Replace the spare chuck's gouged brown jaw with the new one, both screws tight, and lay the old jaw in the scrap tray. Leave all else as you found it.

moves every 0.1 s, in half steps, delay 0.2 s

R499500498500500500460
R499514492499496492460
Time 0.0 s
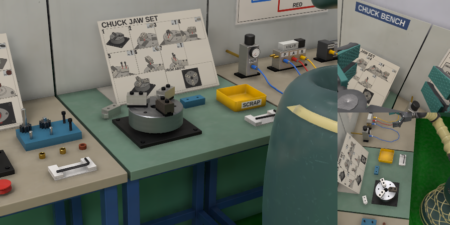C524 R578573688426508567567497574112e709649645

R502536482495490481460
R502560473492480469460
R504580466490472459478
R504590462489466457500
R505592459488460459500
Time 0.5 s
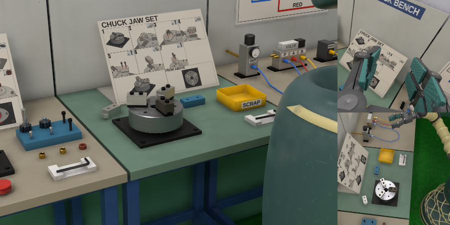C524 R578584683422524558557489582052e710652644

R507594458487458462500
R507596458489454466500
R507598457489452472500
R508598456487454477500
R511598457489456483500
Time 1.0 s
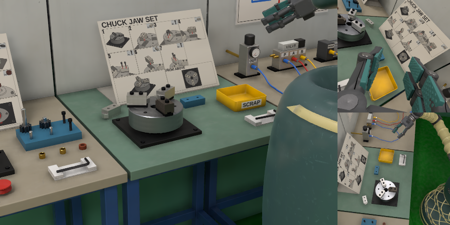C524 R580613671420557518512485598050e713660639

R511596457489458487500
R511596457490464491500
R511596457491470495500
R511594457492476497500
R512592459493478498500
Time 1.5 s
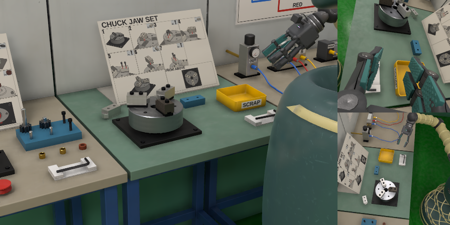C524 R583637660425565487478494597050e716669633

R510580464495482498500
R508564471495486498500
R505540481497490499500
R503516490
hold
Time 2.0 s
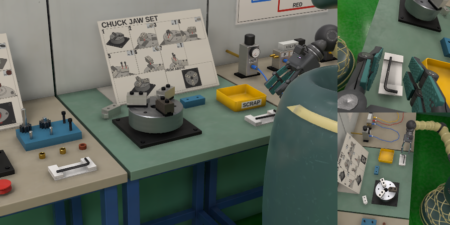C524 R586659650429564470461500592050e720682621

hold
hold
hold
R488522498500500500478
R480544497
R482554498498498501500
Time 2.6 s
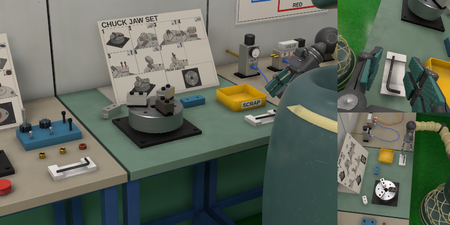C524 R585661650430564470460500592045e721682621

R487552499
R493542498
R497528499
R500514500
hold
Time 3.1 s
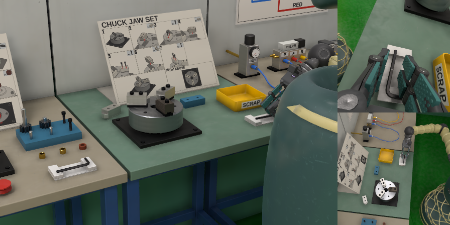C524 R582674650430564469459500591028e722684618

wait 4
R499498498
hold
hold
hold
R499498498502500499472
hold
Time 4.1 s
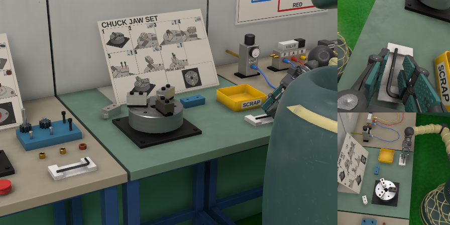C524 R582674650430564469460500591028e722684618

R500500500500500500500
hold
hold
hold
R499488498
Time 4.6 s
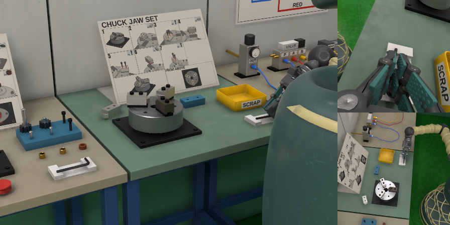C524 R582674650430564469460500591006e722684618

R499466498
R494440496501500497500
R487418494503500492500
R472418489509500484500e468424577
R457434485514498475500e460402589
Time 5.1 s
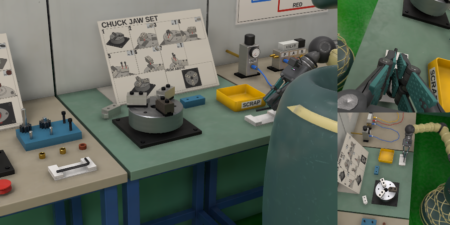C524 R582665649431566470460500592006e721681621

R450446481514498471500e449386593
R448452477516500470500e439376586
R449458479516500470500e439368575
R451462480515500473500
R451468479513500473500
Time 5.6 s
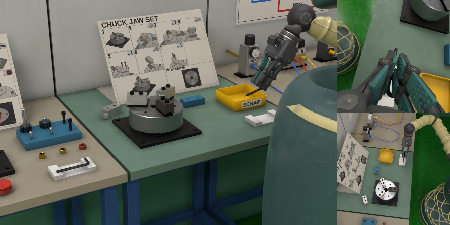C524 R570648645450584479459498591006e709653645

R451470479515498473500
R451470480515498473500
R451470480513500473500
R449472479513500473500
R448474477515498473500
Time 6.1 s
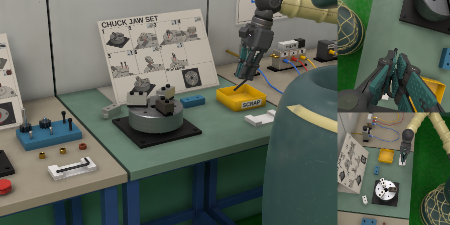C524 R555639640478597492457497590006e685605659

R448474477515498473500
R446472478513500473500
R444476477514500471500e378398486
R439478475514498471500
R436480474514498471500
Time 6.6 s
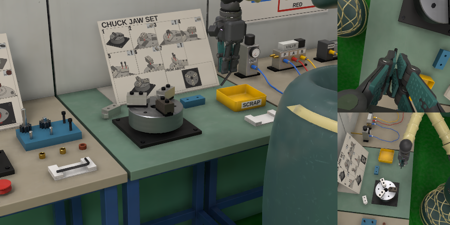C524 R540632634506600506456497590006e654572657

R436478474514498471500
R429482472514498471500
R419488469516500470500
R416492466516500470500
R409494465514498471500
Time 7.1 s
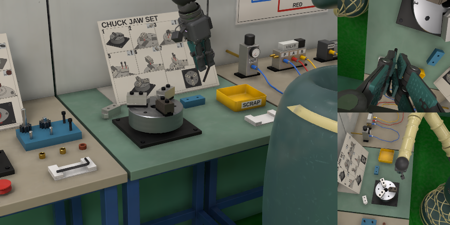C524 R521627627534592519454499589006e615550647

R404500463513498473500
R404510463512500476500
R424528470510500481500e379488427
R451540480506498489500e415476421
R479536491503498497500e454478443
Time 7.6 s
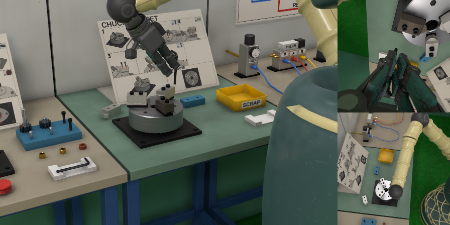C524 R497628618554579528454500589006e581546633

R496526500e484490476
R503514501
R503504501
hold
hold
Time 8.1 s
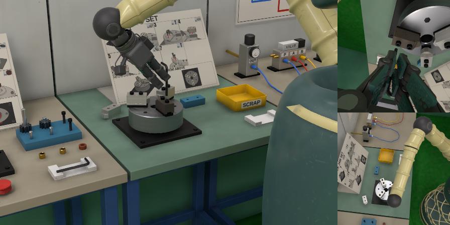C524 R493635616556577530453500588006e568542621

R501510504
R502516506
R500512504
hold
R500500500
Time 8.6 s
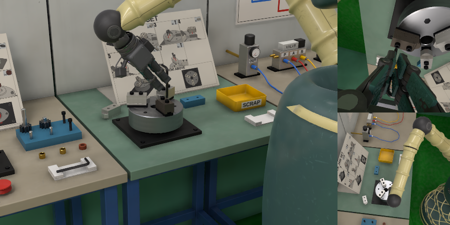C524 R493637617556577530453500588006e568543622

hold
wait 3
R502502499
R502506499
R500506500499500498500
R500506500
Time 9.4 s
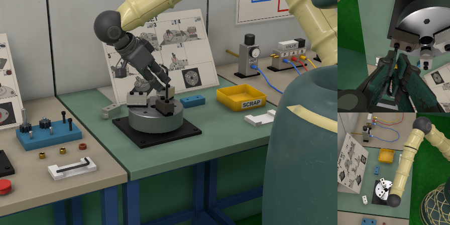C524 R493638617556577530453500588006e568543622

R499506498
R499506498
R500508500
hold
hold
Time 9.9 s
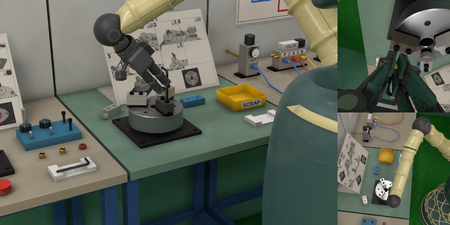C524 R493640617557576530453500588006e567544623

R500500500500500500528
hold
hold
hold
R499496496
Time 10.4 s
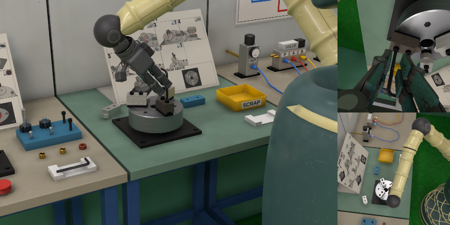C524 R493640618557576530453500588035e567544623

R488484492
R478468487
R472452483492490501500
R472442483480478504500
R484444491468464506500
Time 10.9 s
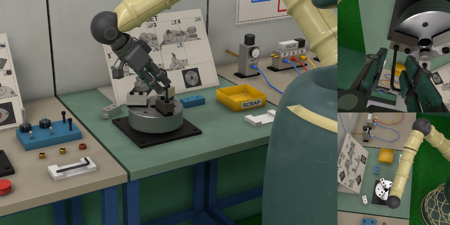C524 R490635616557577530452501588034e566543621

R498452501458450508500
R507468508456444509500
R511482513459440510500
R515492516461438511500
R515496518465438514500
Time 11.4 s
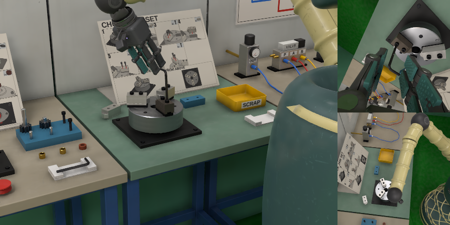C524 R487623615541588523423520561034e577546631

R519502521467436515500
R521504522470436516500
R521506522473434519500
R519506521478436521500
R515506518484446519500
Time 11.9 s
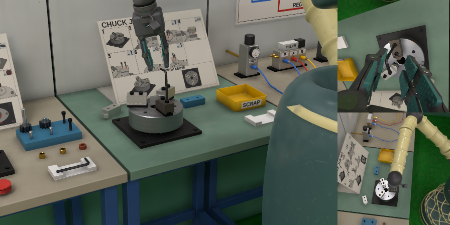C524 R493623620515598509402516490034e600563655

R511504513489458515500
R507502506495476509500
hold
hold
hold
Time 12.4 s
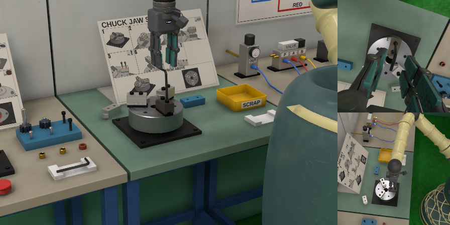C524 R496624624499600501412500453034e610572662

R497520503491500495500
R495540509484500491500
R495548509489500494500
R499542503
R500522496
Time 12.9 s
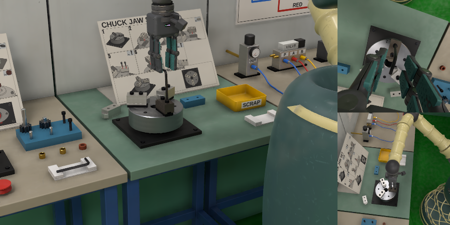C524 R495630625504600493412500453034e608576664

hold
hold
hold
R502500499500500500466
hold
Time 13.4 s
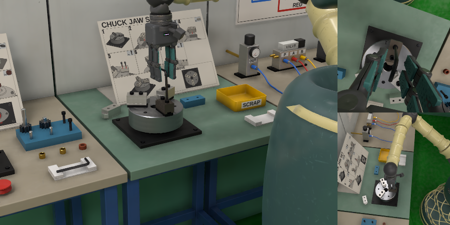C524 R495634625504600493412500452034e608578664

hold
hold
hold
hold
R499498498501496502500
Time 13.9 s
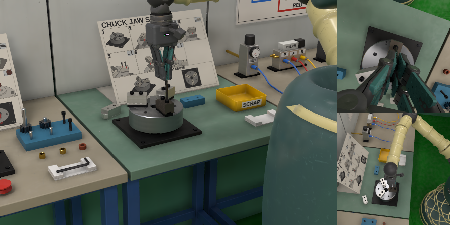C524 R495634625504600493412500452005e608578665

R499498492507474506500
R498496484513446510500
R493496483509422507500
R492498486503414501500
R494498491500444500500
hold
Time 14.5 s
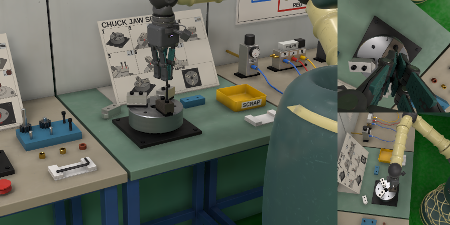C524 R495634622500600501443501418005e606580665

hold
hold
R497500499497500499524
hold
hold
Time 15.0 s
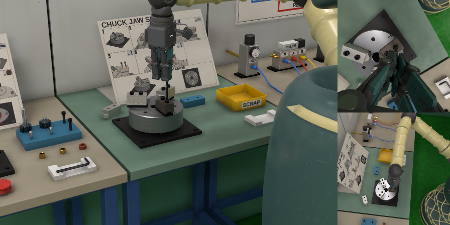C524 R494634622500600501457500410005e606580666

hold
R502496499
R502478499
R499458498501504502500
R499448498502516506500
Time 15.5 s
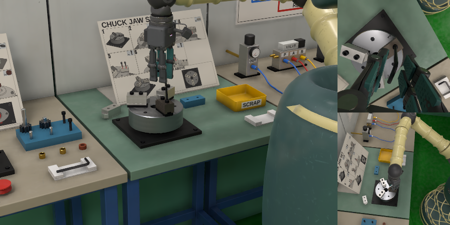C524 R494633621500600500457500410030e606580665

R501448502501534508500
R501466504501552513500
R501488504500562517500
R500498504497568520500
R500498504495568521500
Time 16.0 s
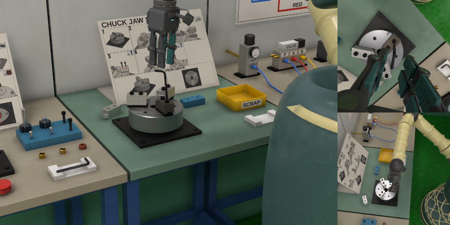C524 R494622622493600502436497423030e610574663

R502498506491566521500
R501496504489568521500
R502498506487568522500
R501498504485566523500
R501498504484564524500e535504501
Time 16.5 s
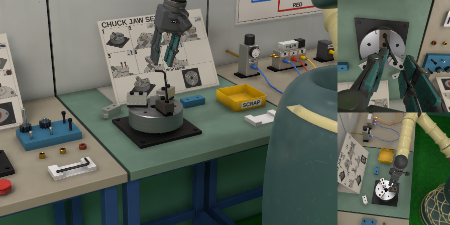C524 R495622623477597506405478479030e620571662

R501496504482564524500
R500498504477564524500
R500498504475562525500
R501496504475562525500
R502496506473560525500
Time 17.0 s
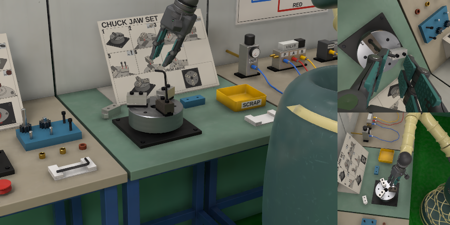C524 R495621625459591511422459548030e632571661

R501498504470558527500
R501498504468558528500
R501498504466556528500
R501496504466556528500e528518506
R501498504462554528500
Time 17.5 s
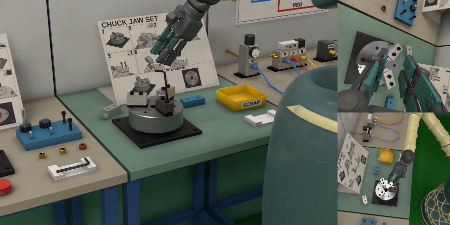C524 R495620627444582515473466590030e641573661

R500500504462550528500
R501502504470540522500
R501504502479526517500
R500504500488514509500
hold
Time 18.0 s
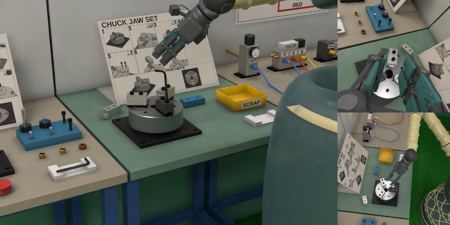C524 R496620628433572518522496598030e646577662

hold
R499498498
R499498498500500500470
hold
hold
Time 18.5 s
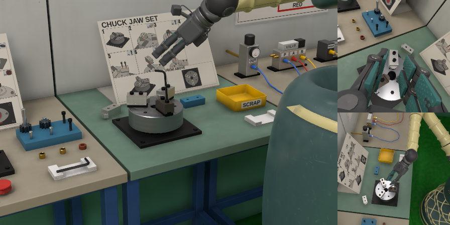C524 R496621628432571518526500597029e646577663

R500500500
R500504500
R500520500
R497532497
R475524480
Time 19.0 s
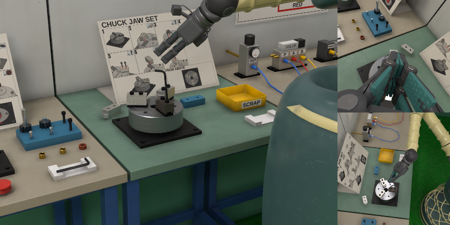C524 R496621628432571518526500597000e646577663

R455510457
R470502439
R503500430
R544498448
R566500476
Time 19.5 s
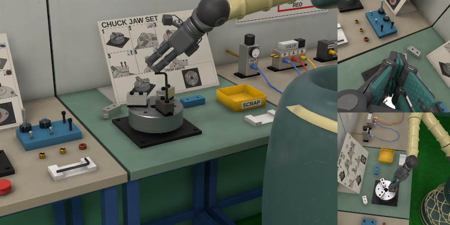C524 R489626620432571518526500597000e637573662

R563500514
R551502547e572554515
R515500565
R479500566
R447500540
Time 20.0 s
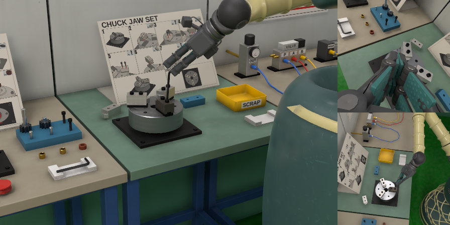C524 R504626619431570518526500597000e651580663

R430498508
R437498471
R458500443
R499498432
R533498437
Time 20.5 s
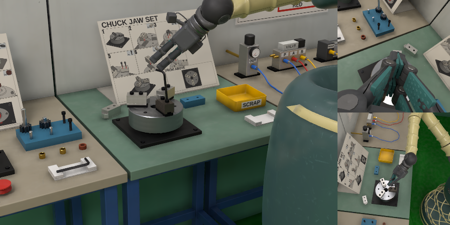C524 R490626623432571518526500597000e637573662

R560498468
R568500503
R554502539e572550513
R527500563
R485500566
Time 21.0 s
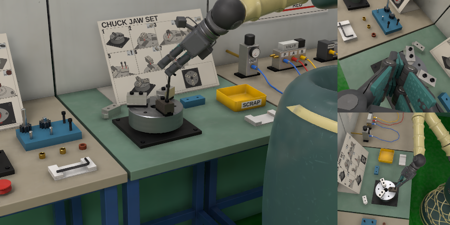C524 R502626615431570519526500597000e649577662

R453498551
R435500515
R433500481
R455500451
R486500430
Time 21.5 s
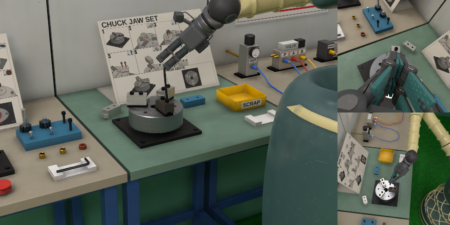C524 R494625626432571518525500597000e641576663

R526498436
R554498457
R567498495
R561502530e576548513
R533502556
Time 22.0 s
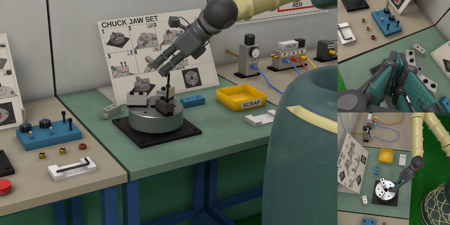C524 R498625613431570519526499597000e644573661

R497500570
R459498555
R437498527
R433500488
R446502457
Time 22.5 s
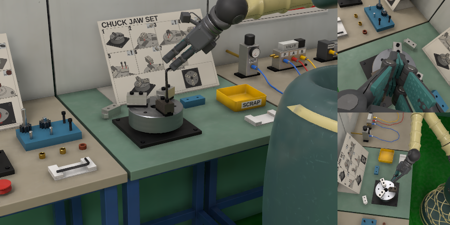C524 R500625626431571518525500597000e650580663

R479500435
R514498432
R548498453
R566500483e560524504
R563500523
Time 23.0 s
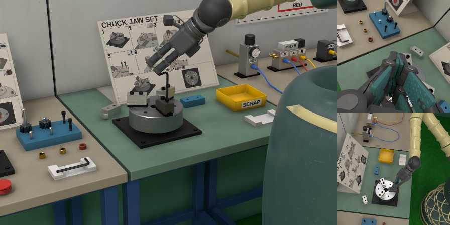C524 R491625615432571519526500597000e636571660

R546498551
R519482553
R497468542
R491476521
hold
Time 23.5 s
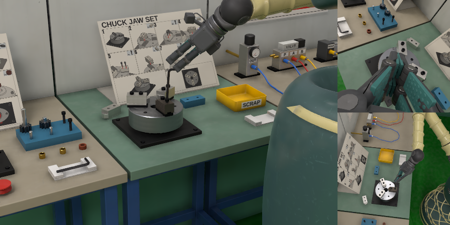C524 R504622622431571518526500597000e653579662

hold
hold
R499494496503494486534
R498492494505486468500
R494498491504476451500
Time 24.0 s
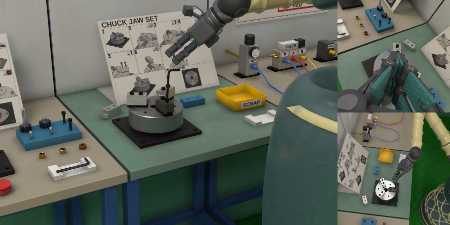C524 R504620624432571518526500597000e653579662

R494508490505466436500e408450489
R494512490501462431500e389456490
R493512488497460432500
R496510489494464442500
R496508491494474457500
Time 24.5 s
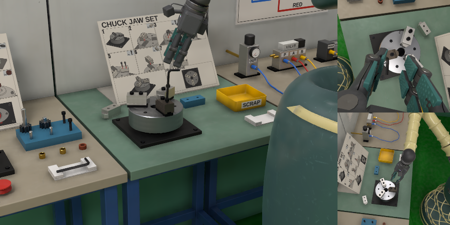C524 R503621622468595508498491600034e634568659

R499504496495486476500
hold
hold
R508522499498506507500
R513542499497512514500
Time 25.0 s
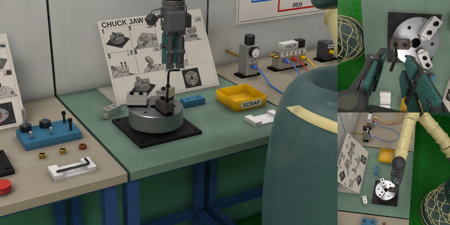C524 R502622621500600500476500597034e617564657

R513550501
R504544500
R497526497
hold
hold
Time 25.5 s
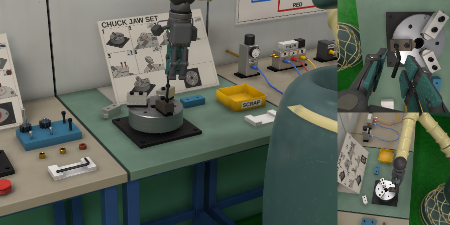C524 R504633621494600499481500598034e621568660

hold
R499500498500500500466
R499500498
hold
hold
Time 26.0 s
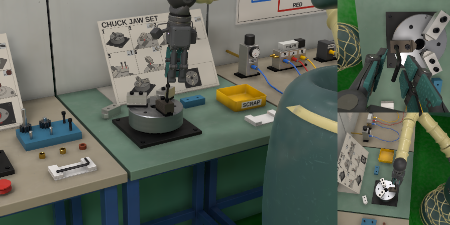C524 R504633621493600499481500598033e622568660

hold
hold
R499500498500498500500
R496500500500484496500
R493498503503468492500
R489498504503446490500
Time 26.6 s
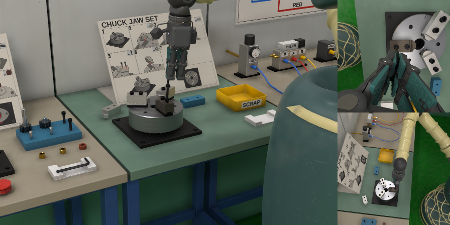C524 R504633621494600499479499598005e620568660

R490498506502428493500
R490500506501414497500
R490500506500406500500e485538521
R487500505497404499500e485540521
R486500503497404499500e483536517
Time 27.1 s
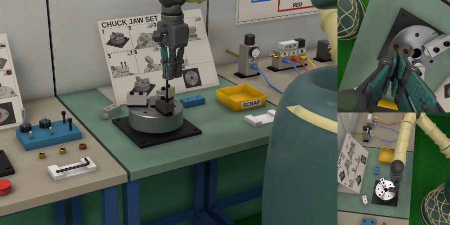C524 R502633623500600501431500572005e615572662

R487500499498404501500e482534515
R486500497498402501500
R485500495497402499500
R486500492497404499500
R489500489497404499500
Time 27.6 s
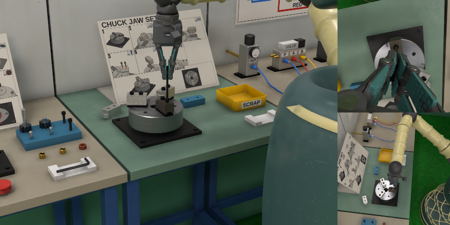C524 R497633624500600501402500480005e609582667

R490500487497402499500
R492500486499404498500
R494500485499406498500e480530510
R497494486499414498500
R499490487499432498500
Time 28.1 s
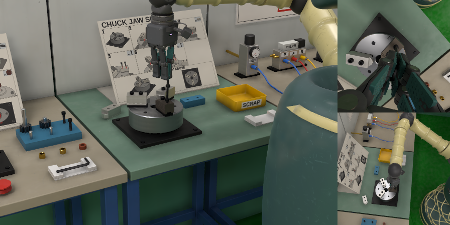C524 R494633622500600501457501410005e604589669

R500482494499474498500
R500478504500518500500
R498484512500550500500
R500496515500568500500
R500500517500572500500
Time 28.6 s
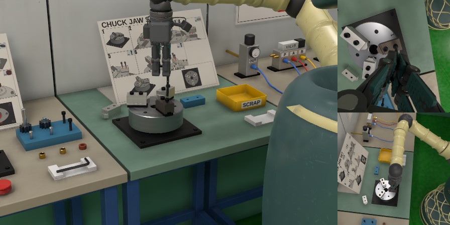C524 R494629620500600500486500401005e602589669

R502498516500572500500
R503498514501574502500
R503500514501574502500e514488497
R503498514500574500500
R504498511500572500500
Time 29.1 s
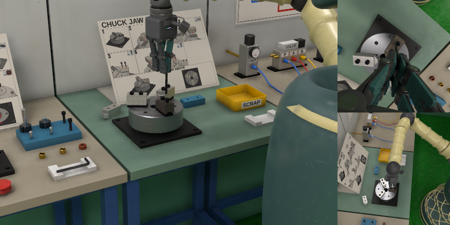C524 R494629625500600500422500438005e607583667

R506498509500572500500
R507498508500572500500
R507500508501572502500
R507500506501572502500
R507502502500572500500
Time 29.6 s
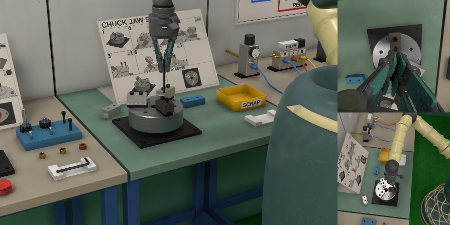C524 R496629628500600500400500503005e611578665

R504504500500564500500e509490494
R503508501500538500500
R503512501
R500506500500502500500
R499500498
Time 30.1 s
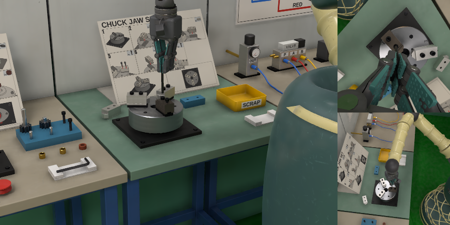C524 R497631629500600500415500552005e612575664

hold
R499500498
hold
R500502500
R500506500
R498508501
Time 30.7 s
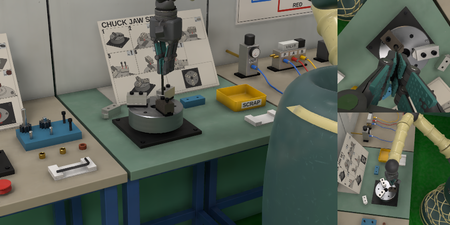C524 R497631629500600501415500552005e612576664

R498508501
R500506500
R500506500
R499506498
R499508498500498500500
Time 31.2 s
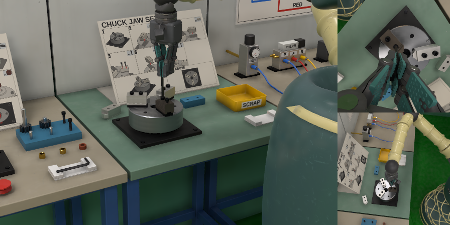C524 R497633630500600501415500552005e612576664

R497504499498484501500
R496502500498468501500
R494502500499462498500
R494502500499462498500
R493502498500460500500
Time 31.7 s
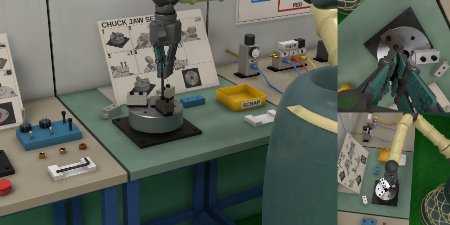C524 R497634630500600501408500538005e612578665

R493502498500460500500
R493502498498462501500
R493502498498464501500
R495502498500478500500
R497502497500492500500
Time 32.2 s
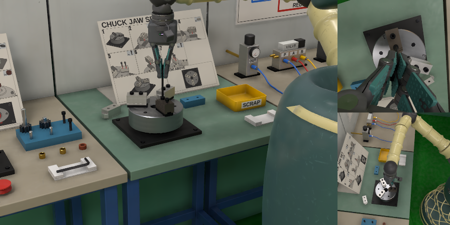C524 R495634630500600500400500499005e609581666

R499502498
hold
R499502498498500501524
hold
hold
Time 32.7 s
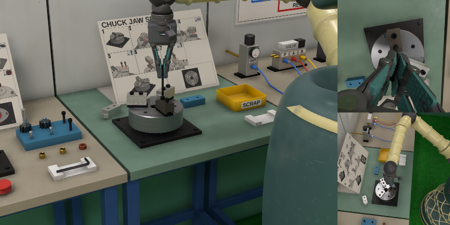C524 R495634630500600500400500496012e609581666

hold
R500496500
R500476500
R499456498501504502500
R501446497505520507500
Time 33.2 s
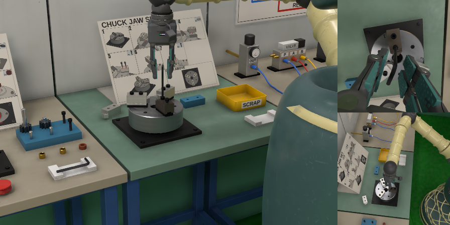C524 R495632630500600500400500496030e609580666

R504450499507536512500
R506468500507552517500
R507486502507566523500e538484494
R507496502506570526500
R506498500503568529500
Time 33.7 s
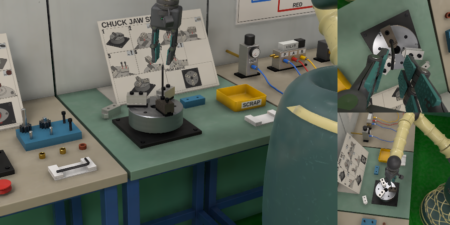C524 R496622630488599508407486535030e616574663

R504496500499568530500
R506494500497568531500
R506496500494568535500
R506496500491566538500e539502500
R507496502489562539500
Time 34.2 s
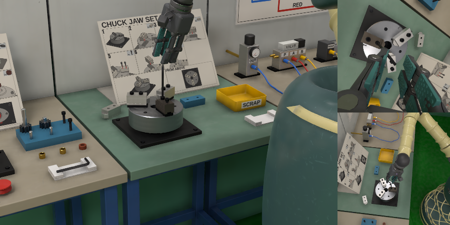C524 R497621631471594520449467579030e625571661

R507496502486562540500
R506496500484560541500
R506496500482558541500
R506498500479556545500
R506498500477554546500e524518508
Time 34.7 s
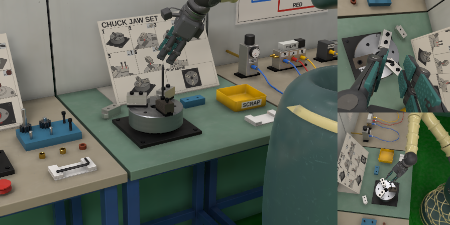C524 R499620631452581533522474594030e637571661

R504500500480542536500
R503504501486528525500
R502504499492514514500
R499500498
hold
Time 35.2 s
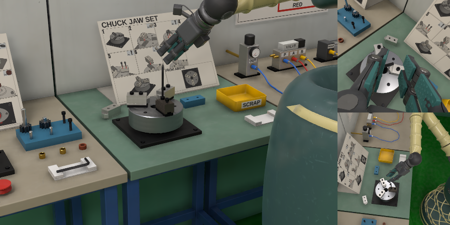C524 R500621631442571540557500582030e641575662

hold
hold
hold
R500500500500500500470
hold
hold
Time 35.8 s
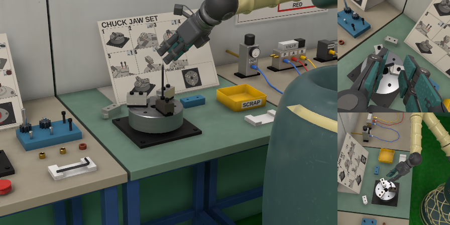C524 R500621631442571540557500582030e641575662

hold
hold
hold
R499508498
R499526498
R484530504
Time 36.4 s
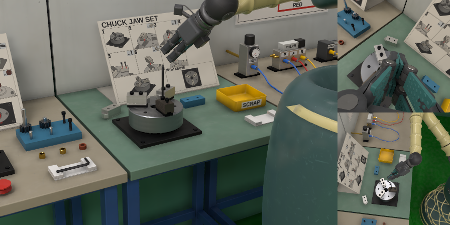C524 R500621631442571540557500582000e641575662

R455518518
R438506512
R434502481
R453498452
R488498432e456476487
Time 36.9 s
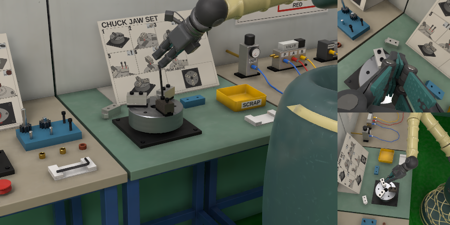C524 R491626633442571540557500582000e629572662

R525498437
R556500461
R566500493
R559500530
R535500557
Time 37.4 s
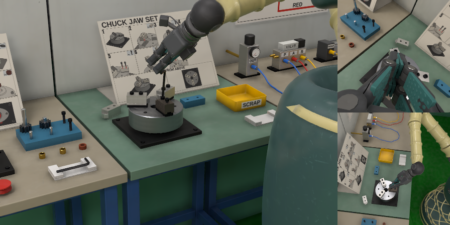C524 R492626620442571540557500582000e627569660

R499498569
R464498555
R437500525
R432500490e427480494
R446500455e427474488
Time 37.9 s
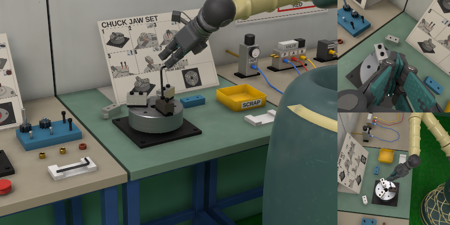C524 R497626633442571540557501582000e638575663

R477498436e449472486
R517498433
R547498451
R566500487
R563500523
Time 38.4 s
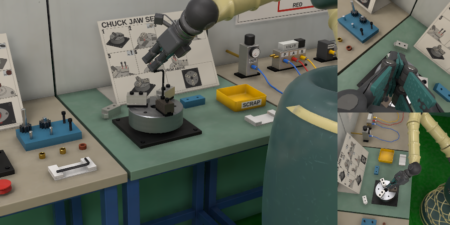C524 R488626622442571540557500582000e624569660

R543500554
R509500565
R470500559
R442500533
R430500497e430482497
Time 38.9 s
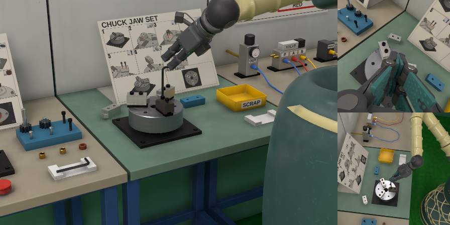C524 R500625629442571540557500582000e639575663

R441500465e426476492
R470498439e442470484
R505498431e473474485
R543498445e512486491
R561500476e546504501
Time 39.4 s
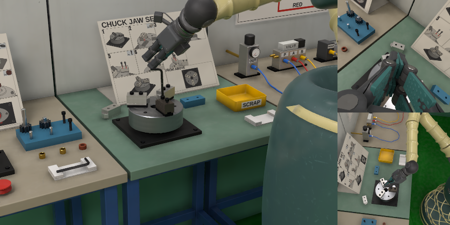C524 R487625625442571540557500582000e624569660

R566500515e573524510
R550500545e572538515
R517500564
R480500564
R446500543
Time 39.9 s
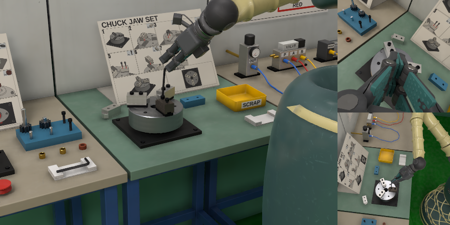C524 R501625626442571540557500582000e639575663

R433500509
R437500471
R461498444
R496498431
R532498440e501486491
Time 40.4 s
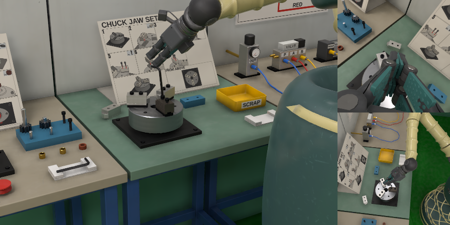C524 R487625630442571540557500582000e625570661

R560498468e541504501
R565492496e560514504
R549476515e560516504
R527470519
R509484512
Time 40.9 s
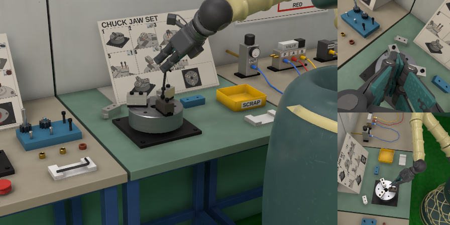C524 R497624620442570540557500582000e631570660

hold
hold
hold
R497494499492502490534
R496492500482504477500
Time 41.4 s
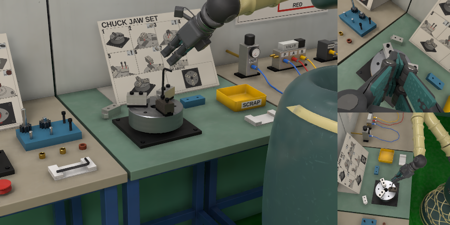C524 R500620623442571540557500582000e637571661

R494498500471506464500
R492508501462508453500
R492512501460510447500e424490498
R491512499460510447500e418498500
R493510498467508455500e426500499
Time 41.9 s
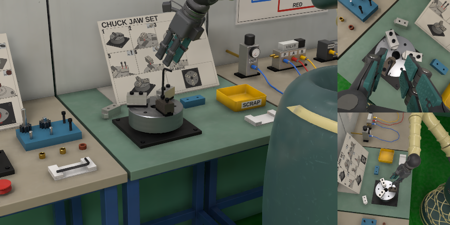C524 R499620623469592522562502579034e625567659

R496508500475506465500
R497504499486504480500
hold
hold
R500500500
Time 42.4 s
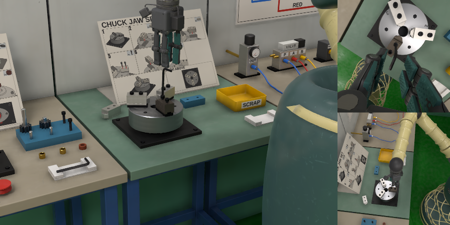C524 R498622623500600500567500575034e613567659

hold
hold
hold
R500502500
hold
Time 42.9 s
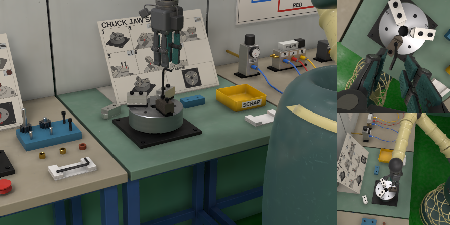C524 R498622623500600500567500575034e613567659

hold
hold
R500520496503508503500
R502542493507516508500
R502548495
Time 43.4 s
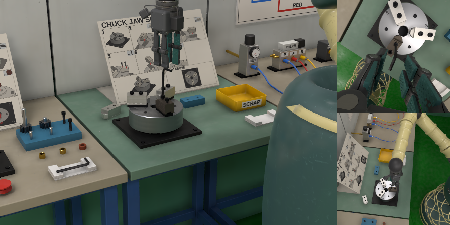C524 R498625623499600501568500573034e613567659

R501542497
R498526501
R500506500500502500500
R501498497
hold
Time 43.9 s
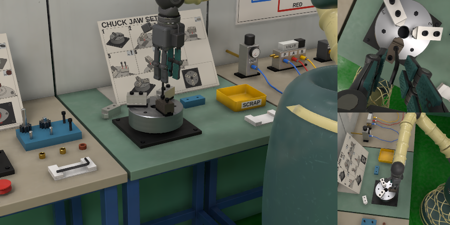C524 R498633622497600503572500569034e613569660

R498500501500500500466
hold
hold
hold
R499500498500496500500
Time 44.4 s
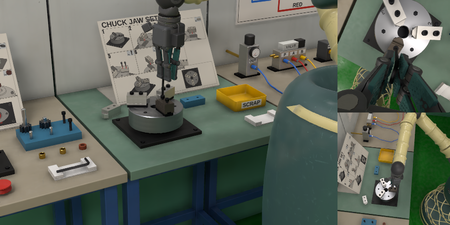C524 R498633622497600504572500569005e613569660

R498498501499482498500
R500498504496466495500
R500498511495444493500e497532519
R503498512496424495500
R503500514497410499500
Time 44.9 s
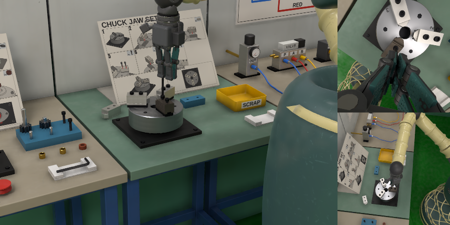C524 R498633624500600501552499586005e612572662

R501500514500404500500
R499500513502400499500
R495500515503400501500e496534517
R492500514501402502500e491536516
R491500514501402502500e490532513
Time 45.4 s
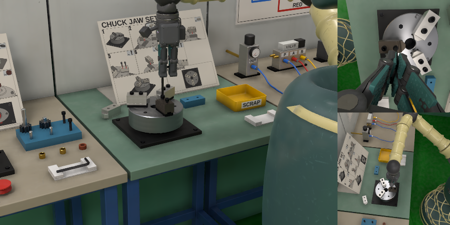C524 R499633627501600500472501596005e612580666

R487500511503402501500e487528511
R487500510503402501500e485528510
R486500508503400501500
R484500504503402503500
R484500502503402503500
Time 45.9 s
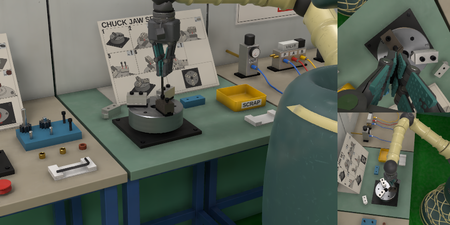C524 R496633630501600499406501533005e609589670

R485496500503406501500
R487486501503434501500
R497474508503468503500
R518476547503512503500e530504505
R541486589500548500500
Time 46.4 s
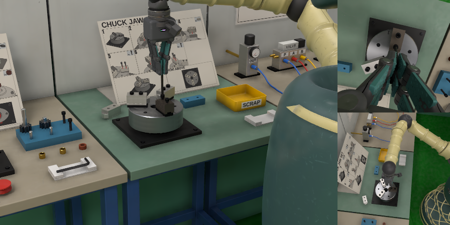C524 R493630631500600500410500456005e605592670

R552496611498566501500
R553500612500568500500
R551498607502568499500
R550500605502568499500e560514504
R549506603502566499500e551518504
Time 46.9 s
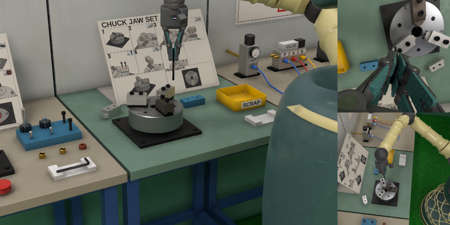C524 R506629659500600500401500512005e623595673

R547518598500562500500
R538536580502552499500
R528556560502542499500
R514574531502524499500
R504582509
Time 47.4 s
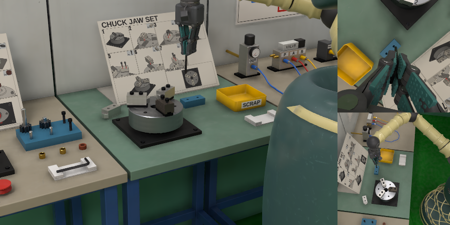C524 R517634682500600500418500558005e634600673

R499572498
R499556498
R499538498
R499526498e501516504
R499512498
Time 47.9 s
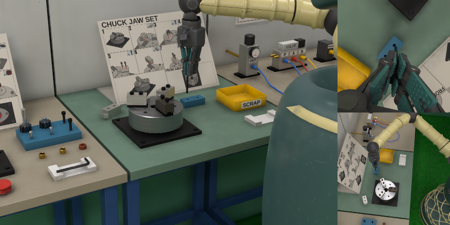C524 R519654685500600501423500563005e638607675

hold
hold
hold
hold
R499498498
R499496498
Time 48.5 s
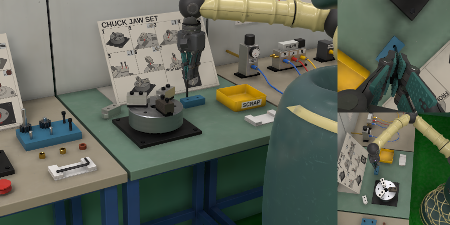C524 R519656685500600501423500563005e638608675

hold
hold
hold
R501504497
R503508497
R504510499
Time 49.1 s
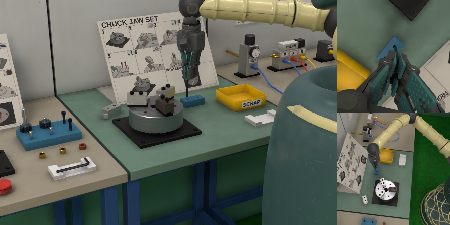C524 R519656685500600501423500563005e638608675

R502508499
R499510498
R499512498
R499514498
R499516498
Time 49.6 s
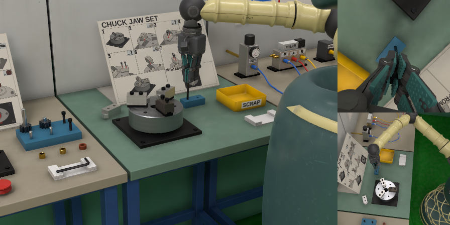C524 R519659685500600501423500563005e639609675

R499516498
R499514498
hold
R500500500
hold
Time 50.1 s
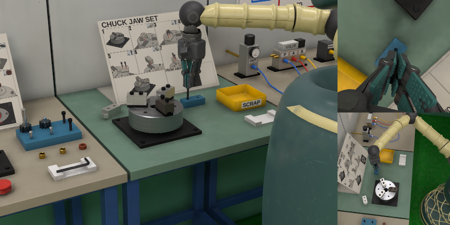C524 R519663684500600500423500563005e639611676

hold
R499500498500500500540
R499500498500500500540
R499500498500500500540
R499498498500500500537
hold
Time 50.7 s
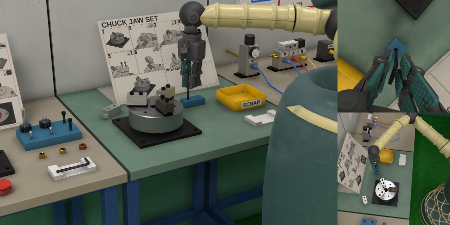C524 R519663684500600500423500563029e639611676

hold
R500496500
R500476500
R499452498
R499430496
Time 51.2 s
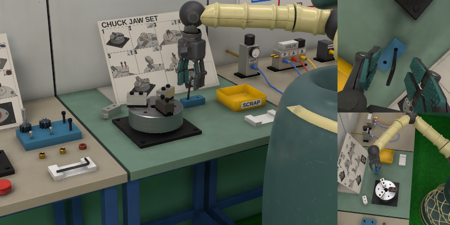C524 R519662685500600500423500563054e639611676

R499418492502506499500
R491422471509524505500e498474494
R483438446515544511500
R477466432517558517500
R474486424519564521500
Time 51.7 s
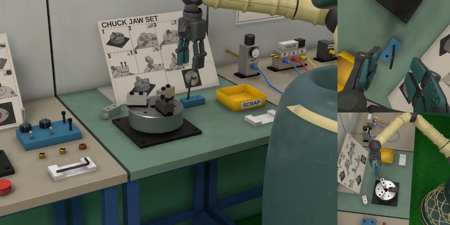C524 R518643680497600505431494573054e638604674

R474496422518566525500
R475498420515566528500
R476498421512566532500e477482496
R474496422512564536500e468480495
R474498422510562537500e461474494
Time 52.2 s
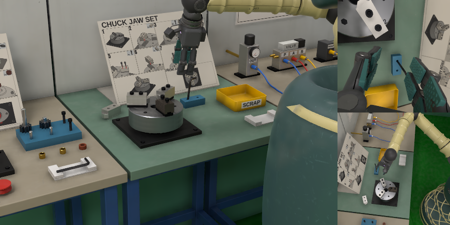C524 R511640659485595528490470595054e636596672

R476498421509560539500e451470491
R473498420509560544500e445470491
R474496422506556547500e437472488
R474496422504554548500e431472488
R476498421503552551500e418472483
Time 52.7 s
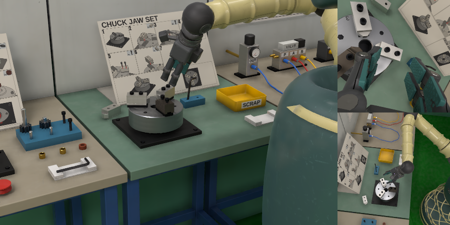C524 R503639638474583550555470578054e624589670

R477504430501544547500
R483512451501530534500
R492514473500518522500
R498508490499508509500
hold
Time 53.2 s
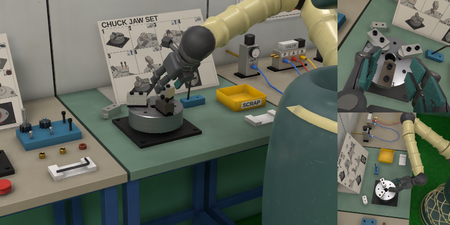C524 R498641620466568564588499548054e602583666

hold
hold
R492518512
R485536523
R489542521
R495538510
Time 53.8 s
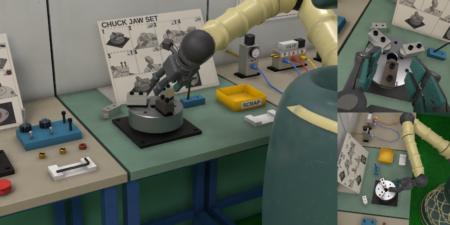C524 R497642621466568564588500547054e602583666

R499532503
R498528501
R500518500
hold
hold
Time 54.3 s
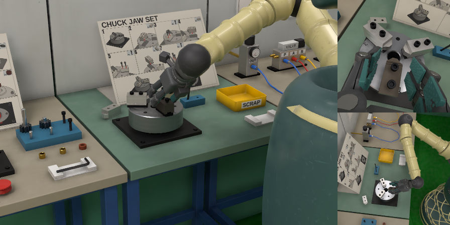C524 R495653624466568564588500547054e600589668

R499500498
hold
hold
R500498500500500500469
hold
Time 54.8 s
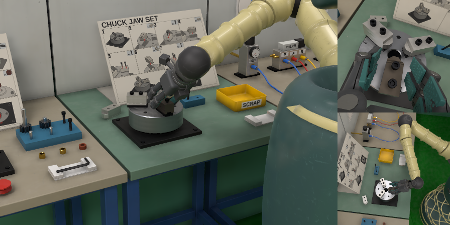C524 R495653624466568564588500547054e600589668

hold
hold
hold
hold
R499496498500500500491
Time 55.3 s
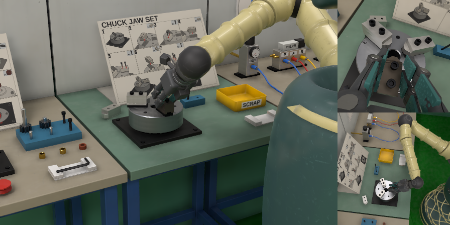C524 R496653624466568564588500547030e600589668

R499488498
R499472498e506494500
R499454498e512488497
R510444509
R531444529
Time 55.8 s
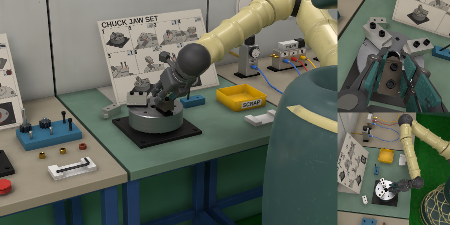C524 R496650624466568565588500547030e601588668

R554456550501502502500
R572480568501504502500
R580496578500504500500
R583498579500504500500e627550512
R585498579502504499500e627556506
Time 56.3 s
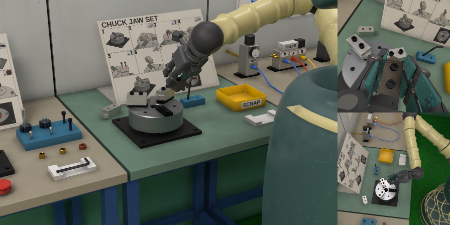C524 R509639637466568565589501546030e628590671

R583500579501504497500e623556497
R582498577500504500500e622558488
R582498577500506500500e616562484
R584498577
R582498577502504499500
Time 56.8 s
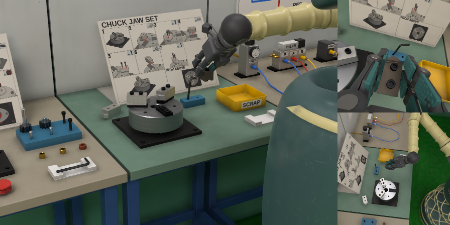C524 R532639659468568566590501543030e663606669

R582500577502504499500
R581502576502504499500
R573514570500504500500
R563536561500504500500
R545556543
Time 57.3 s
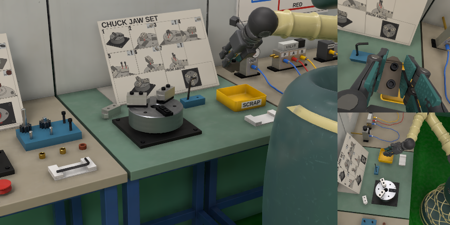C524 R555640680471568567592500540030e690625659

R521572520
R505574502
R499562498
R499540498
hold
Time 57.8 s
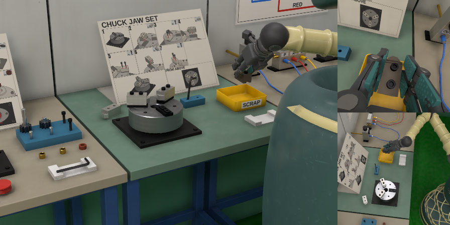C524 R563657688472568567592500539030e699635654

R499500496
hold
R499498498
R499502498
R494524496
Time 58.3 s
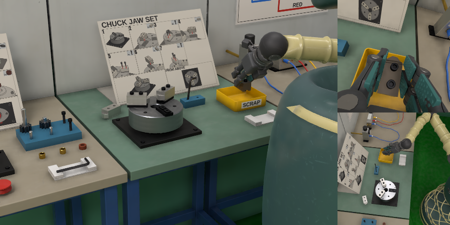C524 R563661688472568567592500539030e699635654

R491548493501500497500
R491554495
R497546497
R501530497
R501518497
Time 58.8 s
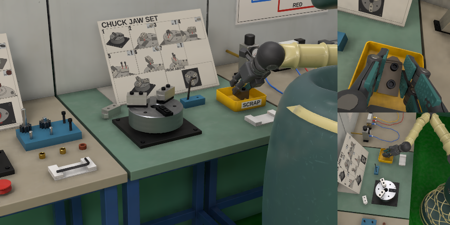C524 R562671688473568568592499539030e697635655

R499508498
hold
hold
R499508498497500499524
hold
hold
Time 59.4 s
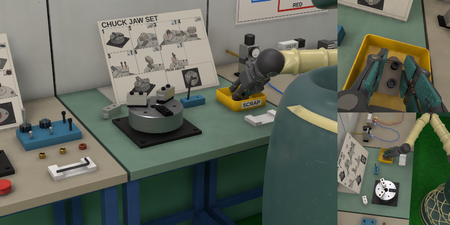C524 R562674688472568568592499539030e698636655

hold
R499486498
R500466500
R500444500
R499424498
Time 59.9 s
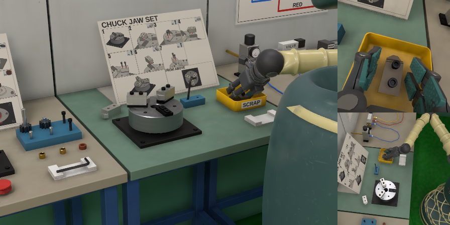C524 R562674687473569567592499539055e698635655

R497412497
R490410495500496496500
R465424492499486486500
R426454482493472472500
R395480474489458461500e393420551
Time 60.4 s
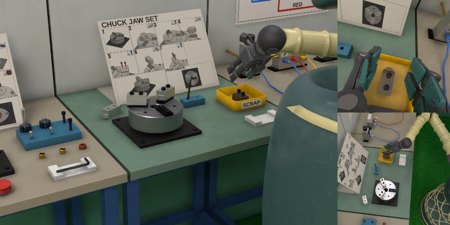C524 R561653687472569567592498540055e696631656

R383496471488450459500e383428548
R382502469489446461500
R382504469489444466500
R381504470488442468500
R383504471487440473500
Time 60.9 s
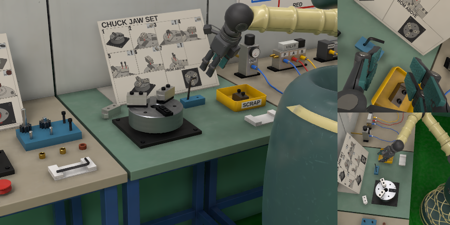C524 R531647680475585546559475577055e661607670

R383502471486438475500
R383502471485438478500e381478510
R382504469485438482500e383492507
R383506471484436487500
R383504471484434491500
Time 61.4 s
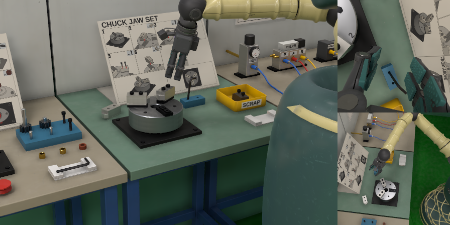C524 R498649672479596520501480598055e627598673

R383504471485434495500
R384504473484436498500
R385506474484436502500
R399520477486444503500e398542486
R429544483489460504500
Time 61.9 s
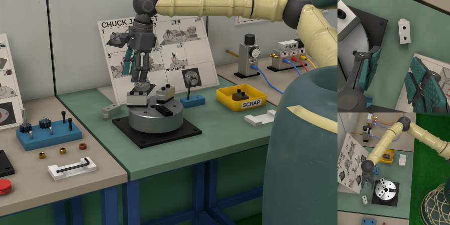C524 R466649664483598491441497581055e592601671

R458560491493478505500
R484556498
R498540501501498502500
R503518501
hold
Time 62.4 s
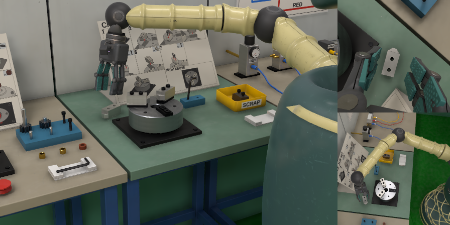C524 R452661661484597480422501563055e581610670

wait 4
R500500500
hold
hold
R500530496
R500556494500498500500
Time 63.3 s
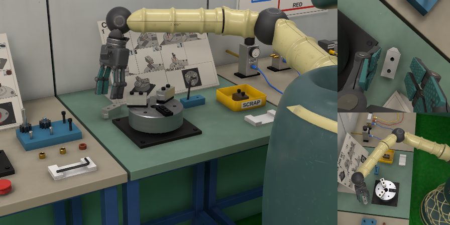C524 R452663661484597480422500562055e581611670

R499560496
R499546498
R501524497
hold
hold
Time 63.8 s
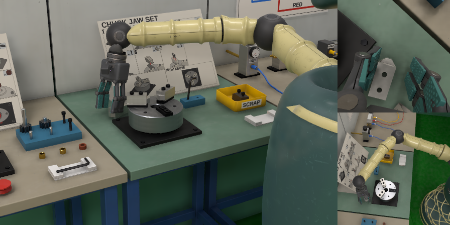C524 R452676660484597480421500562055e581616671

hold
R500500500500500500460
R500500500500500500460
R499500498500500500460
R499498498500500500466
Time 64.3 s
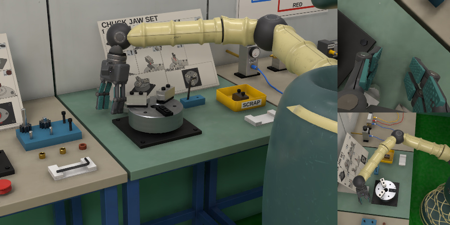C524 R452676660484597480421500562034e581616671

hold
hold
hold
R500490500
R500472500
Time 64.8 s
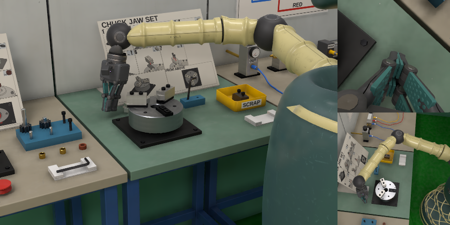C524 R452676660484597480421500562000e581616671

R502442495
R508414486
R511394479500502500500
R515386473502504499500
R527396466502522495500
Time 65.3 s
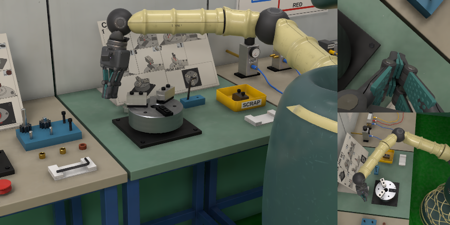C524 R453658658484597480422500562000e583608670

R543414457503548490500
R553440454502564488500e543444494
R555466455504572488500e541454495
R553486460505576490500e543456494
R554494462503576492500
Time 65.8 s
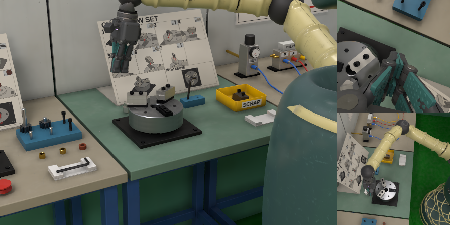C524 R463638648484598488451502587000e590594668

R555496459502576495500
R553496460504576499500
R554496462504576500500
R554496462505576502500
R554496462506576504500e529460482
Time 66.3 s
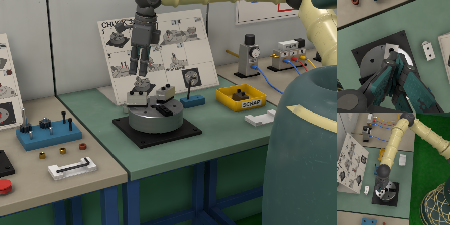C524 R480636636485599506530499595000e604579665

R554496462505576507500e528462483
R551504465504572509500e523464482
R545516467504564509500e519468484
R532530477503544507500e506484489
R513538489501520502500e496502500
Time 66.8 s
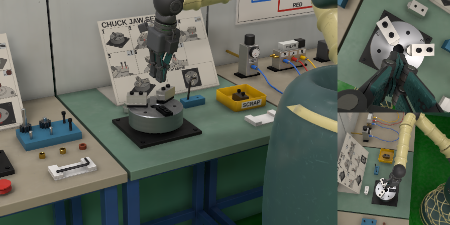C524 R494637626487597521584500555000e612569660

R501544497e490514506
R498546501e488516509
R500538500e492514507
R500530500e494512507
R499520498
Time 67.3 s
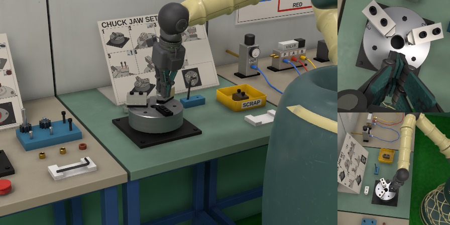C524 R496649625488597522588500547000e610571661

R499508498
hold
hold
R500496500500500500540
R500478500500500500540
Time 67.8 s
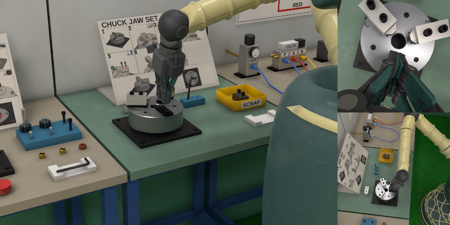C524 R496651624488597522588500547000e609572662

R498456501500498500540
R495436509500490500535
R488432520498478501500
R477456541494458500500
R468486560492442501500
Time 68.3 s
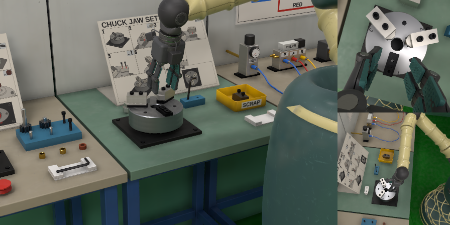C524 R495641626487597521585500552054e612570660

R462508568493434505500e517568538
R461512569495432509500
R462512568496432512500
R462514567499432513500
R462514567500432517500
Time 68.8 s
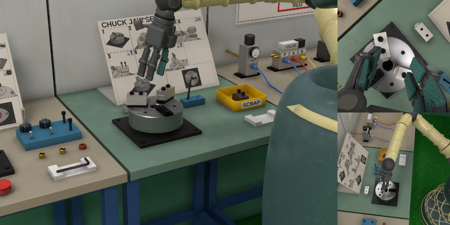C524 R486638643475597504543508590054e616582667

R462514567502434521500
R464514568504436522500
R464516566505438524500
R465532559505442524500
R470550550507452523500
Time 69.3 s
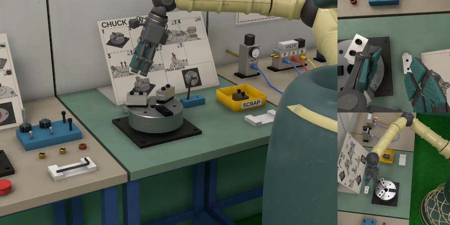C524 R476642662463592485479508597054e617598674

R482564531504472516500e496558512
R494570511503490507500
R498562501501498502500
R499544498
R499526498
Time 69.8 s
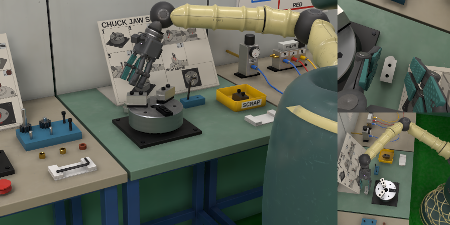C524 R470658671457587475450500587054e615613677

hold
hold
R501498497
hold
hold
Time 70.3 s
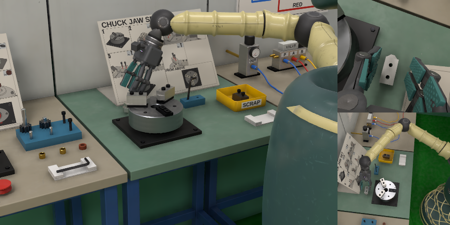C524 R470663671457587475451500587054e615615678

R496528495500498500500
R493556492
R493562494
R497548497
R501526497
hold
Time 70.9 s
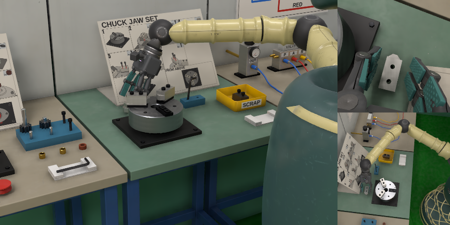C524 R469673670457587474450501586054e614620678

hold
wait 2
R500500500500500500460
R499500498500500500460
R499498498502500499460
R499498498502500499467
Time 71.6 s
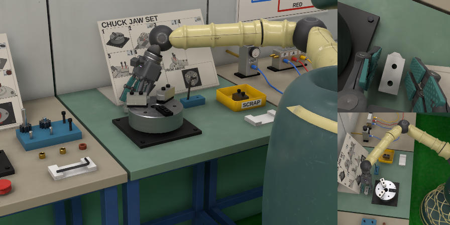C524 R469675670457587475450500586052e614620678

hold
hold
R500490500
R500474500
R500450496
R505424490
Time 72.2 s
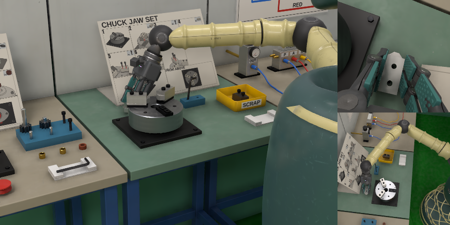C524 R469674670457587475450500587031e614619678

R508404482
R512392476
R517396467500512496500
R525406454500530489500e515444488
R530428441500546485500
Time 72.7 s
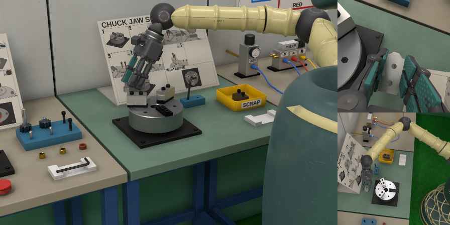C524 R472650666457587476451500587031e617607676

R532454438502558484500
R532476440502564484500
R532488444502566488500
R532494444503566492500
R532494444505566496500e494448479
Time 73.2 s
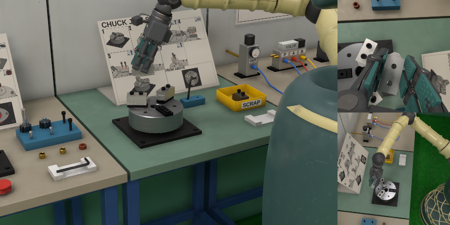C524 R479637652461592496494502600031e620593672

R531494443506566500500
R532496444505566502500
R534496444507566506500
R534496444508566510500
R529504448509560512500e469452469
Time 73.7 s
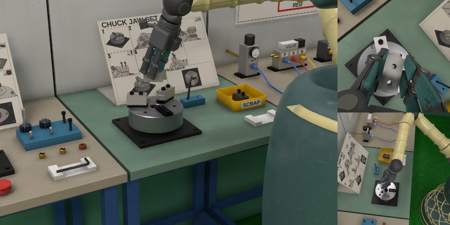C524 R489635636470592525560498580031e618575664

R524520456509548512500e467468476
R515532473506530509500
R506538489501514504500
R501542497
R498542501
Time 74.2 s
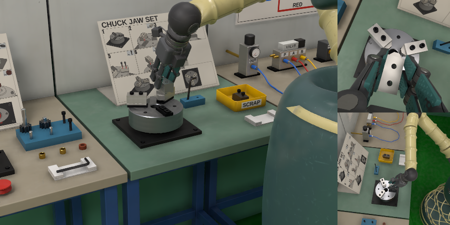C524 R496640625476586544588500547031e611567659

R499536498
R501528497
R501518497
hold
R500500500
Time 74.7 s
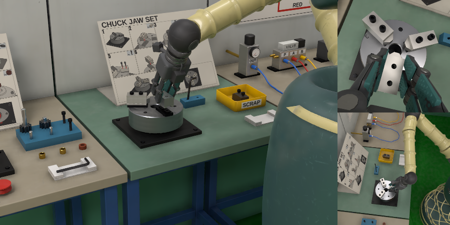C524 R496650625476587544588500547031e608570660

hold
hold
R500504500
R500506500
R500506500
R500506500
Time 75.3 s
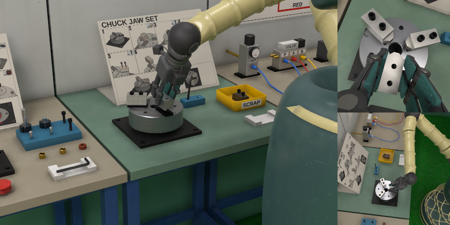C524 R496652625476587544588500547031e608571661

R500506500
R500504500
R501506497
R499508498
hold
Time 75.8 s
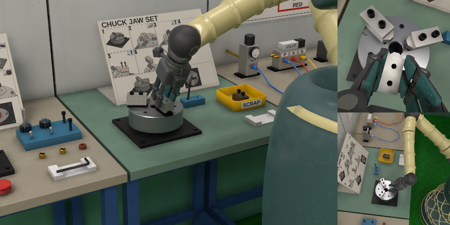C524 R496653625476587544588500547031e608571661

R500502500
hold
hold
R500502500500500500514
R500502500500500500509
hold
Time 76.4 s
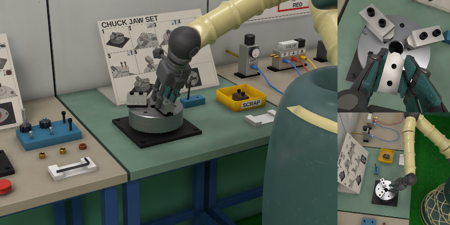C524 R496654625476586544588500547031e607571661

hold
R500488500
R500466500
R516454513497500497500e536496503
R542456537491502495500e573514516
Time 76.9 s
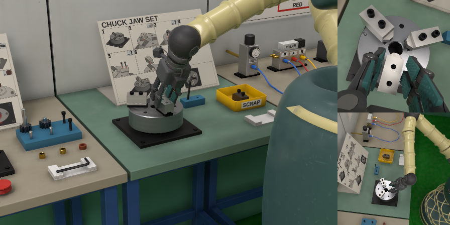C524 R496651625476587544588500547040e609570660

R567470562487502494500e604532524
R582488577484502493500e617548525
R585498580482504492500e618558522
R585502580481504490500e611560514
R585500580483502489500e604560508
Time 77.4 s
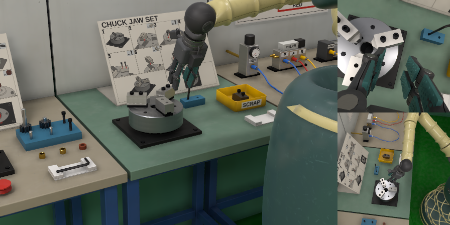C524 R514644642482593533589502545040e636580666

R587500580483504489500
R588500581483504489500
R586500582483504489500
R586500582483504489500
R587500580483504489500
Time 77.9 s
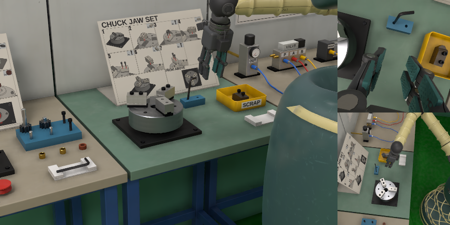C524 R538644664490598516591502542040e663597666

R584506577485504489500
R579514574485504489500
R560532560488502492500
R536556537493502494500
R517566517
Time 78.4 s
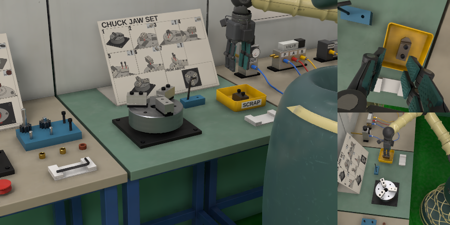C524 R559647683498600502592502539040e676608664

R504556505
R499538498
R499516498
hold
hold
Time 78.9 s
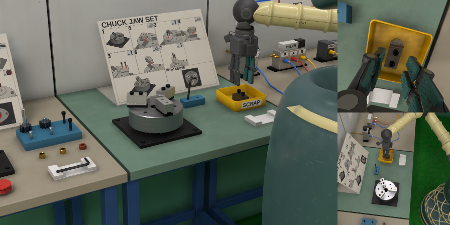C524 R563661686500600500592500539040e680614663

hold
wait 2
R497498497e497508503
Re497508503
hold
hold
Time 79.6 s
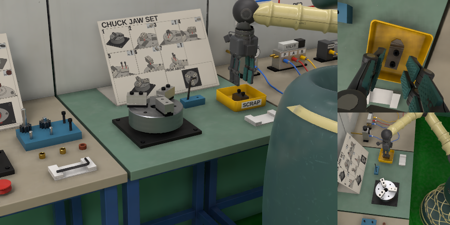C524 R562661686500600500592500539040e680615664

hold
R500520500500500500490
R498542501
R498544501
R499532498500502500500
R499516498
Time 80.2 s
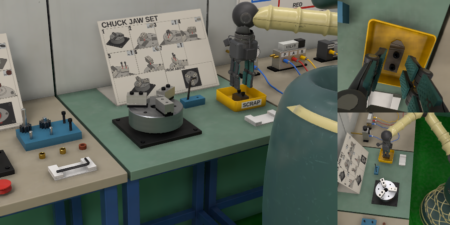C524 R562667687500600500592500539030e680617664

hold
hold
hold
R499500498500500500470
hold
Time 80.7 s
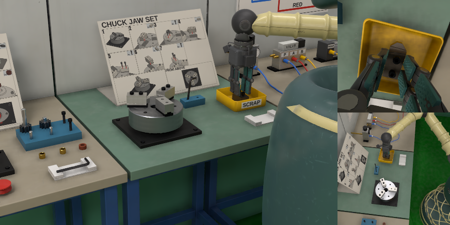C524 R562670687500600500592500538030e680617664

hold
hold
hold
hold
R499490498
R499474498
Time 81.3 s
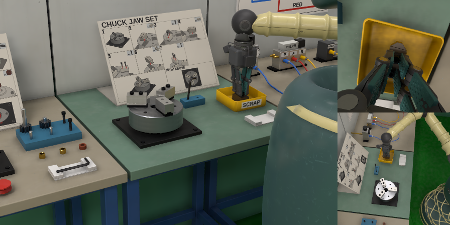C524 R562670686500600500593500538012e680617664

R499452498
R499434498
R499418498
R499404496
R486402486
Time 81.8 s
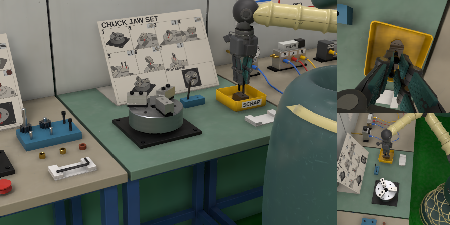C524 R562656686500600500592500538012e679613664

R465414466499498498500
R444440445501496497500
R427470430
R420490422500496500500e435454510
R419498420e435460510
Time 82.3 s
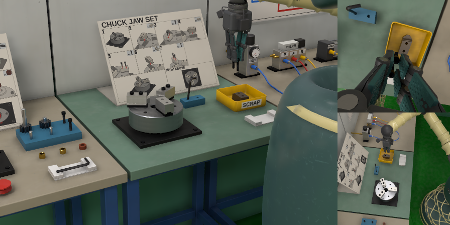C524 R553637678501600500592499540012e672602664

R417500421499498503500
R417500421499496503500
R419498420
R418498418498496501500
R417500421e411462498
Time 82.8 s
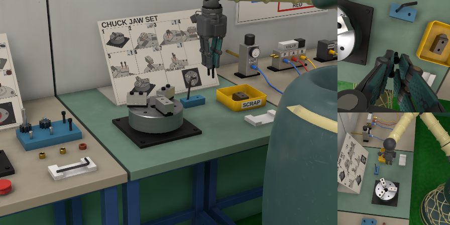C524 R528636654501600501591499543012e647586666

R417500421499498503500e408468495
R417500421499496503500
R419500420
R424504427498498501500
R437512439499498503500
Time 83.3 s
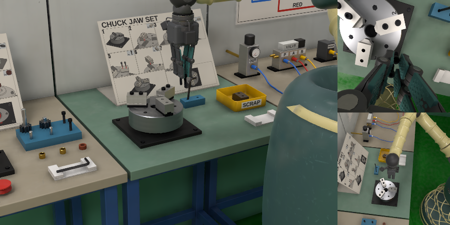C524 R506636632501600500589499545012e621574664

R459518462499498503500
R483518485
R497512497
Re500510506
R500500500
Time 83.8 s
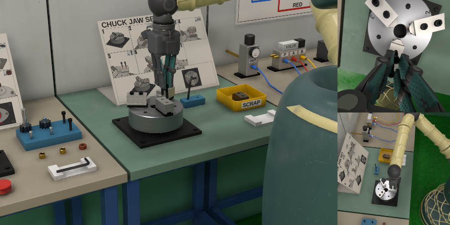C524 R496640623500600500589500546012e610572661

hold
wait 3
R502500499
hold
hold
hold
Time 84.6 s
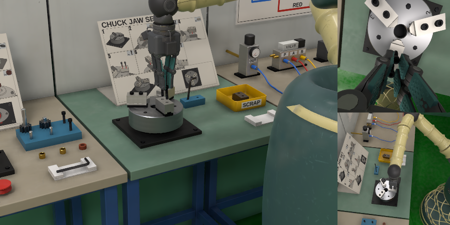C524 R496640623500600500589500546012e610573662

R500506500
R500510500
R500510500
R500508500
R499510498
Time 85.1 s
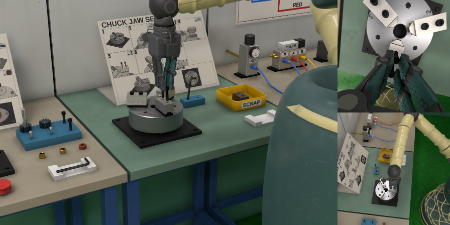C524 R496642624500600500589500546012e610573662

R499512498
R500516500
R500518500
R500520500
R498522501
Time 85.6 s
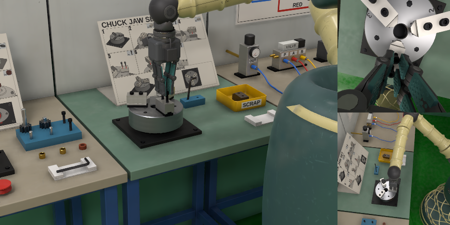C524 R496645624500600500589500546012e609574663

R500518500
R499512498
hold
R500506500
hold
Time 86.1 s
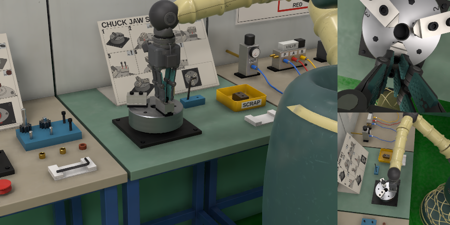C524 R496650624500600500588500547012e609576664

hold
R498500501500500500522
hold
hold
hold
R499490498
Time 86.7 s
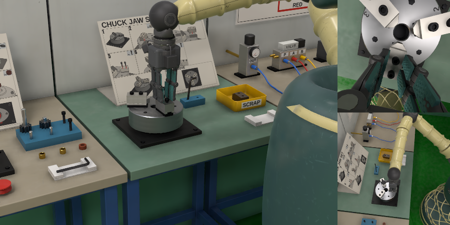C524 R496650624500600500588500547034e608576664

R500474500
R507468517502484499500
R518474545502458499500
R524486568500438500500e544540524
R530496576500430500500
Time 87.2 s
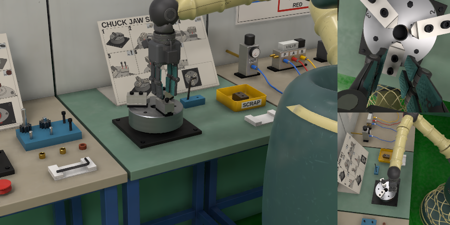C524 R497646625500600500586500551034e610575663

R531500578500428500500
R528498577502426499500
R528500577502426499500
R528500577501426497500
R528498577502428499500
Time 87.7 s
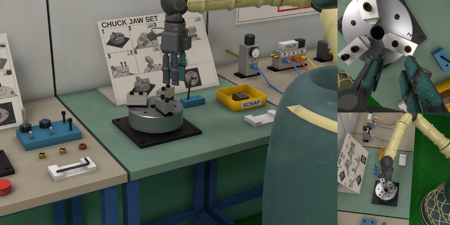C524 R505644648500600500530500595034e625588670

R527498575502428499500e535536512
R530500576502426499500
R529500579502426499500
R528500577502426499500
R527502575502428499500
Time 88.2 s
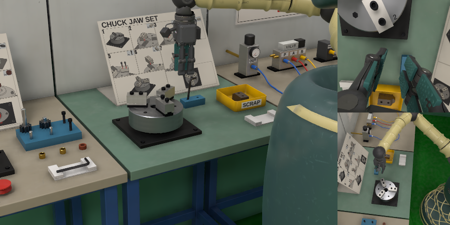C524 R513644667500600500467500595034e633595672

R521514558502444499500
R512530530500472500500
R503536507502490499500
R499532498
R499520496
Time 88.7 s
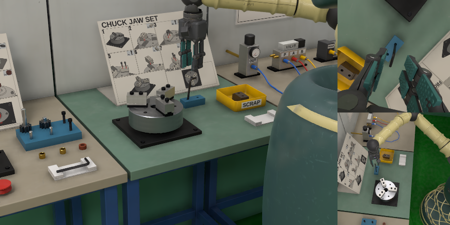C524 R520648685500600499423500564034e639601674

hold
R500500500
hold
hold
R505522507488500509500
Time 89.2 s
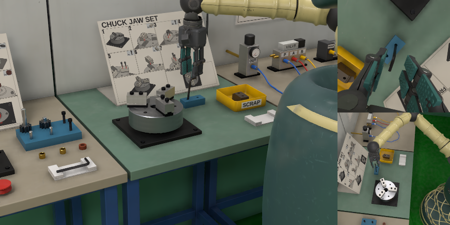C524 R520652685500600500422500563034e639603674

R509544512480500514500e535546506
R509554512485500512500
R501548504
R498526494
R498506494
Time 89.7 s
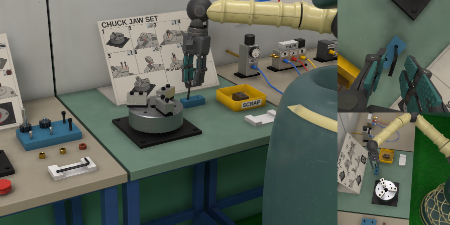C524 R521663687492599490422500563034e644610675

hold
hold
hold
hold
R499496496
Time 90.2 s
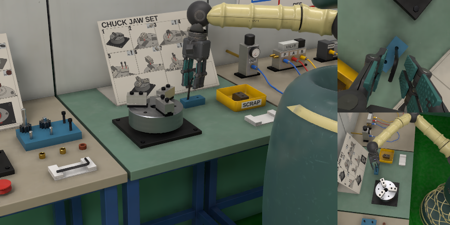C524 R521664687492599491422500563034e644611675

hold
R497498499
hold
hold
hold
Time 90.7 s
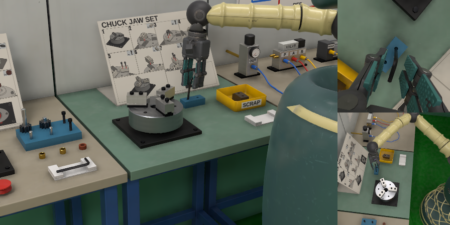C524 R521664686492599491422500563034e644611675

R499500498500500500466
hold
hold
hold
hold
hold
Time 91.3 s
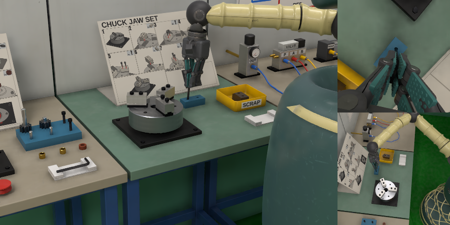C524 R521664686492599491422500563005e644611675

R500492500
R503480501
R503464501
R503450501
R502438499
R501430497
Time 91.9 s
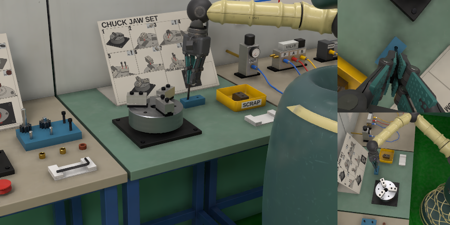C524 R521660687492599491422500563005e644609675

R500426496
R500424494
R495426481501508497500e485474495
R488430458500516496500
R481446430500526494500
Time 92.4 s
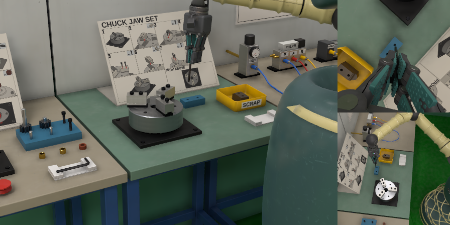C524 R521639686492599491423500564005e642601673

R473468405502536493500
R469486390502540493500
R468494386502542495500
R468498386500544496500e460468492
R469498383500544496500
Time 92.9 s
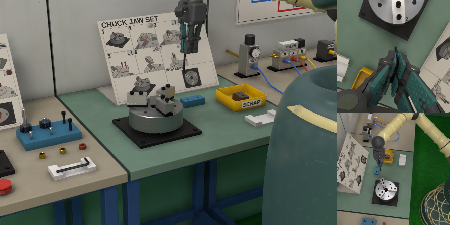C524 R515628663496600495446502584005e634590670

R468498386502544495500
R465498385502544495500
R468500390501540497500
R472506406501534497500
R481510436502524499500
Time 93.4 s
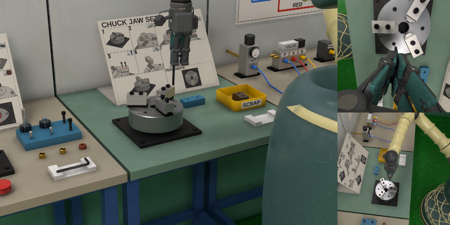C524 R505628631499600499486501599005e619577665

R491512471500512500500e481498497
R498508494
hold
hold
hold
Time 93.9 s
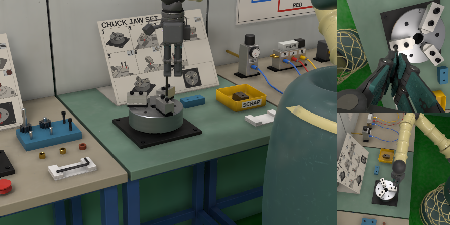C524 R502630620500600500501500600005e614574663

hold
hold
R500500500
R500502500
hold
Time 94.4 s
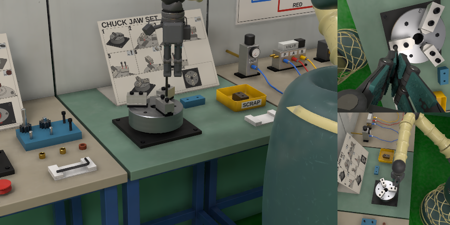C524 R502630620500600500501500600005e614574663

hold
hold
R502500499
R502502499
R501504497
R499506498
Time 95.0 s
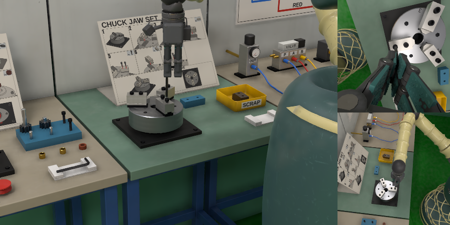C524 R502631620500600500501500600005e614575663

R499506498
R500506500
R500506500
R499506498500502500500
R499504496500516500500
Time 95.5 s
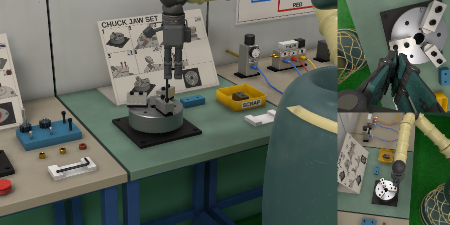C524 R502633620500600500500500600005e614575664

R500502494500532500500
R500502494500538500500
R498502494500538500500
R498502494500538500500
R498502494500538500500
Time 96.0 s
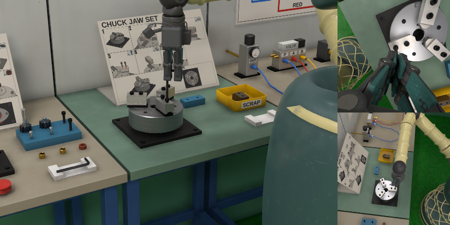C524 R502633619500600500524500597005e614572662

R498502494500538500500
R496502495500536500500e496490495
R497500497500522500500
R499500498500508500500
hold
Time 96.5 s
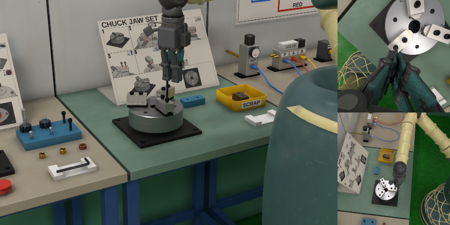C524 R502633617500600500555500584005e614569660

hold
R499502498500500500524
hold
hold
R500498500
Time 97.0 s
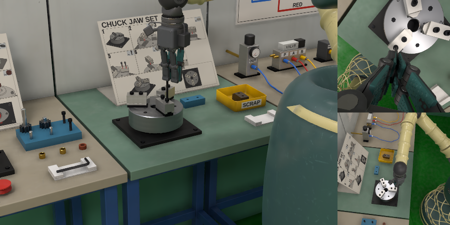C524 R502633617500600500557500583008e614569660

R500494500
R500478500
R500460500501500502500
R501448502509500512500
R503446507518500525500
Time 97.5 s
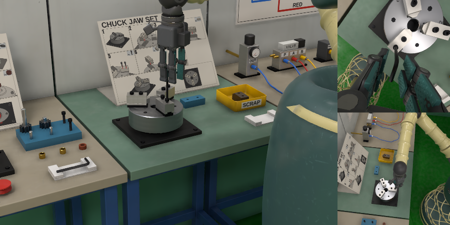C524 R502630618500600500556500583030e615567659

R507462512527500541500
R509482518535500551500e585508503
R507492519539502556500e584516506
R507492517537502556500
R506496510530500544500
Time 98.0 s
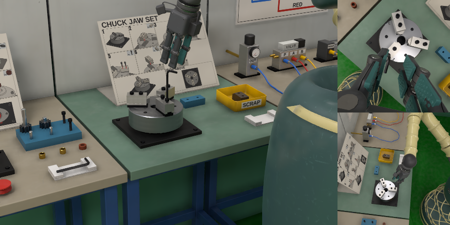C524 R503621620472594520557499582030e629565658

R505500507521498531500
R501504504511500517500
hold
hold
hold
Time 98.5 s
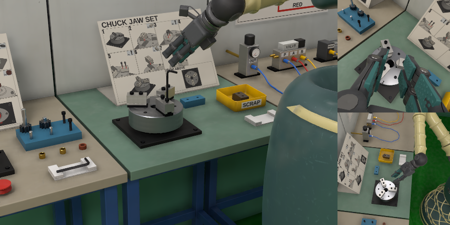C524 R504620624442571541557500582030e642570659

R500500500500500500470
hold
hold
hold
R499502498
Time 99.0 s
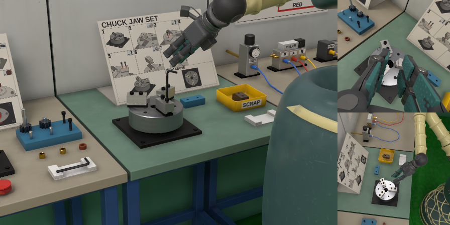C524 R504620624442571541557500582004e642570659

R499518498
R500532494
R493526466
R483510440
R457500446
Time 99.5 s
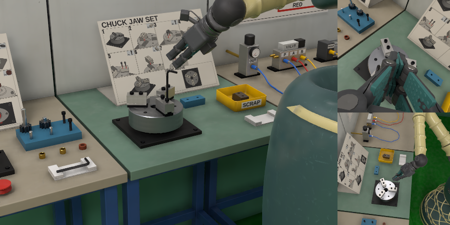C524 R504625622442571541557500582000e639569659

R437500471
R435502515e447498502
R450502548
R484500564498498501500
R521500565
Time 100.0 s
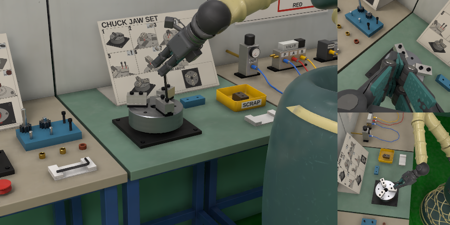C524 R491625617443571541558499582000e624564657

R554500543
R569500512
R560500472
R537500442
R500502434
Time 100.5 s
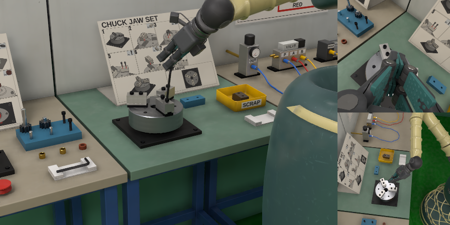C524 R499625627442571540557501582000e638572661

R465500439e429458483
R440500468e420470488
R430500502e433486494
R446502538e470508505
R475500561e508524516
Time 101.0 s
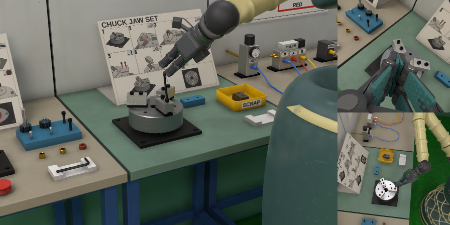C524 R495625614442571540557500582000e625563657

R513500566e547534520
R545500553e572538519
R565500517
R566500483
R543500451
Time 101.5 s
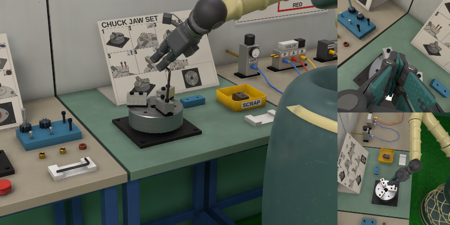C524 R496626628442571540557501582000e637571661

R512502433
R473502437
R444500455
R432500492
R438500529e457504504
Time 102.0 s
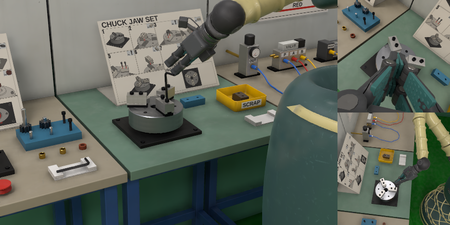C524 R500626614442571540557500582000e629564657

R467500558e498526518
R502500570
R537500556
R561500530
R565500491
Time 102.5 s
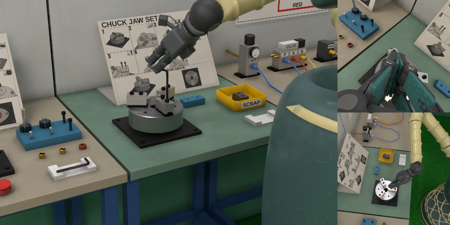C524 R492626626442571540557500582000e632569660

R554500457
R519500434
R484502431
R449502453e422464483
R433500481e423478490
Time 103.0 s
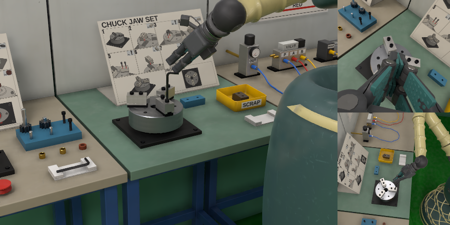C524 R503626618441570540557500582000e635566658

R437500520e451498500
R458500551
R494500567
R527498564
R540482542
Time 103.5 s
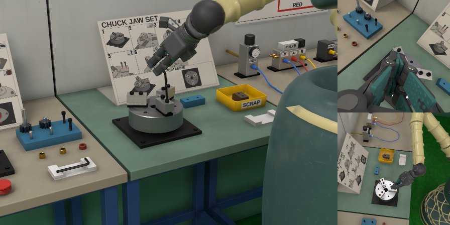C524 R490626621442571540557500582000e627567659

R539468517
R522476502
hold
hold
hold
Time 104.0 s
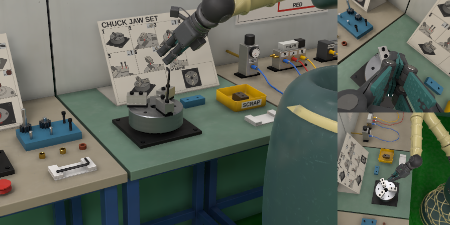C524 R498621628442571540557501582000e638570660

hold
R499498498
R499498498
hold
hold
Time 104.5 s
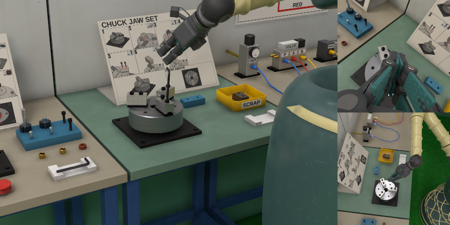C524 R498622629442571540557500582000e638570660

hold
R499494498507490491534
R499488496513478480500
R498490494518464469500
R499500496523452459500e484492498
R499504496524446456500
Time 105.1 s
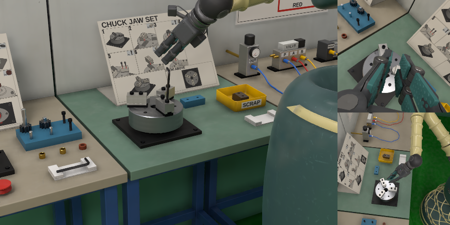C524 R498620628446575537541486590035e637567658

R498504494523442459500
R498502494521440460500
R498504494517440461500
R498506494515438462500
R498504494514436464500e471508507
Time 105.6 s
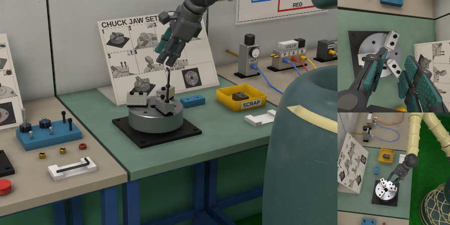C524 R497621627459587528485463592034e632566658

R499502496510436466500
R499504496508434467500
R498506494507432469500
R498504494504432471500
R499502496502432471500
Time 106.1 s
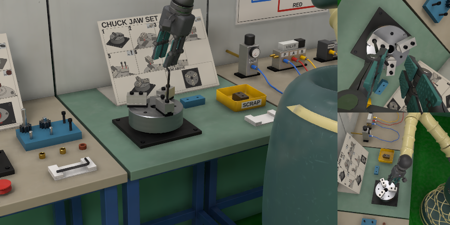C524 R497622626475595517424470558034e624567660

R499504496501430474500
R498504494497430475500e464524512
R498504494493432477500
R499504496493442481500
R500502496495456487500
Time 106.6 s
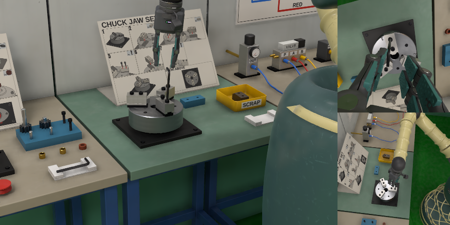C524 R497623624494600503401495490034e613573663

R500500496498474494500
R499500498499492498500
hold
hold
hold
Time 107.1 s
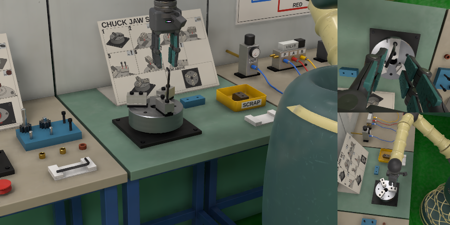C524 R497624624500600500405500469034e610575663

hold
R503520501498514501500
R505540502497526499500
R505548502497518499500
R500540500
R499524498500502500500
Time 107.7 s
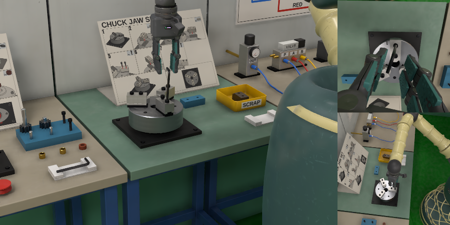C524 R497629624500600499402500480034e611576664

hold
hold
hold
R500500500500500500466
hold
hold
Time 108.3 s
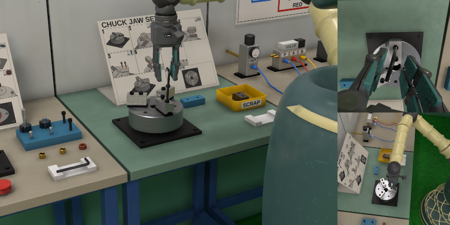C524 R497634624500600499402500482034e611578665

hold
hold
hold
R502498499500508500500
R504498499502524499500
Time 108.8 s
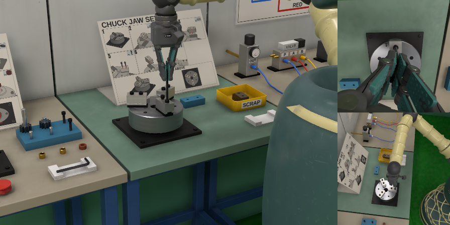C524 R497634624500600499402500482005e611578665

R507498497503548501500
R511498496503570501500
R513498495502584499500
R512498493500592500500
R512500491500598500500e513470484
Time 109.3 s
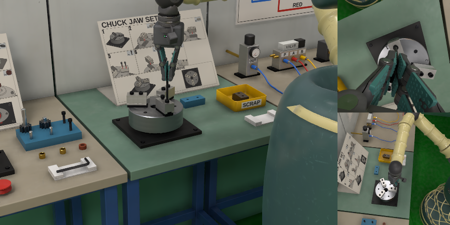C524 R500634624499600500406499533005e614573662

R511500489500600500500e508470482
R508500486497600499500
R505500485499600498500
R504500483500598500500
R502500484500598500500
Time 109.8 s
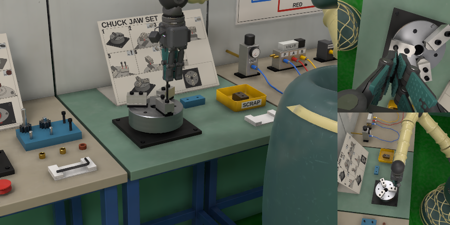C524 R502634621500600500464500593005e616565658

R499500486498588501500
R497500488497568499500
R496500491499554498500
R496500491500552500500
R497500493500548500500
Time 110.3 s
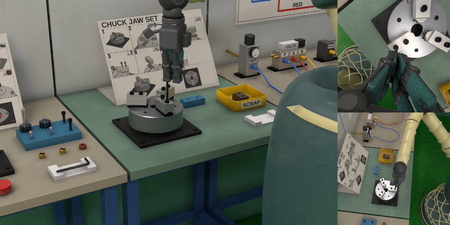C524 R502634618500600501541499591005e616554650

R497500493500538500500
R498500494500528500500
hold
hold
hold
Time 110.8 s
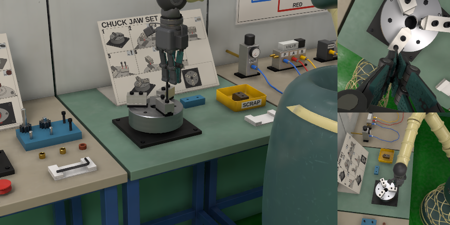C524 R501634617500600500569500572005e615548645

R498500494500524500500
R495500493500546500500
R495500493500552500500
R495500493500546500500
R499500496499530498500
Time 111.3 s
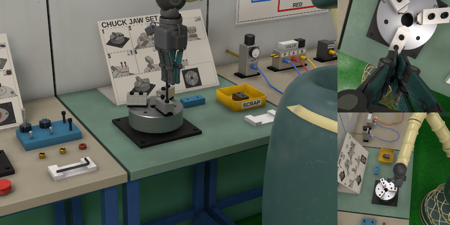C524 R500634616500600500585501553005e614545641

hold
hold
R499500496501522497500
R496500495501538497500
R498500494501530497500
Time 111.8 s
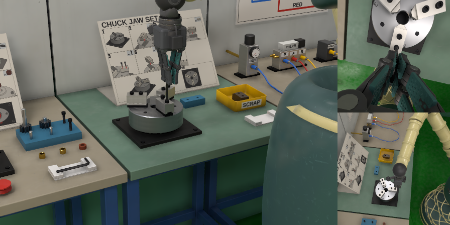C524 R500634616499600499592501538005e614543639

hold
hold
R503500497501498497500
R503498497501490497500
R503488497501488497500
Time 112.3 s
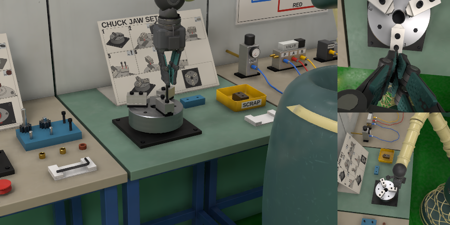C524 R499634616499600499596501529005e613541637

R504476499502486499500
R503470503500470500500
R504476509500452500500
R498494518500438500500
R498500522500430500500
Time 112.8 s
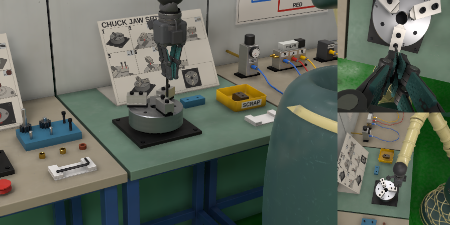C524 R500629617500600500585500552005e615544640

R499500520500428500500
R499498520500428500500
R498500522500430500500
R495502521500432500500
R495504515500450500500
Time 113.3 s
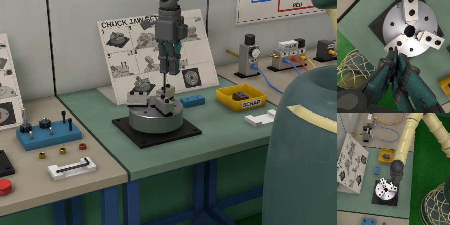C524 R500629623500600500533500594005e616555650

R497506508502470499500
hold
R500500500
hold
hold
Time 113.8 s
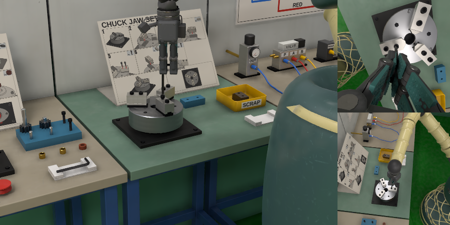C524 R499630625501600500507500600005e615558653

R498500501
R498502501
R500504500
R500506500
R499506498e500510506
R499506498500498500500e500510506
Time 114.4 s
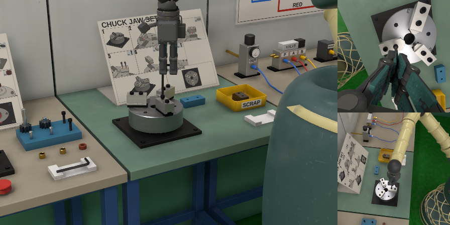C524 R499631626501600500507500600005e615559653

R500508500
R499506498500502500500
R499504496500518500500
R500502494500532500500
R500502494500536500500
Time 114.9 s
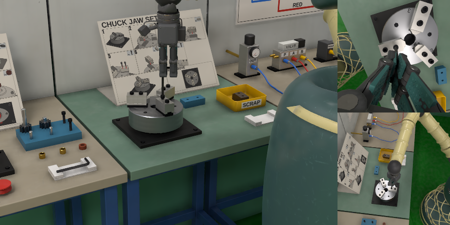C524 R499633626501600500509500600005e615559654

R498502494498538501500
R497502493498540501500
R497502493500538500500
R495502493499538498500
R495502493499536498500
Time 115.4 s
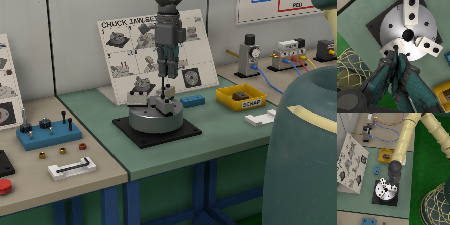C524 R499633624500600500544500590005e614555650

R499502496500522500500
hold
hold
R499502498497500499524
R499502498
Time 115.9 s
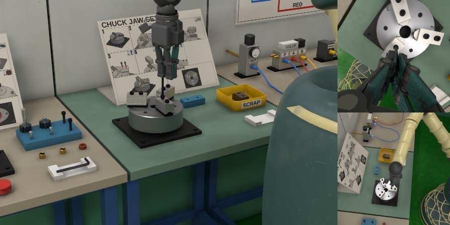C524 R498633623500600501562499579005e614552647

R499500498500498500500
R500498500
R500494500
R500478500
R500460500501500502500
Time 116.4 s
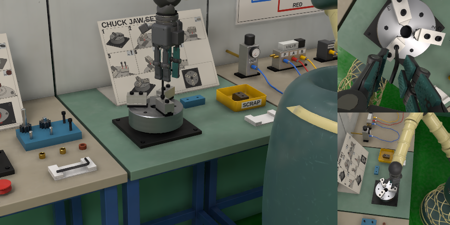C524 R498633623500600500561500579030e614552648

R503448501509500512500
R505446507518498525500
R507462512529496540500
R509482518538496552500
R509492518541496555500e594502493
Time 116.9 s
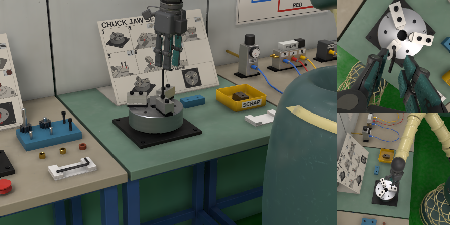C524 R499621625487599510561500580030e626548644

R508492516538496554500e584510499
R506496510532496543500e562526514
R507502506522498530500e535540529
R501504504511498517500e517530521
hold
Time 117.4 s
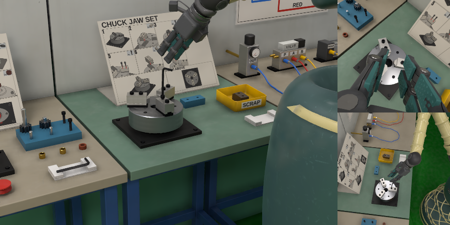C524 R501619629448577537558500582030e643551645

hold
hold
hold
hold
R500500500
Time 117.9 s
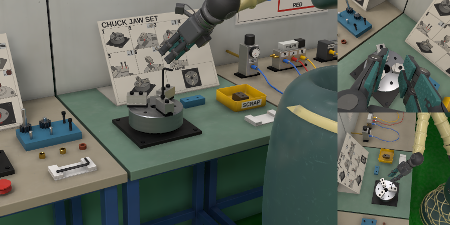C524 R501620629442571540557500582030e645554647

R498502501
hold
hold
hold
R499498498500500500470
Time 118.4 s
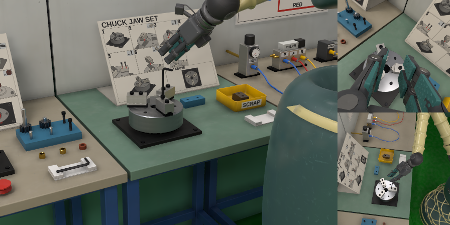C524 R501620629442571540557500582030e645555648

hold
R500500500
hold
R499504498
R499518498
R499532492
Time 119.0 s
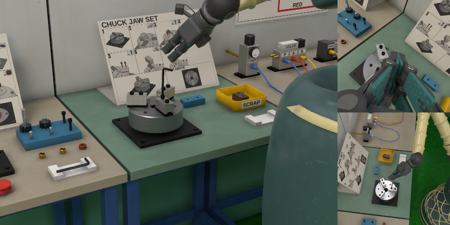C524 R501620630442571540557500582000e645555648

R493526466
R482512443
R456502448
R434500474
R434502517500500500500
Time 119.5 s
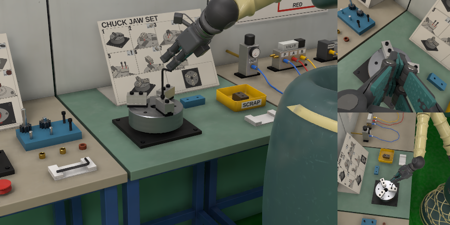C524 R498625621442571540557500582000e634549645

R451502551
R490500566e517532528
R526498565
R555498541
R569498507
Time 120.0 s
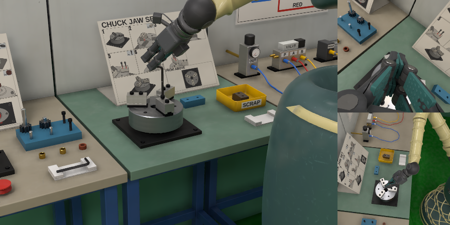C524 R488626631442571540557500582000e631553648

R558500467
R534500439
R497502432
R463502439
R437502471
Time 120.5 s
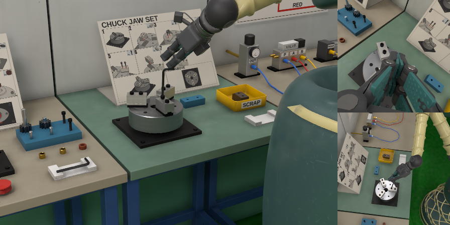C524 R501625625441570540557500582000e639552647

R429500506
R450500541
R478500564
R516500567
R548500550
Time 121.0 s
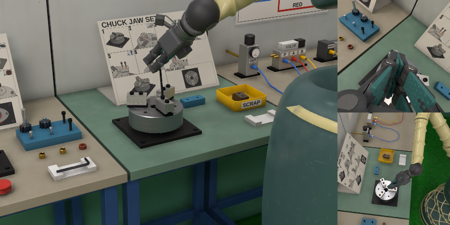C524 R487626624443571541557499582000e626549645

R565498513
R567500478
R540500448e520494492
R509502430e478474483
R469502437e440462478
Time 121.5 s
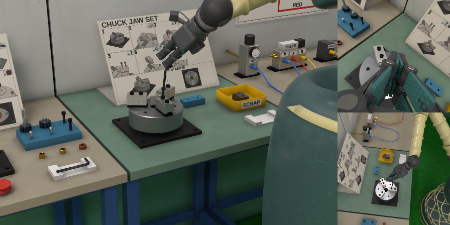C524 R500626630441570540557500582000e642555649

R441502459
R433502498
R440502534
R472500560
R506500569
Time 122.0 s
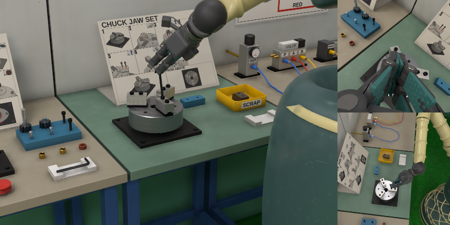C524 R490626620442571541557500582000e628548645

R542498552
R564498526
R566500487
R549500455
R515502434
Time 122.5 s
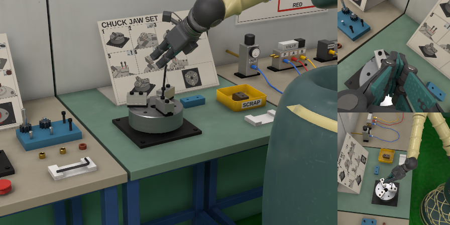C524 R496626634442571540557500582000e641556649

R480502433
R448502456
R430500487
R439500524
R459500555
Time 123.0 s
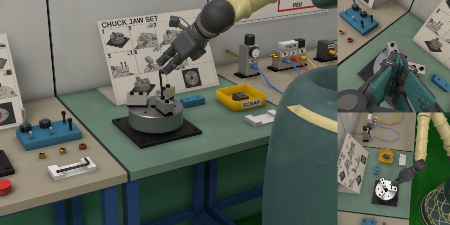C524 R493626620442571541557500582000e628548644

R498500567
R531498563e559538529
R543480539e565530517
R540468514
R522476500
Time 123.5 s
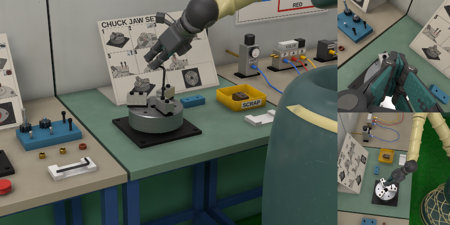C524 R491626634442571540557500582000e636554649

hold
hold
hold
R501492497505490491534
R500486496512478480500
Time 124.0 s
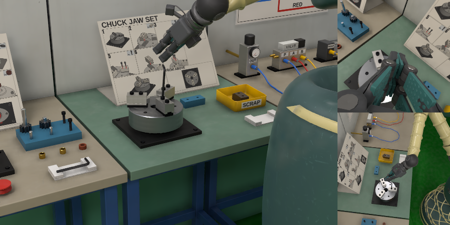C524 R495622635442571540557500582000e640555649

R498492494518464469500
R496500495523452459500
R499504496524446456500
R499504496523444459500
R498506494519442460500
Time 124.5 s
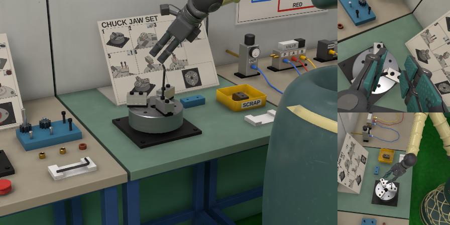C524 R495620634450580534525475594034e636552647

R498504494517440461500
R497504497515438462500e472516515
R499504496514438464500
R499504496510436466500
R498504494508434467500
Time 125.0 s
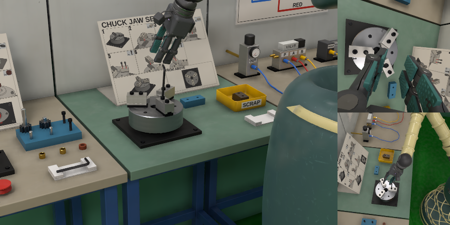C524 R494622633465591524460463584034e629555650

R498504494505432470500
R496504495504434471500
R498504494502432471500
R498504494499432475500
R498504494497430475500
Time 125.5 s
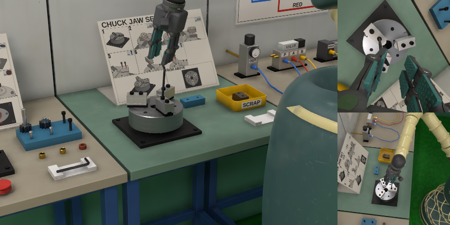C524 R494623632482598512410479538034e620560654

R499504496495432476500
R499504496493444481500
R499502496493456488500
R499500498497474493500
R499500498499492498500
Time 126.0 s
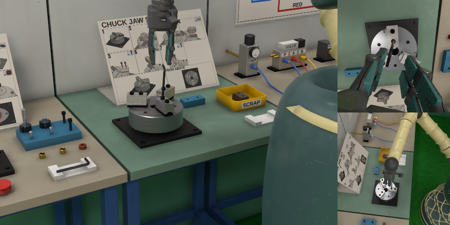C524 R493624631498600501402498480034e611566658

hold
hold
R504520500497516499500
R507540502497526499500
R503546503498518501500
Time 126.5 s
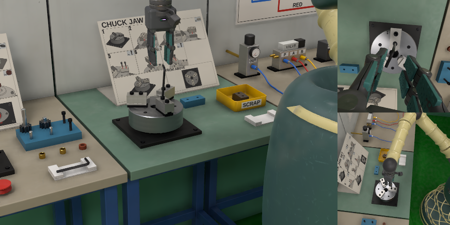C524 R493624630500600500404500473034e611566658

R500540500
R499524498
R499508498
R501498497500500500500
R500498500
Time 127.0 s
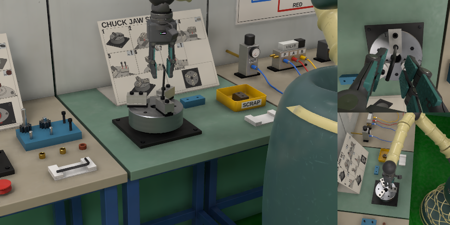C524 R494634631500600498401500485034e611569660

hold
hold
R499500498500500500466
hold
hold
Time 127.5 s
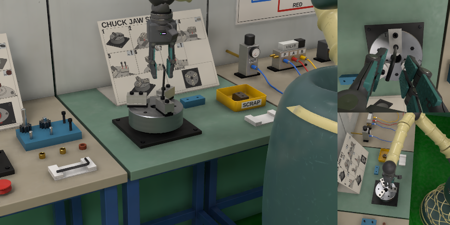C524 R494634631500600498401500485034e611569660

hold
hold
hold
R502498499500510500500
R506498498502526499500
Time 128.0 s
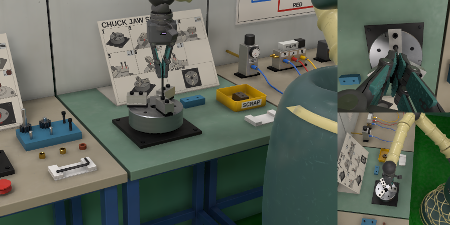C524 R494634631500600498401500485005e611569660

R507498497504548500500
R511498496502570499500
R513500495502584499500
R514500492500594500500
R513500489500600500500
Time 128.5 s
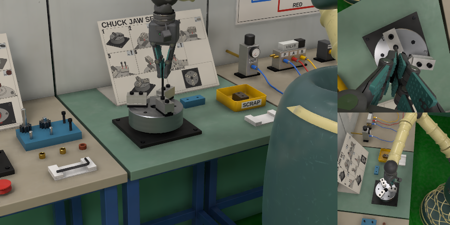C524 R497634630499600500407499537005e614563656

R512500487499600498500
R509500486499600498500
R506500483497600499500
R503500481497600499500
R500500483499600498500
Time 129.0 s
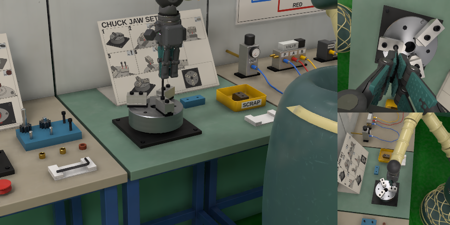C524 R499634627499600501469499595005e616553649

R498500484499588498500
R497500486499568498500
R498500490497556499500
R498500490498554501500
R498500490500550500500
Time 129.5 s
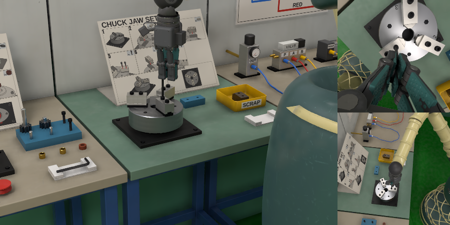C524 R499634624500600500550500587005e613540636

R496500491499540498500
R497500493499528498500e493492492
Re496500501
hold
hold
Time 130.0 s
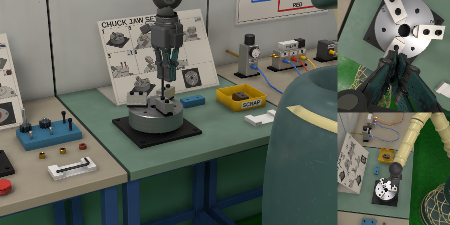C524 R498634623499600500573500569005e612537632

R498500494499532498500e493498498
R494500491499556498500e491500499
R497500493499542498500e492498497
hold
hold
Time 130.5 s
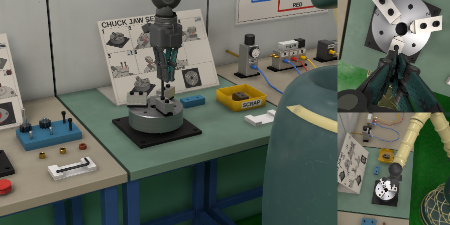C524 R497634622499600499587501549005e611537633

hold
R500500496501506497528
hold
hold
R499500498
hold
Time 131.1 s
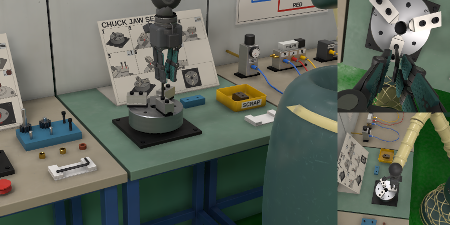C524 R497634622500600500588500547034e611537632

hold
R499488498
R499468498
R503450501499508503500e524502506
R507440506495520509500e544522530
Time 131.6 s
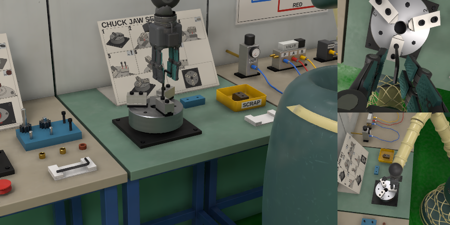C524 R497631622500600500589500546034e611536631

R514454514490536513500e560542549
R519478521483552517500e570542548
R522496524478562520500e580550550
R521498522476564520500e580552546
R522500524471564518500e580562546
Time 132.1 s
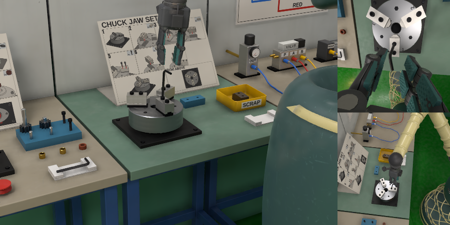C524 R501622626485598491598516508034e628546642

R521500522468562517500e576562541
R519502521465562514500e573570542
R517506517462560513500e567566534
R511518513459558512500e560552522
R504528505458556508500e549542515
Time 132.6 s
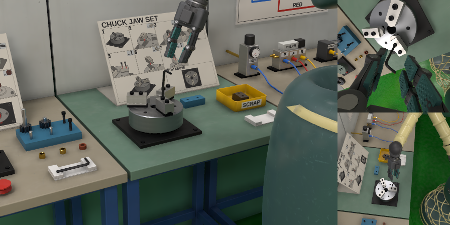C524 R507622632461589478581522445034e649563653

R498534501459548505500e535536512
R493534498464538506500
R495524498476526505500
R499512498490512502500
R499502496
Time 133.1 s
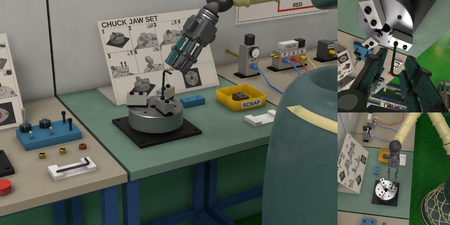C524 R507631633444577469550501413034e658572656

hold
hold
R487514499500484500500
R471528498500472500500
R467534498500478500500
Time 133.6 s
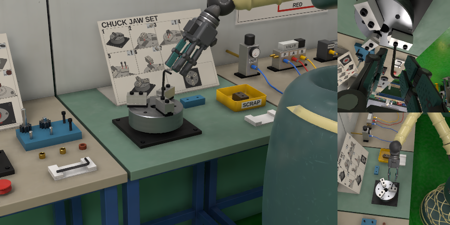C524 R506631632444576468550500413034e658572656

R477528490500490500500
R485522482500496500500
R483522485
R489516494
R497504497
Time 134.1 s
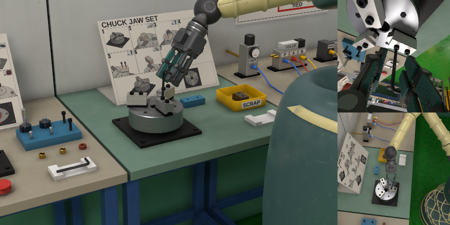C524 R499640630450577460562500421034e646575661

hold
hold
hold
hold
R500500500500500500466
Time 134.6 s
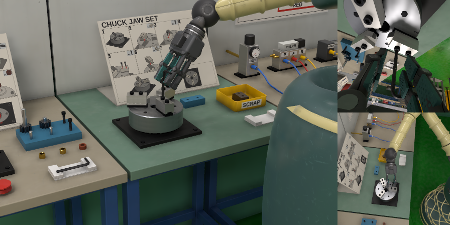C524 R498641629450577460562500421034e646575661

hold
hold
hold
hold
hold
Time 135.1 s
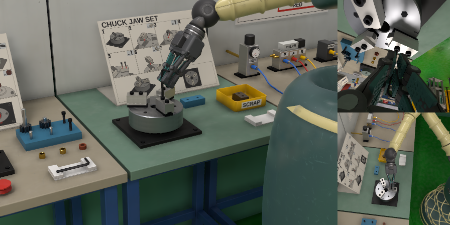C524 R499641629450577460562499421006e646575661

R500494500
R500486500
R502466499503500501500
R506442500503496503500
R533440502513484510500
R575464509526464522500
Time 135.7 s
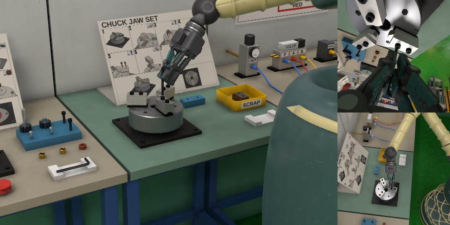C524 R499637630449577460562500421006e647574661

R605488517534450532500
R611502521537446535500
R603512515541444533500
R591518512542444531500
R584524512543444533500
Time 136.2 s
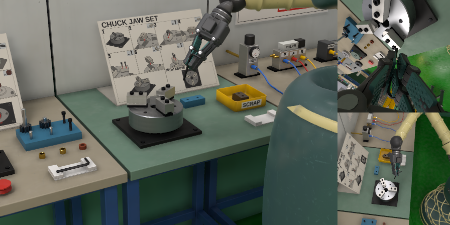C524 R520629633445574462580533450006e671591661

R579528516541446533500
R575534516543446533500
R569534516545448532500
R564536516545448532500
R560536517545448532500
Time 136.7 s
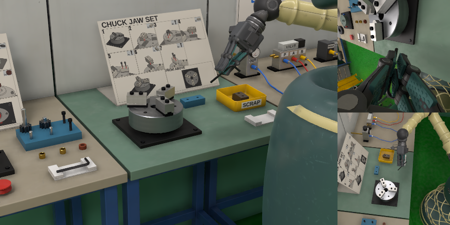C524 R545637637441571463570569521006e697628655

R559538520547446531500
R559538520547448531500
R556536521547450531500
R556536523547450531500
R554536524548450530500
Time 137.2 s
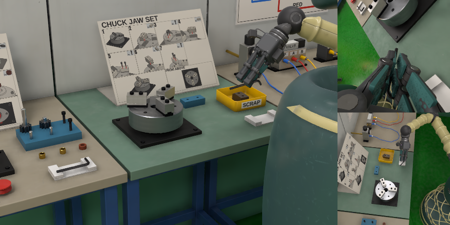C524 R562647642437568463524562575006e709656644

R553534524549450532500
R548536524548452530500e520564453
R546544523548454529500e524546452
R538552520542462524500
R524562512527476515500
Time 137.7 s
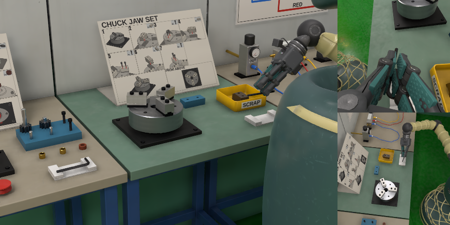C524 R575655649433565464474525593006e713675634

R511560506514488508500
R503548501
R500530500502498499500
R499512498
hold
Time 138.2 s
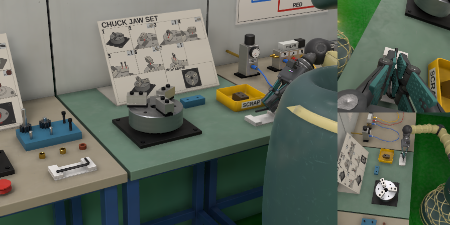C524 R581671652432564464453500588006e717687623

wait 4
R499498498
hold
hold
R496506495506500500500
R494512491510502498500
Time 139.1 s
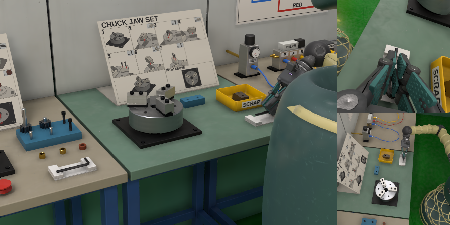C524 R581672651432564464453500588006e717687623

R497512493508502499500
R499508498
R500506500
hold
R499500498
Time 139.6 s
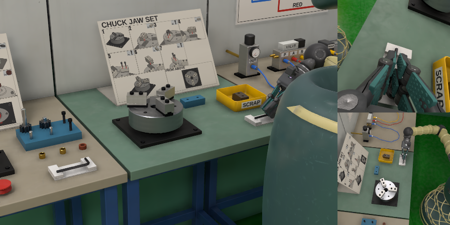C524 R581675650432566468454495589006e718688621

hold
R499500498499498498540
R499500498499500498540
R498500501502500499540
R500498500502500499540
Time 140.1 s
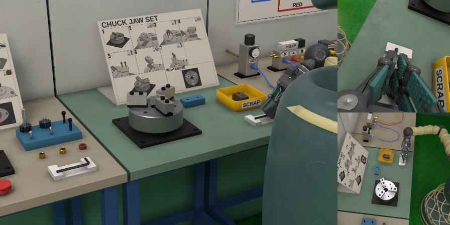C524 R581675650432566468453496588022e718688622

R499498498500500500540
R499500498500500500540
R500500500500500500524
hold
R499496498
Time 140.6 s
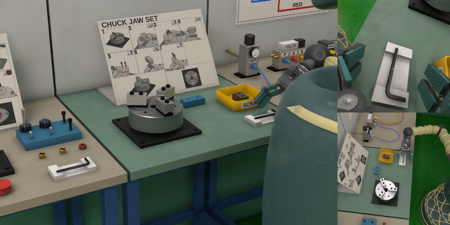C524 R581675650433567468454495588107e718688622

R499484498
R499468498
R503452501
R508440503
R518432508
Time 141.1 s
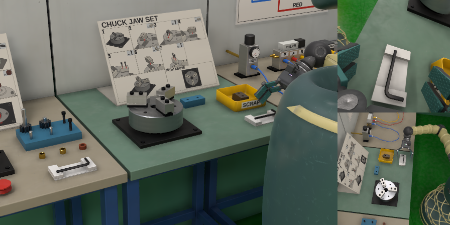C524 R581671650432566468454495588112e717686623

R527428513
R534426515
R534430515
R529440514e501472513
R523452510e507462508
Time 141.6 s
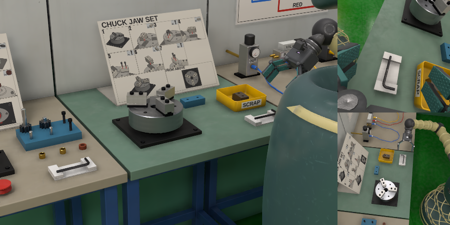C524 R588651654432567468454495589112e715680629

R512474504e509476501
R503492501
R498500501
hold
hold
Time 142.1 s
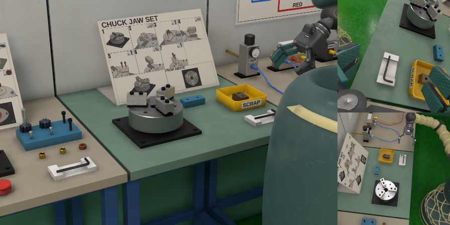C524 R592642656432566468454495588112e717675630

hold
hold
hold
hold
hold
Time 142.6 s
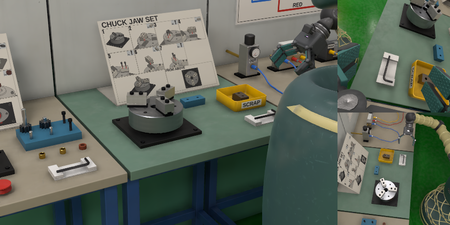C524 R592642656432566468454495588112e717675630

hold
hold
hold
hold
hold
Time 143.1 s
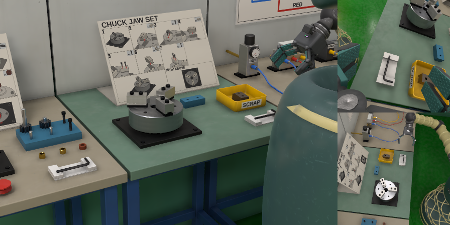C524 R592642656432566468454495588112e717675630

done
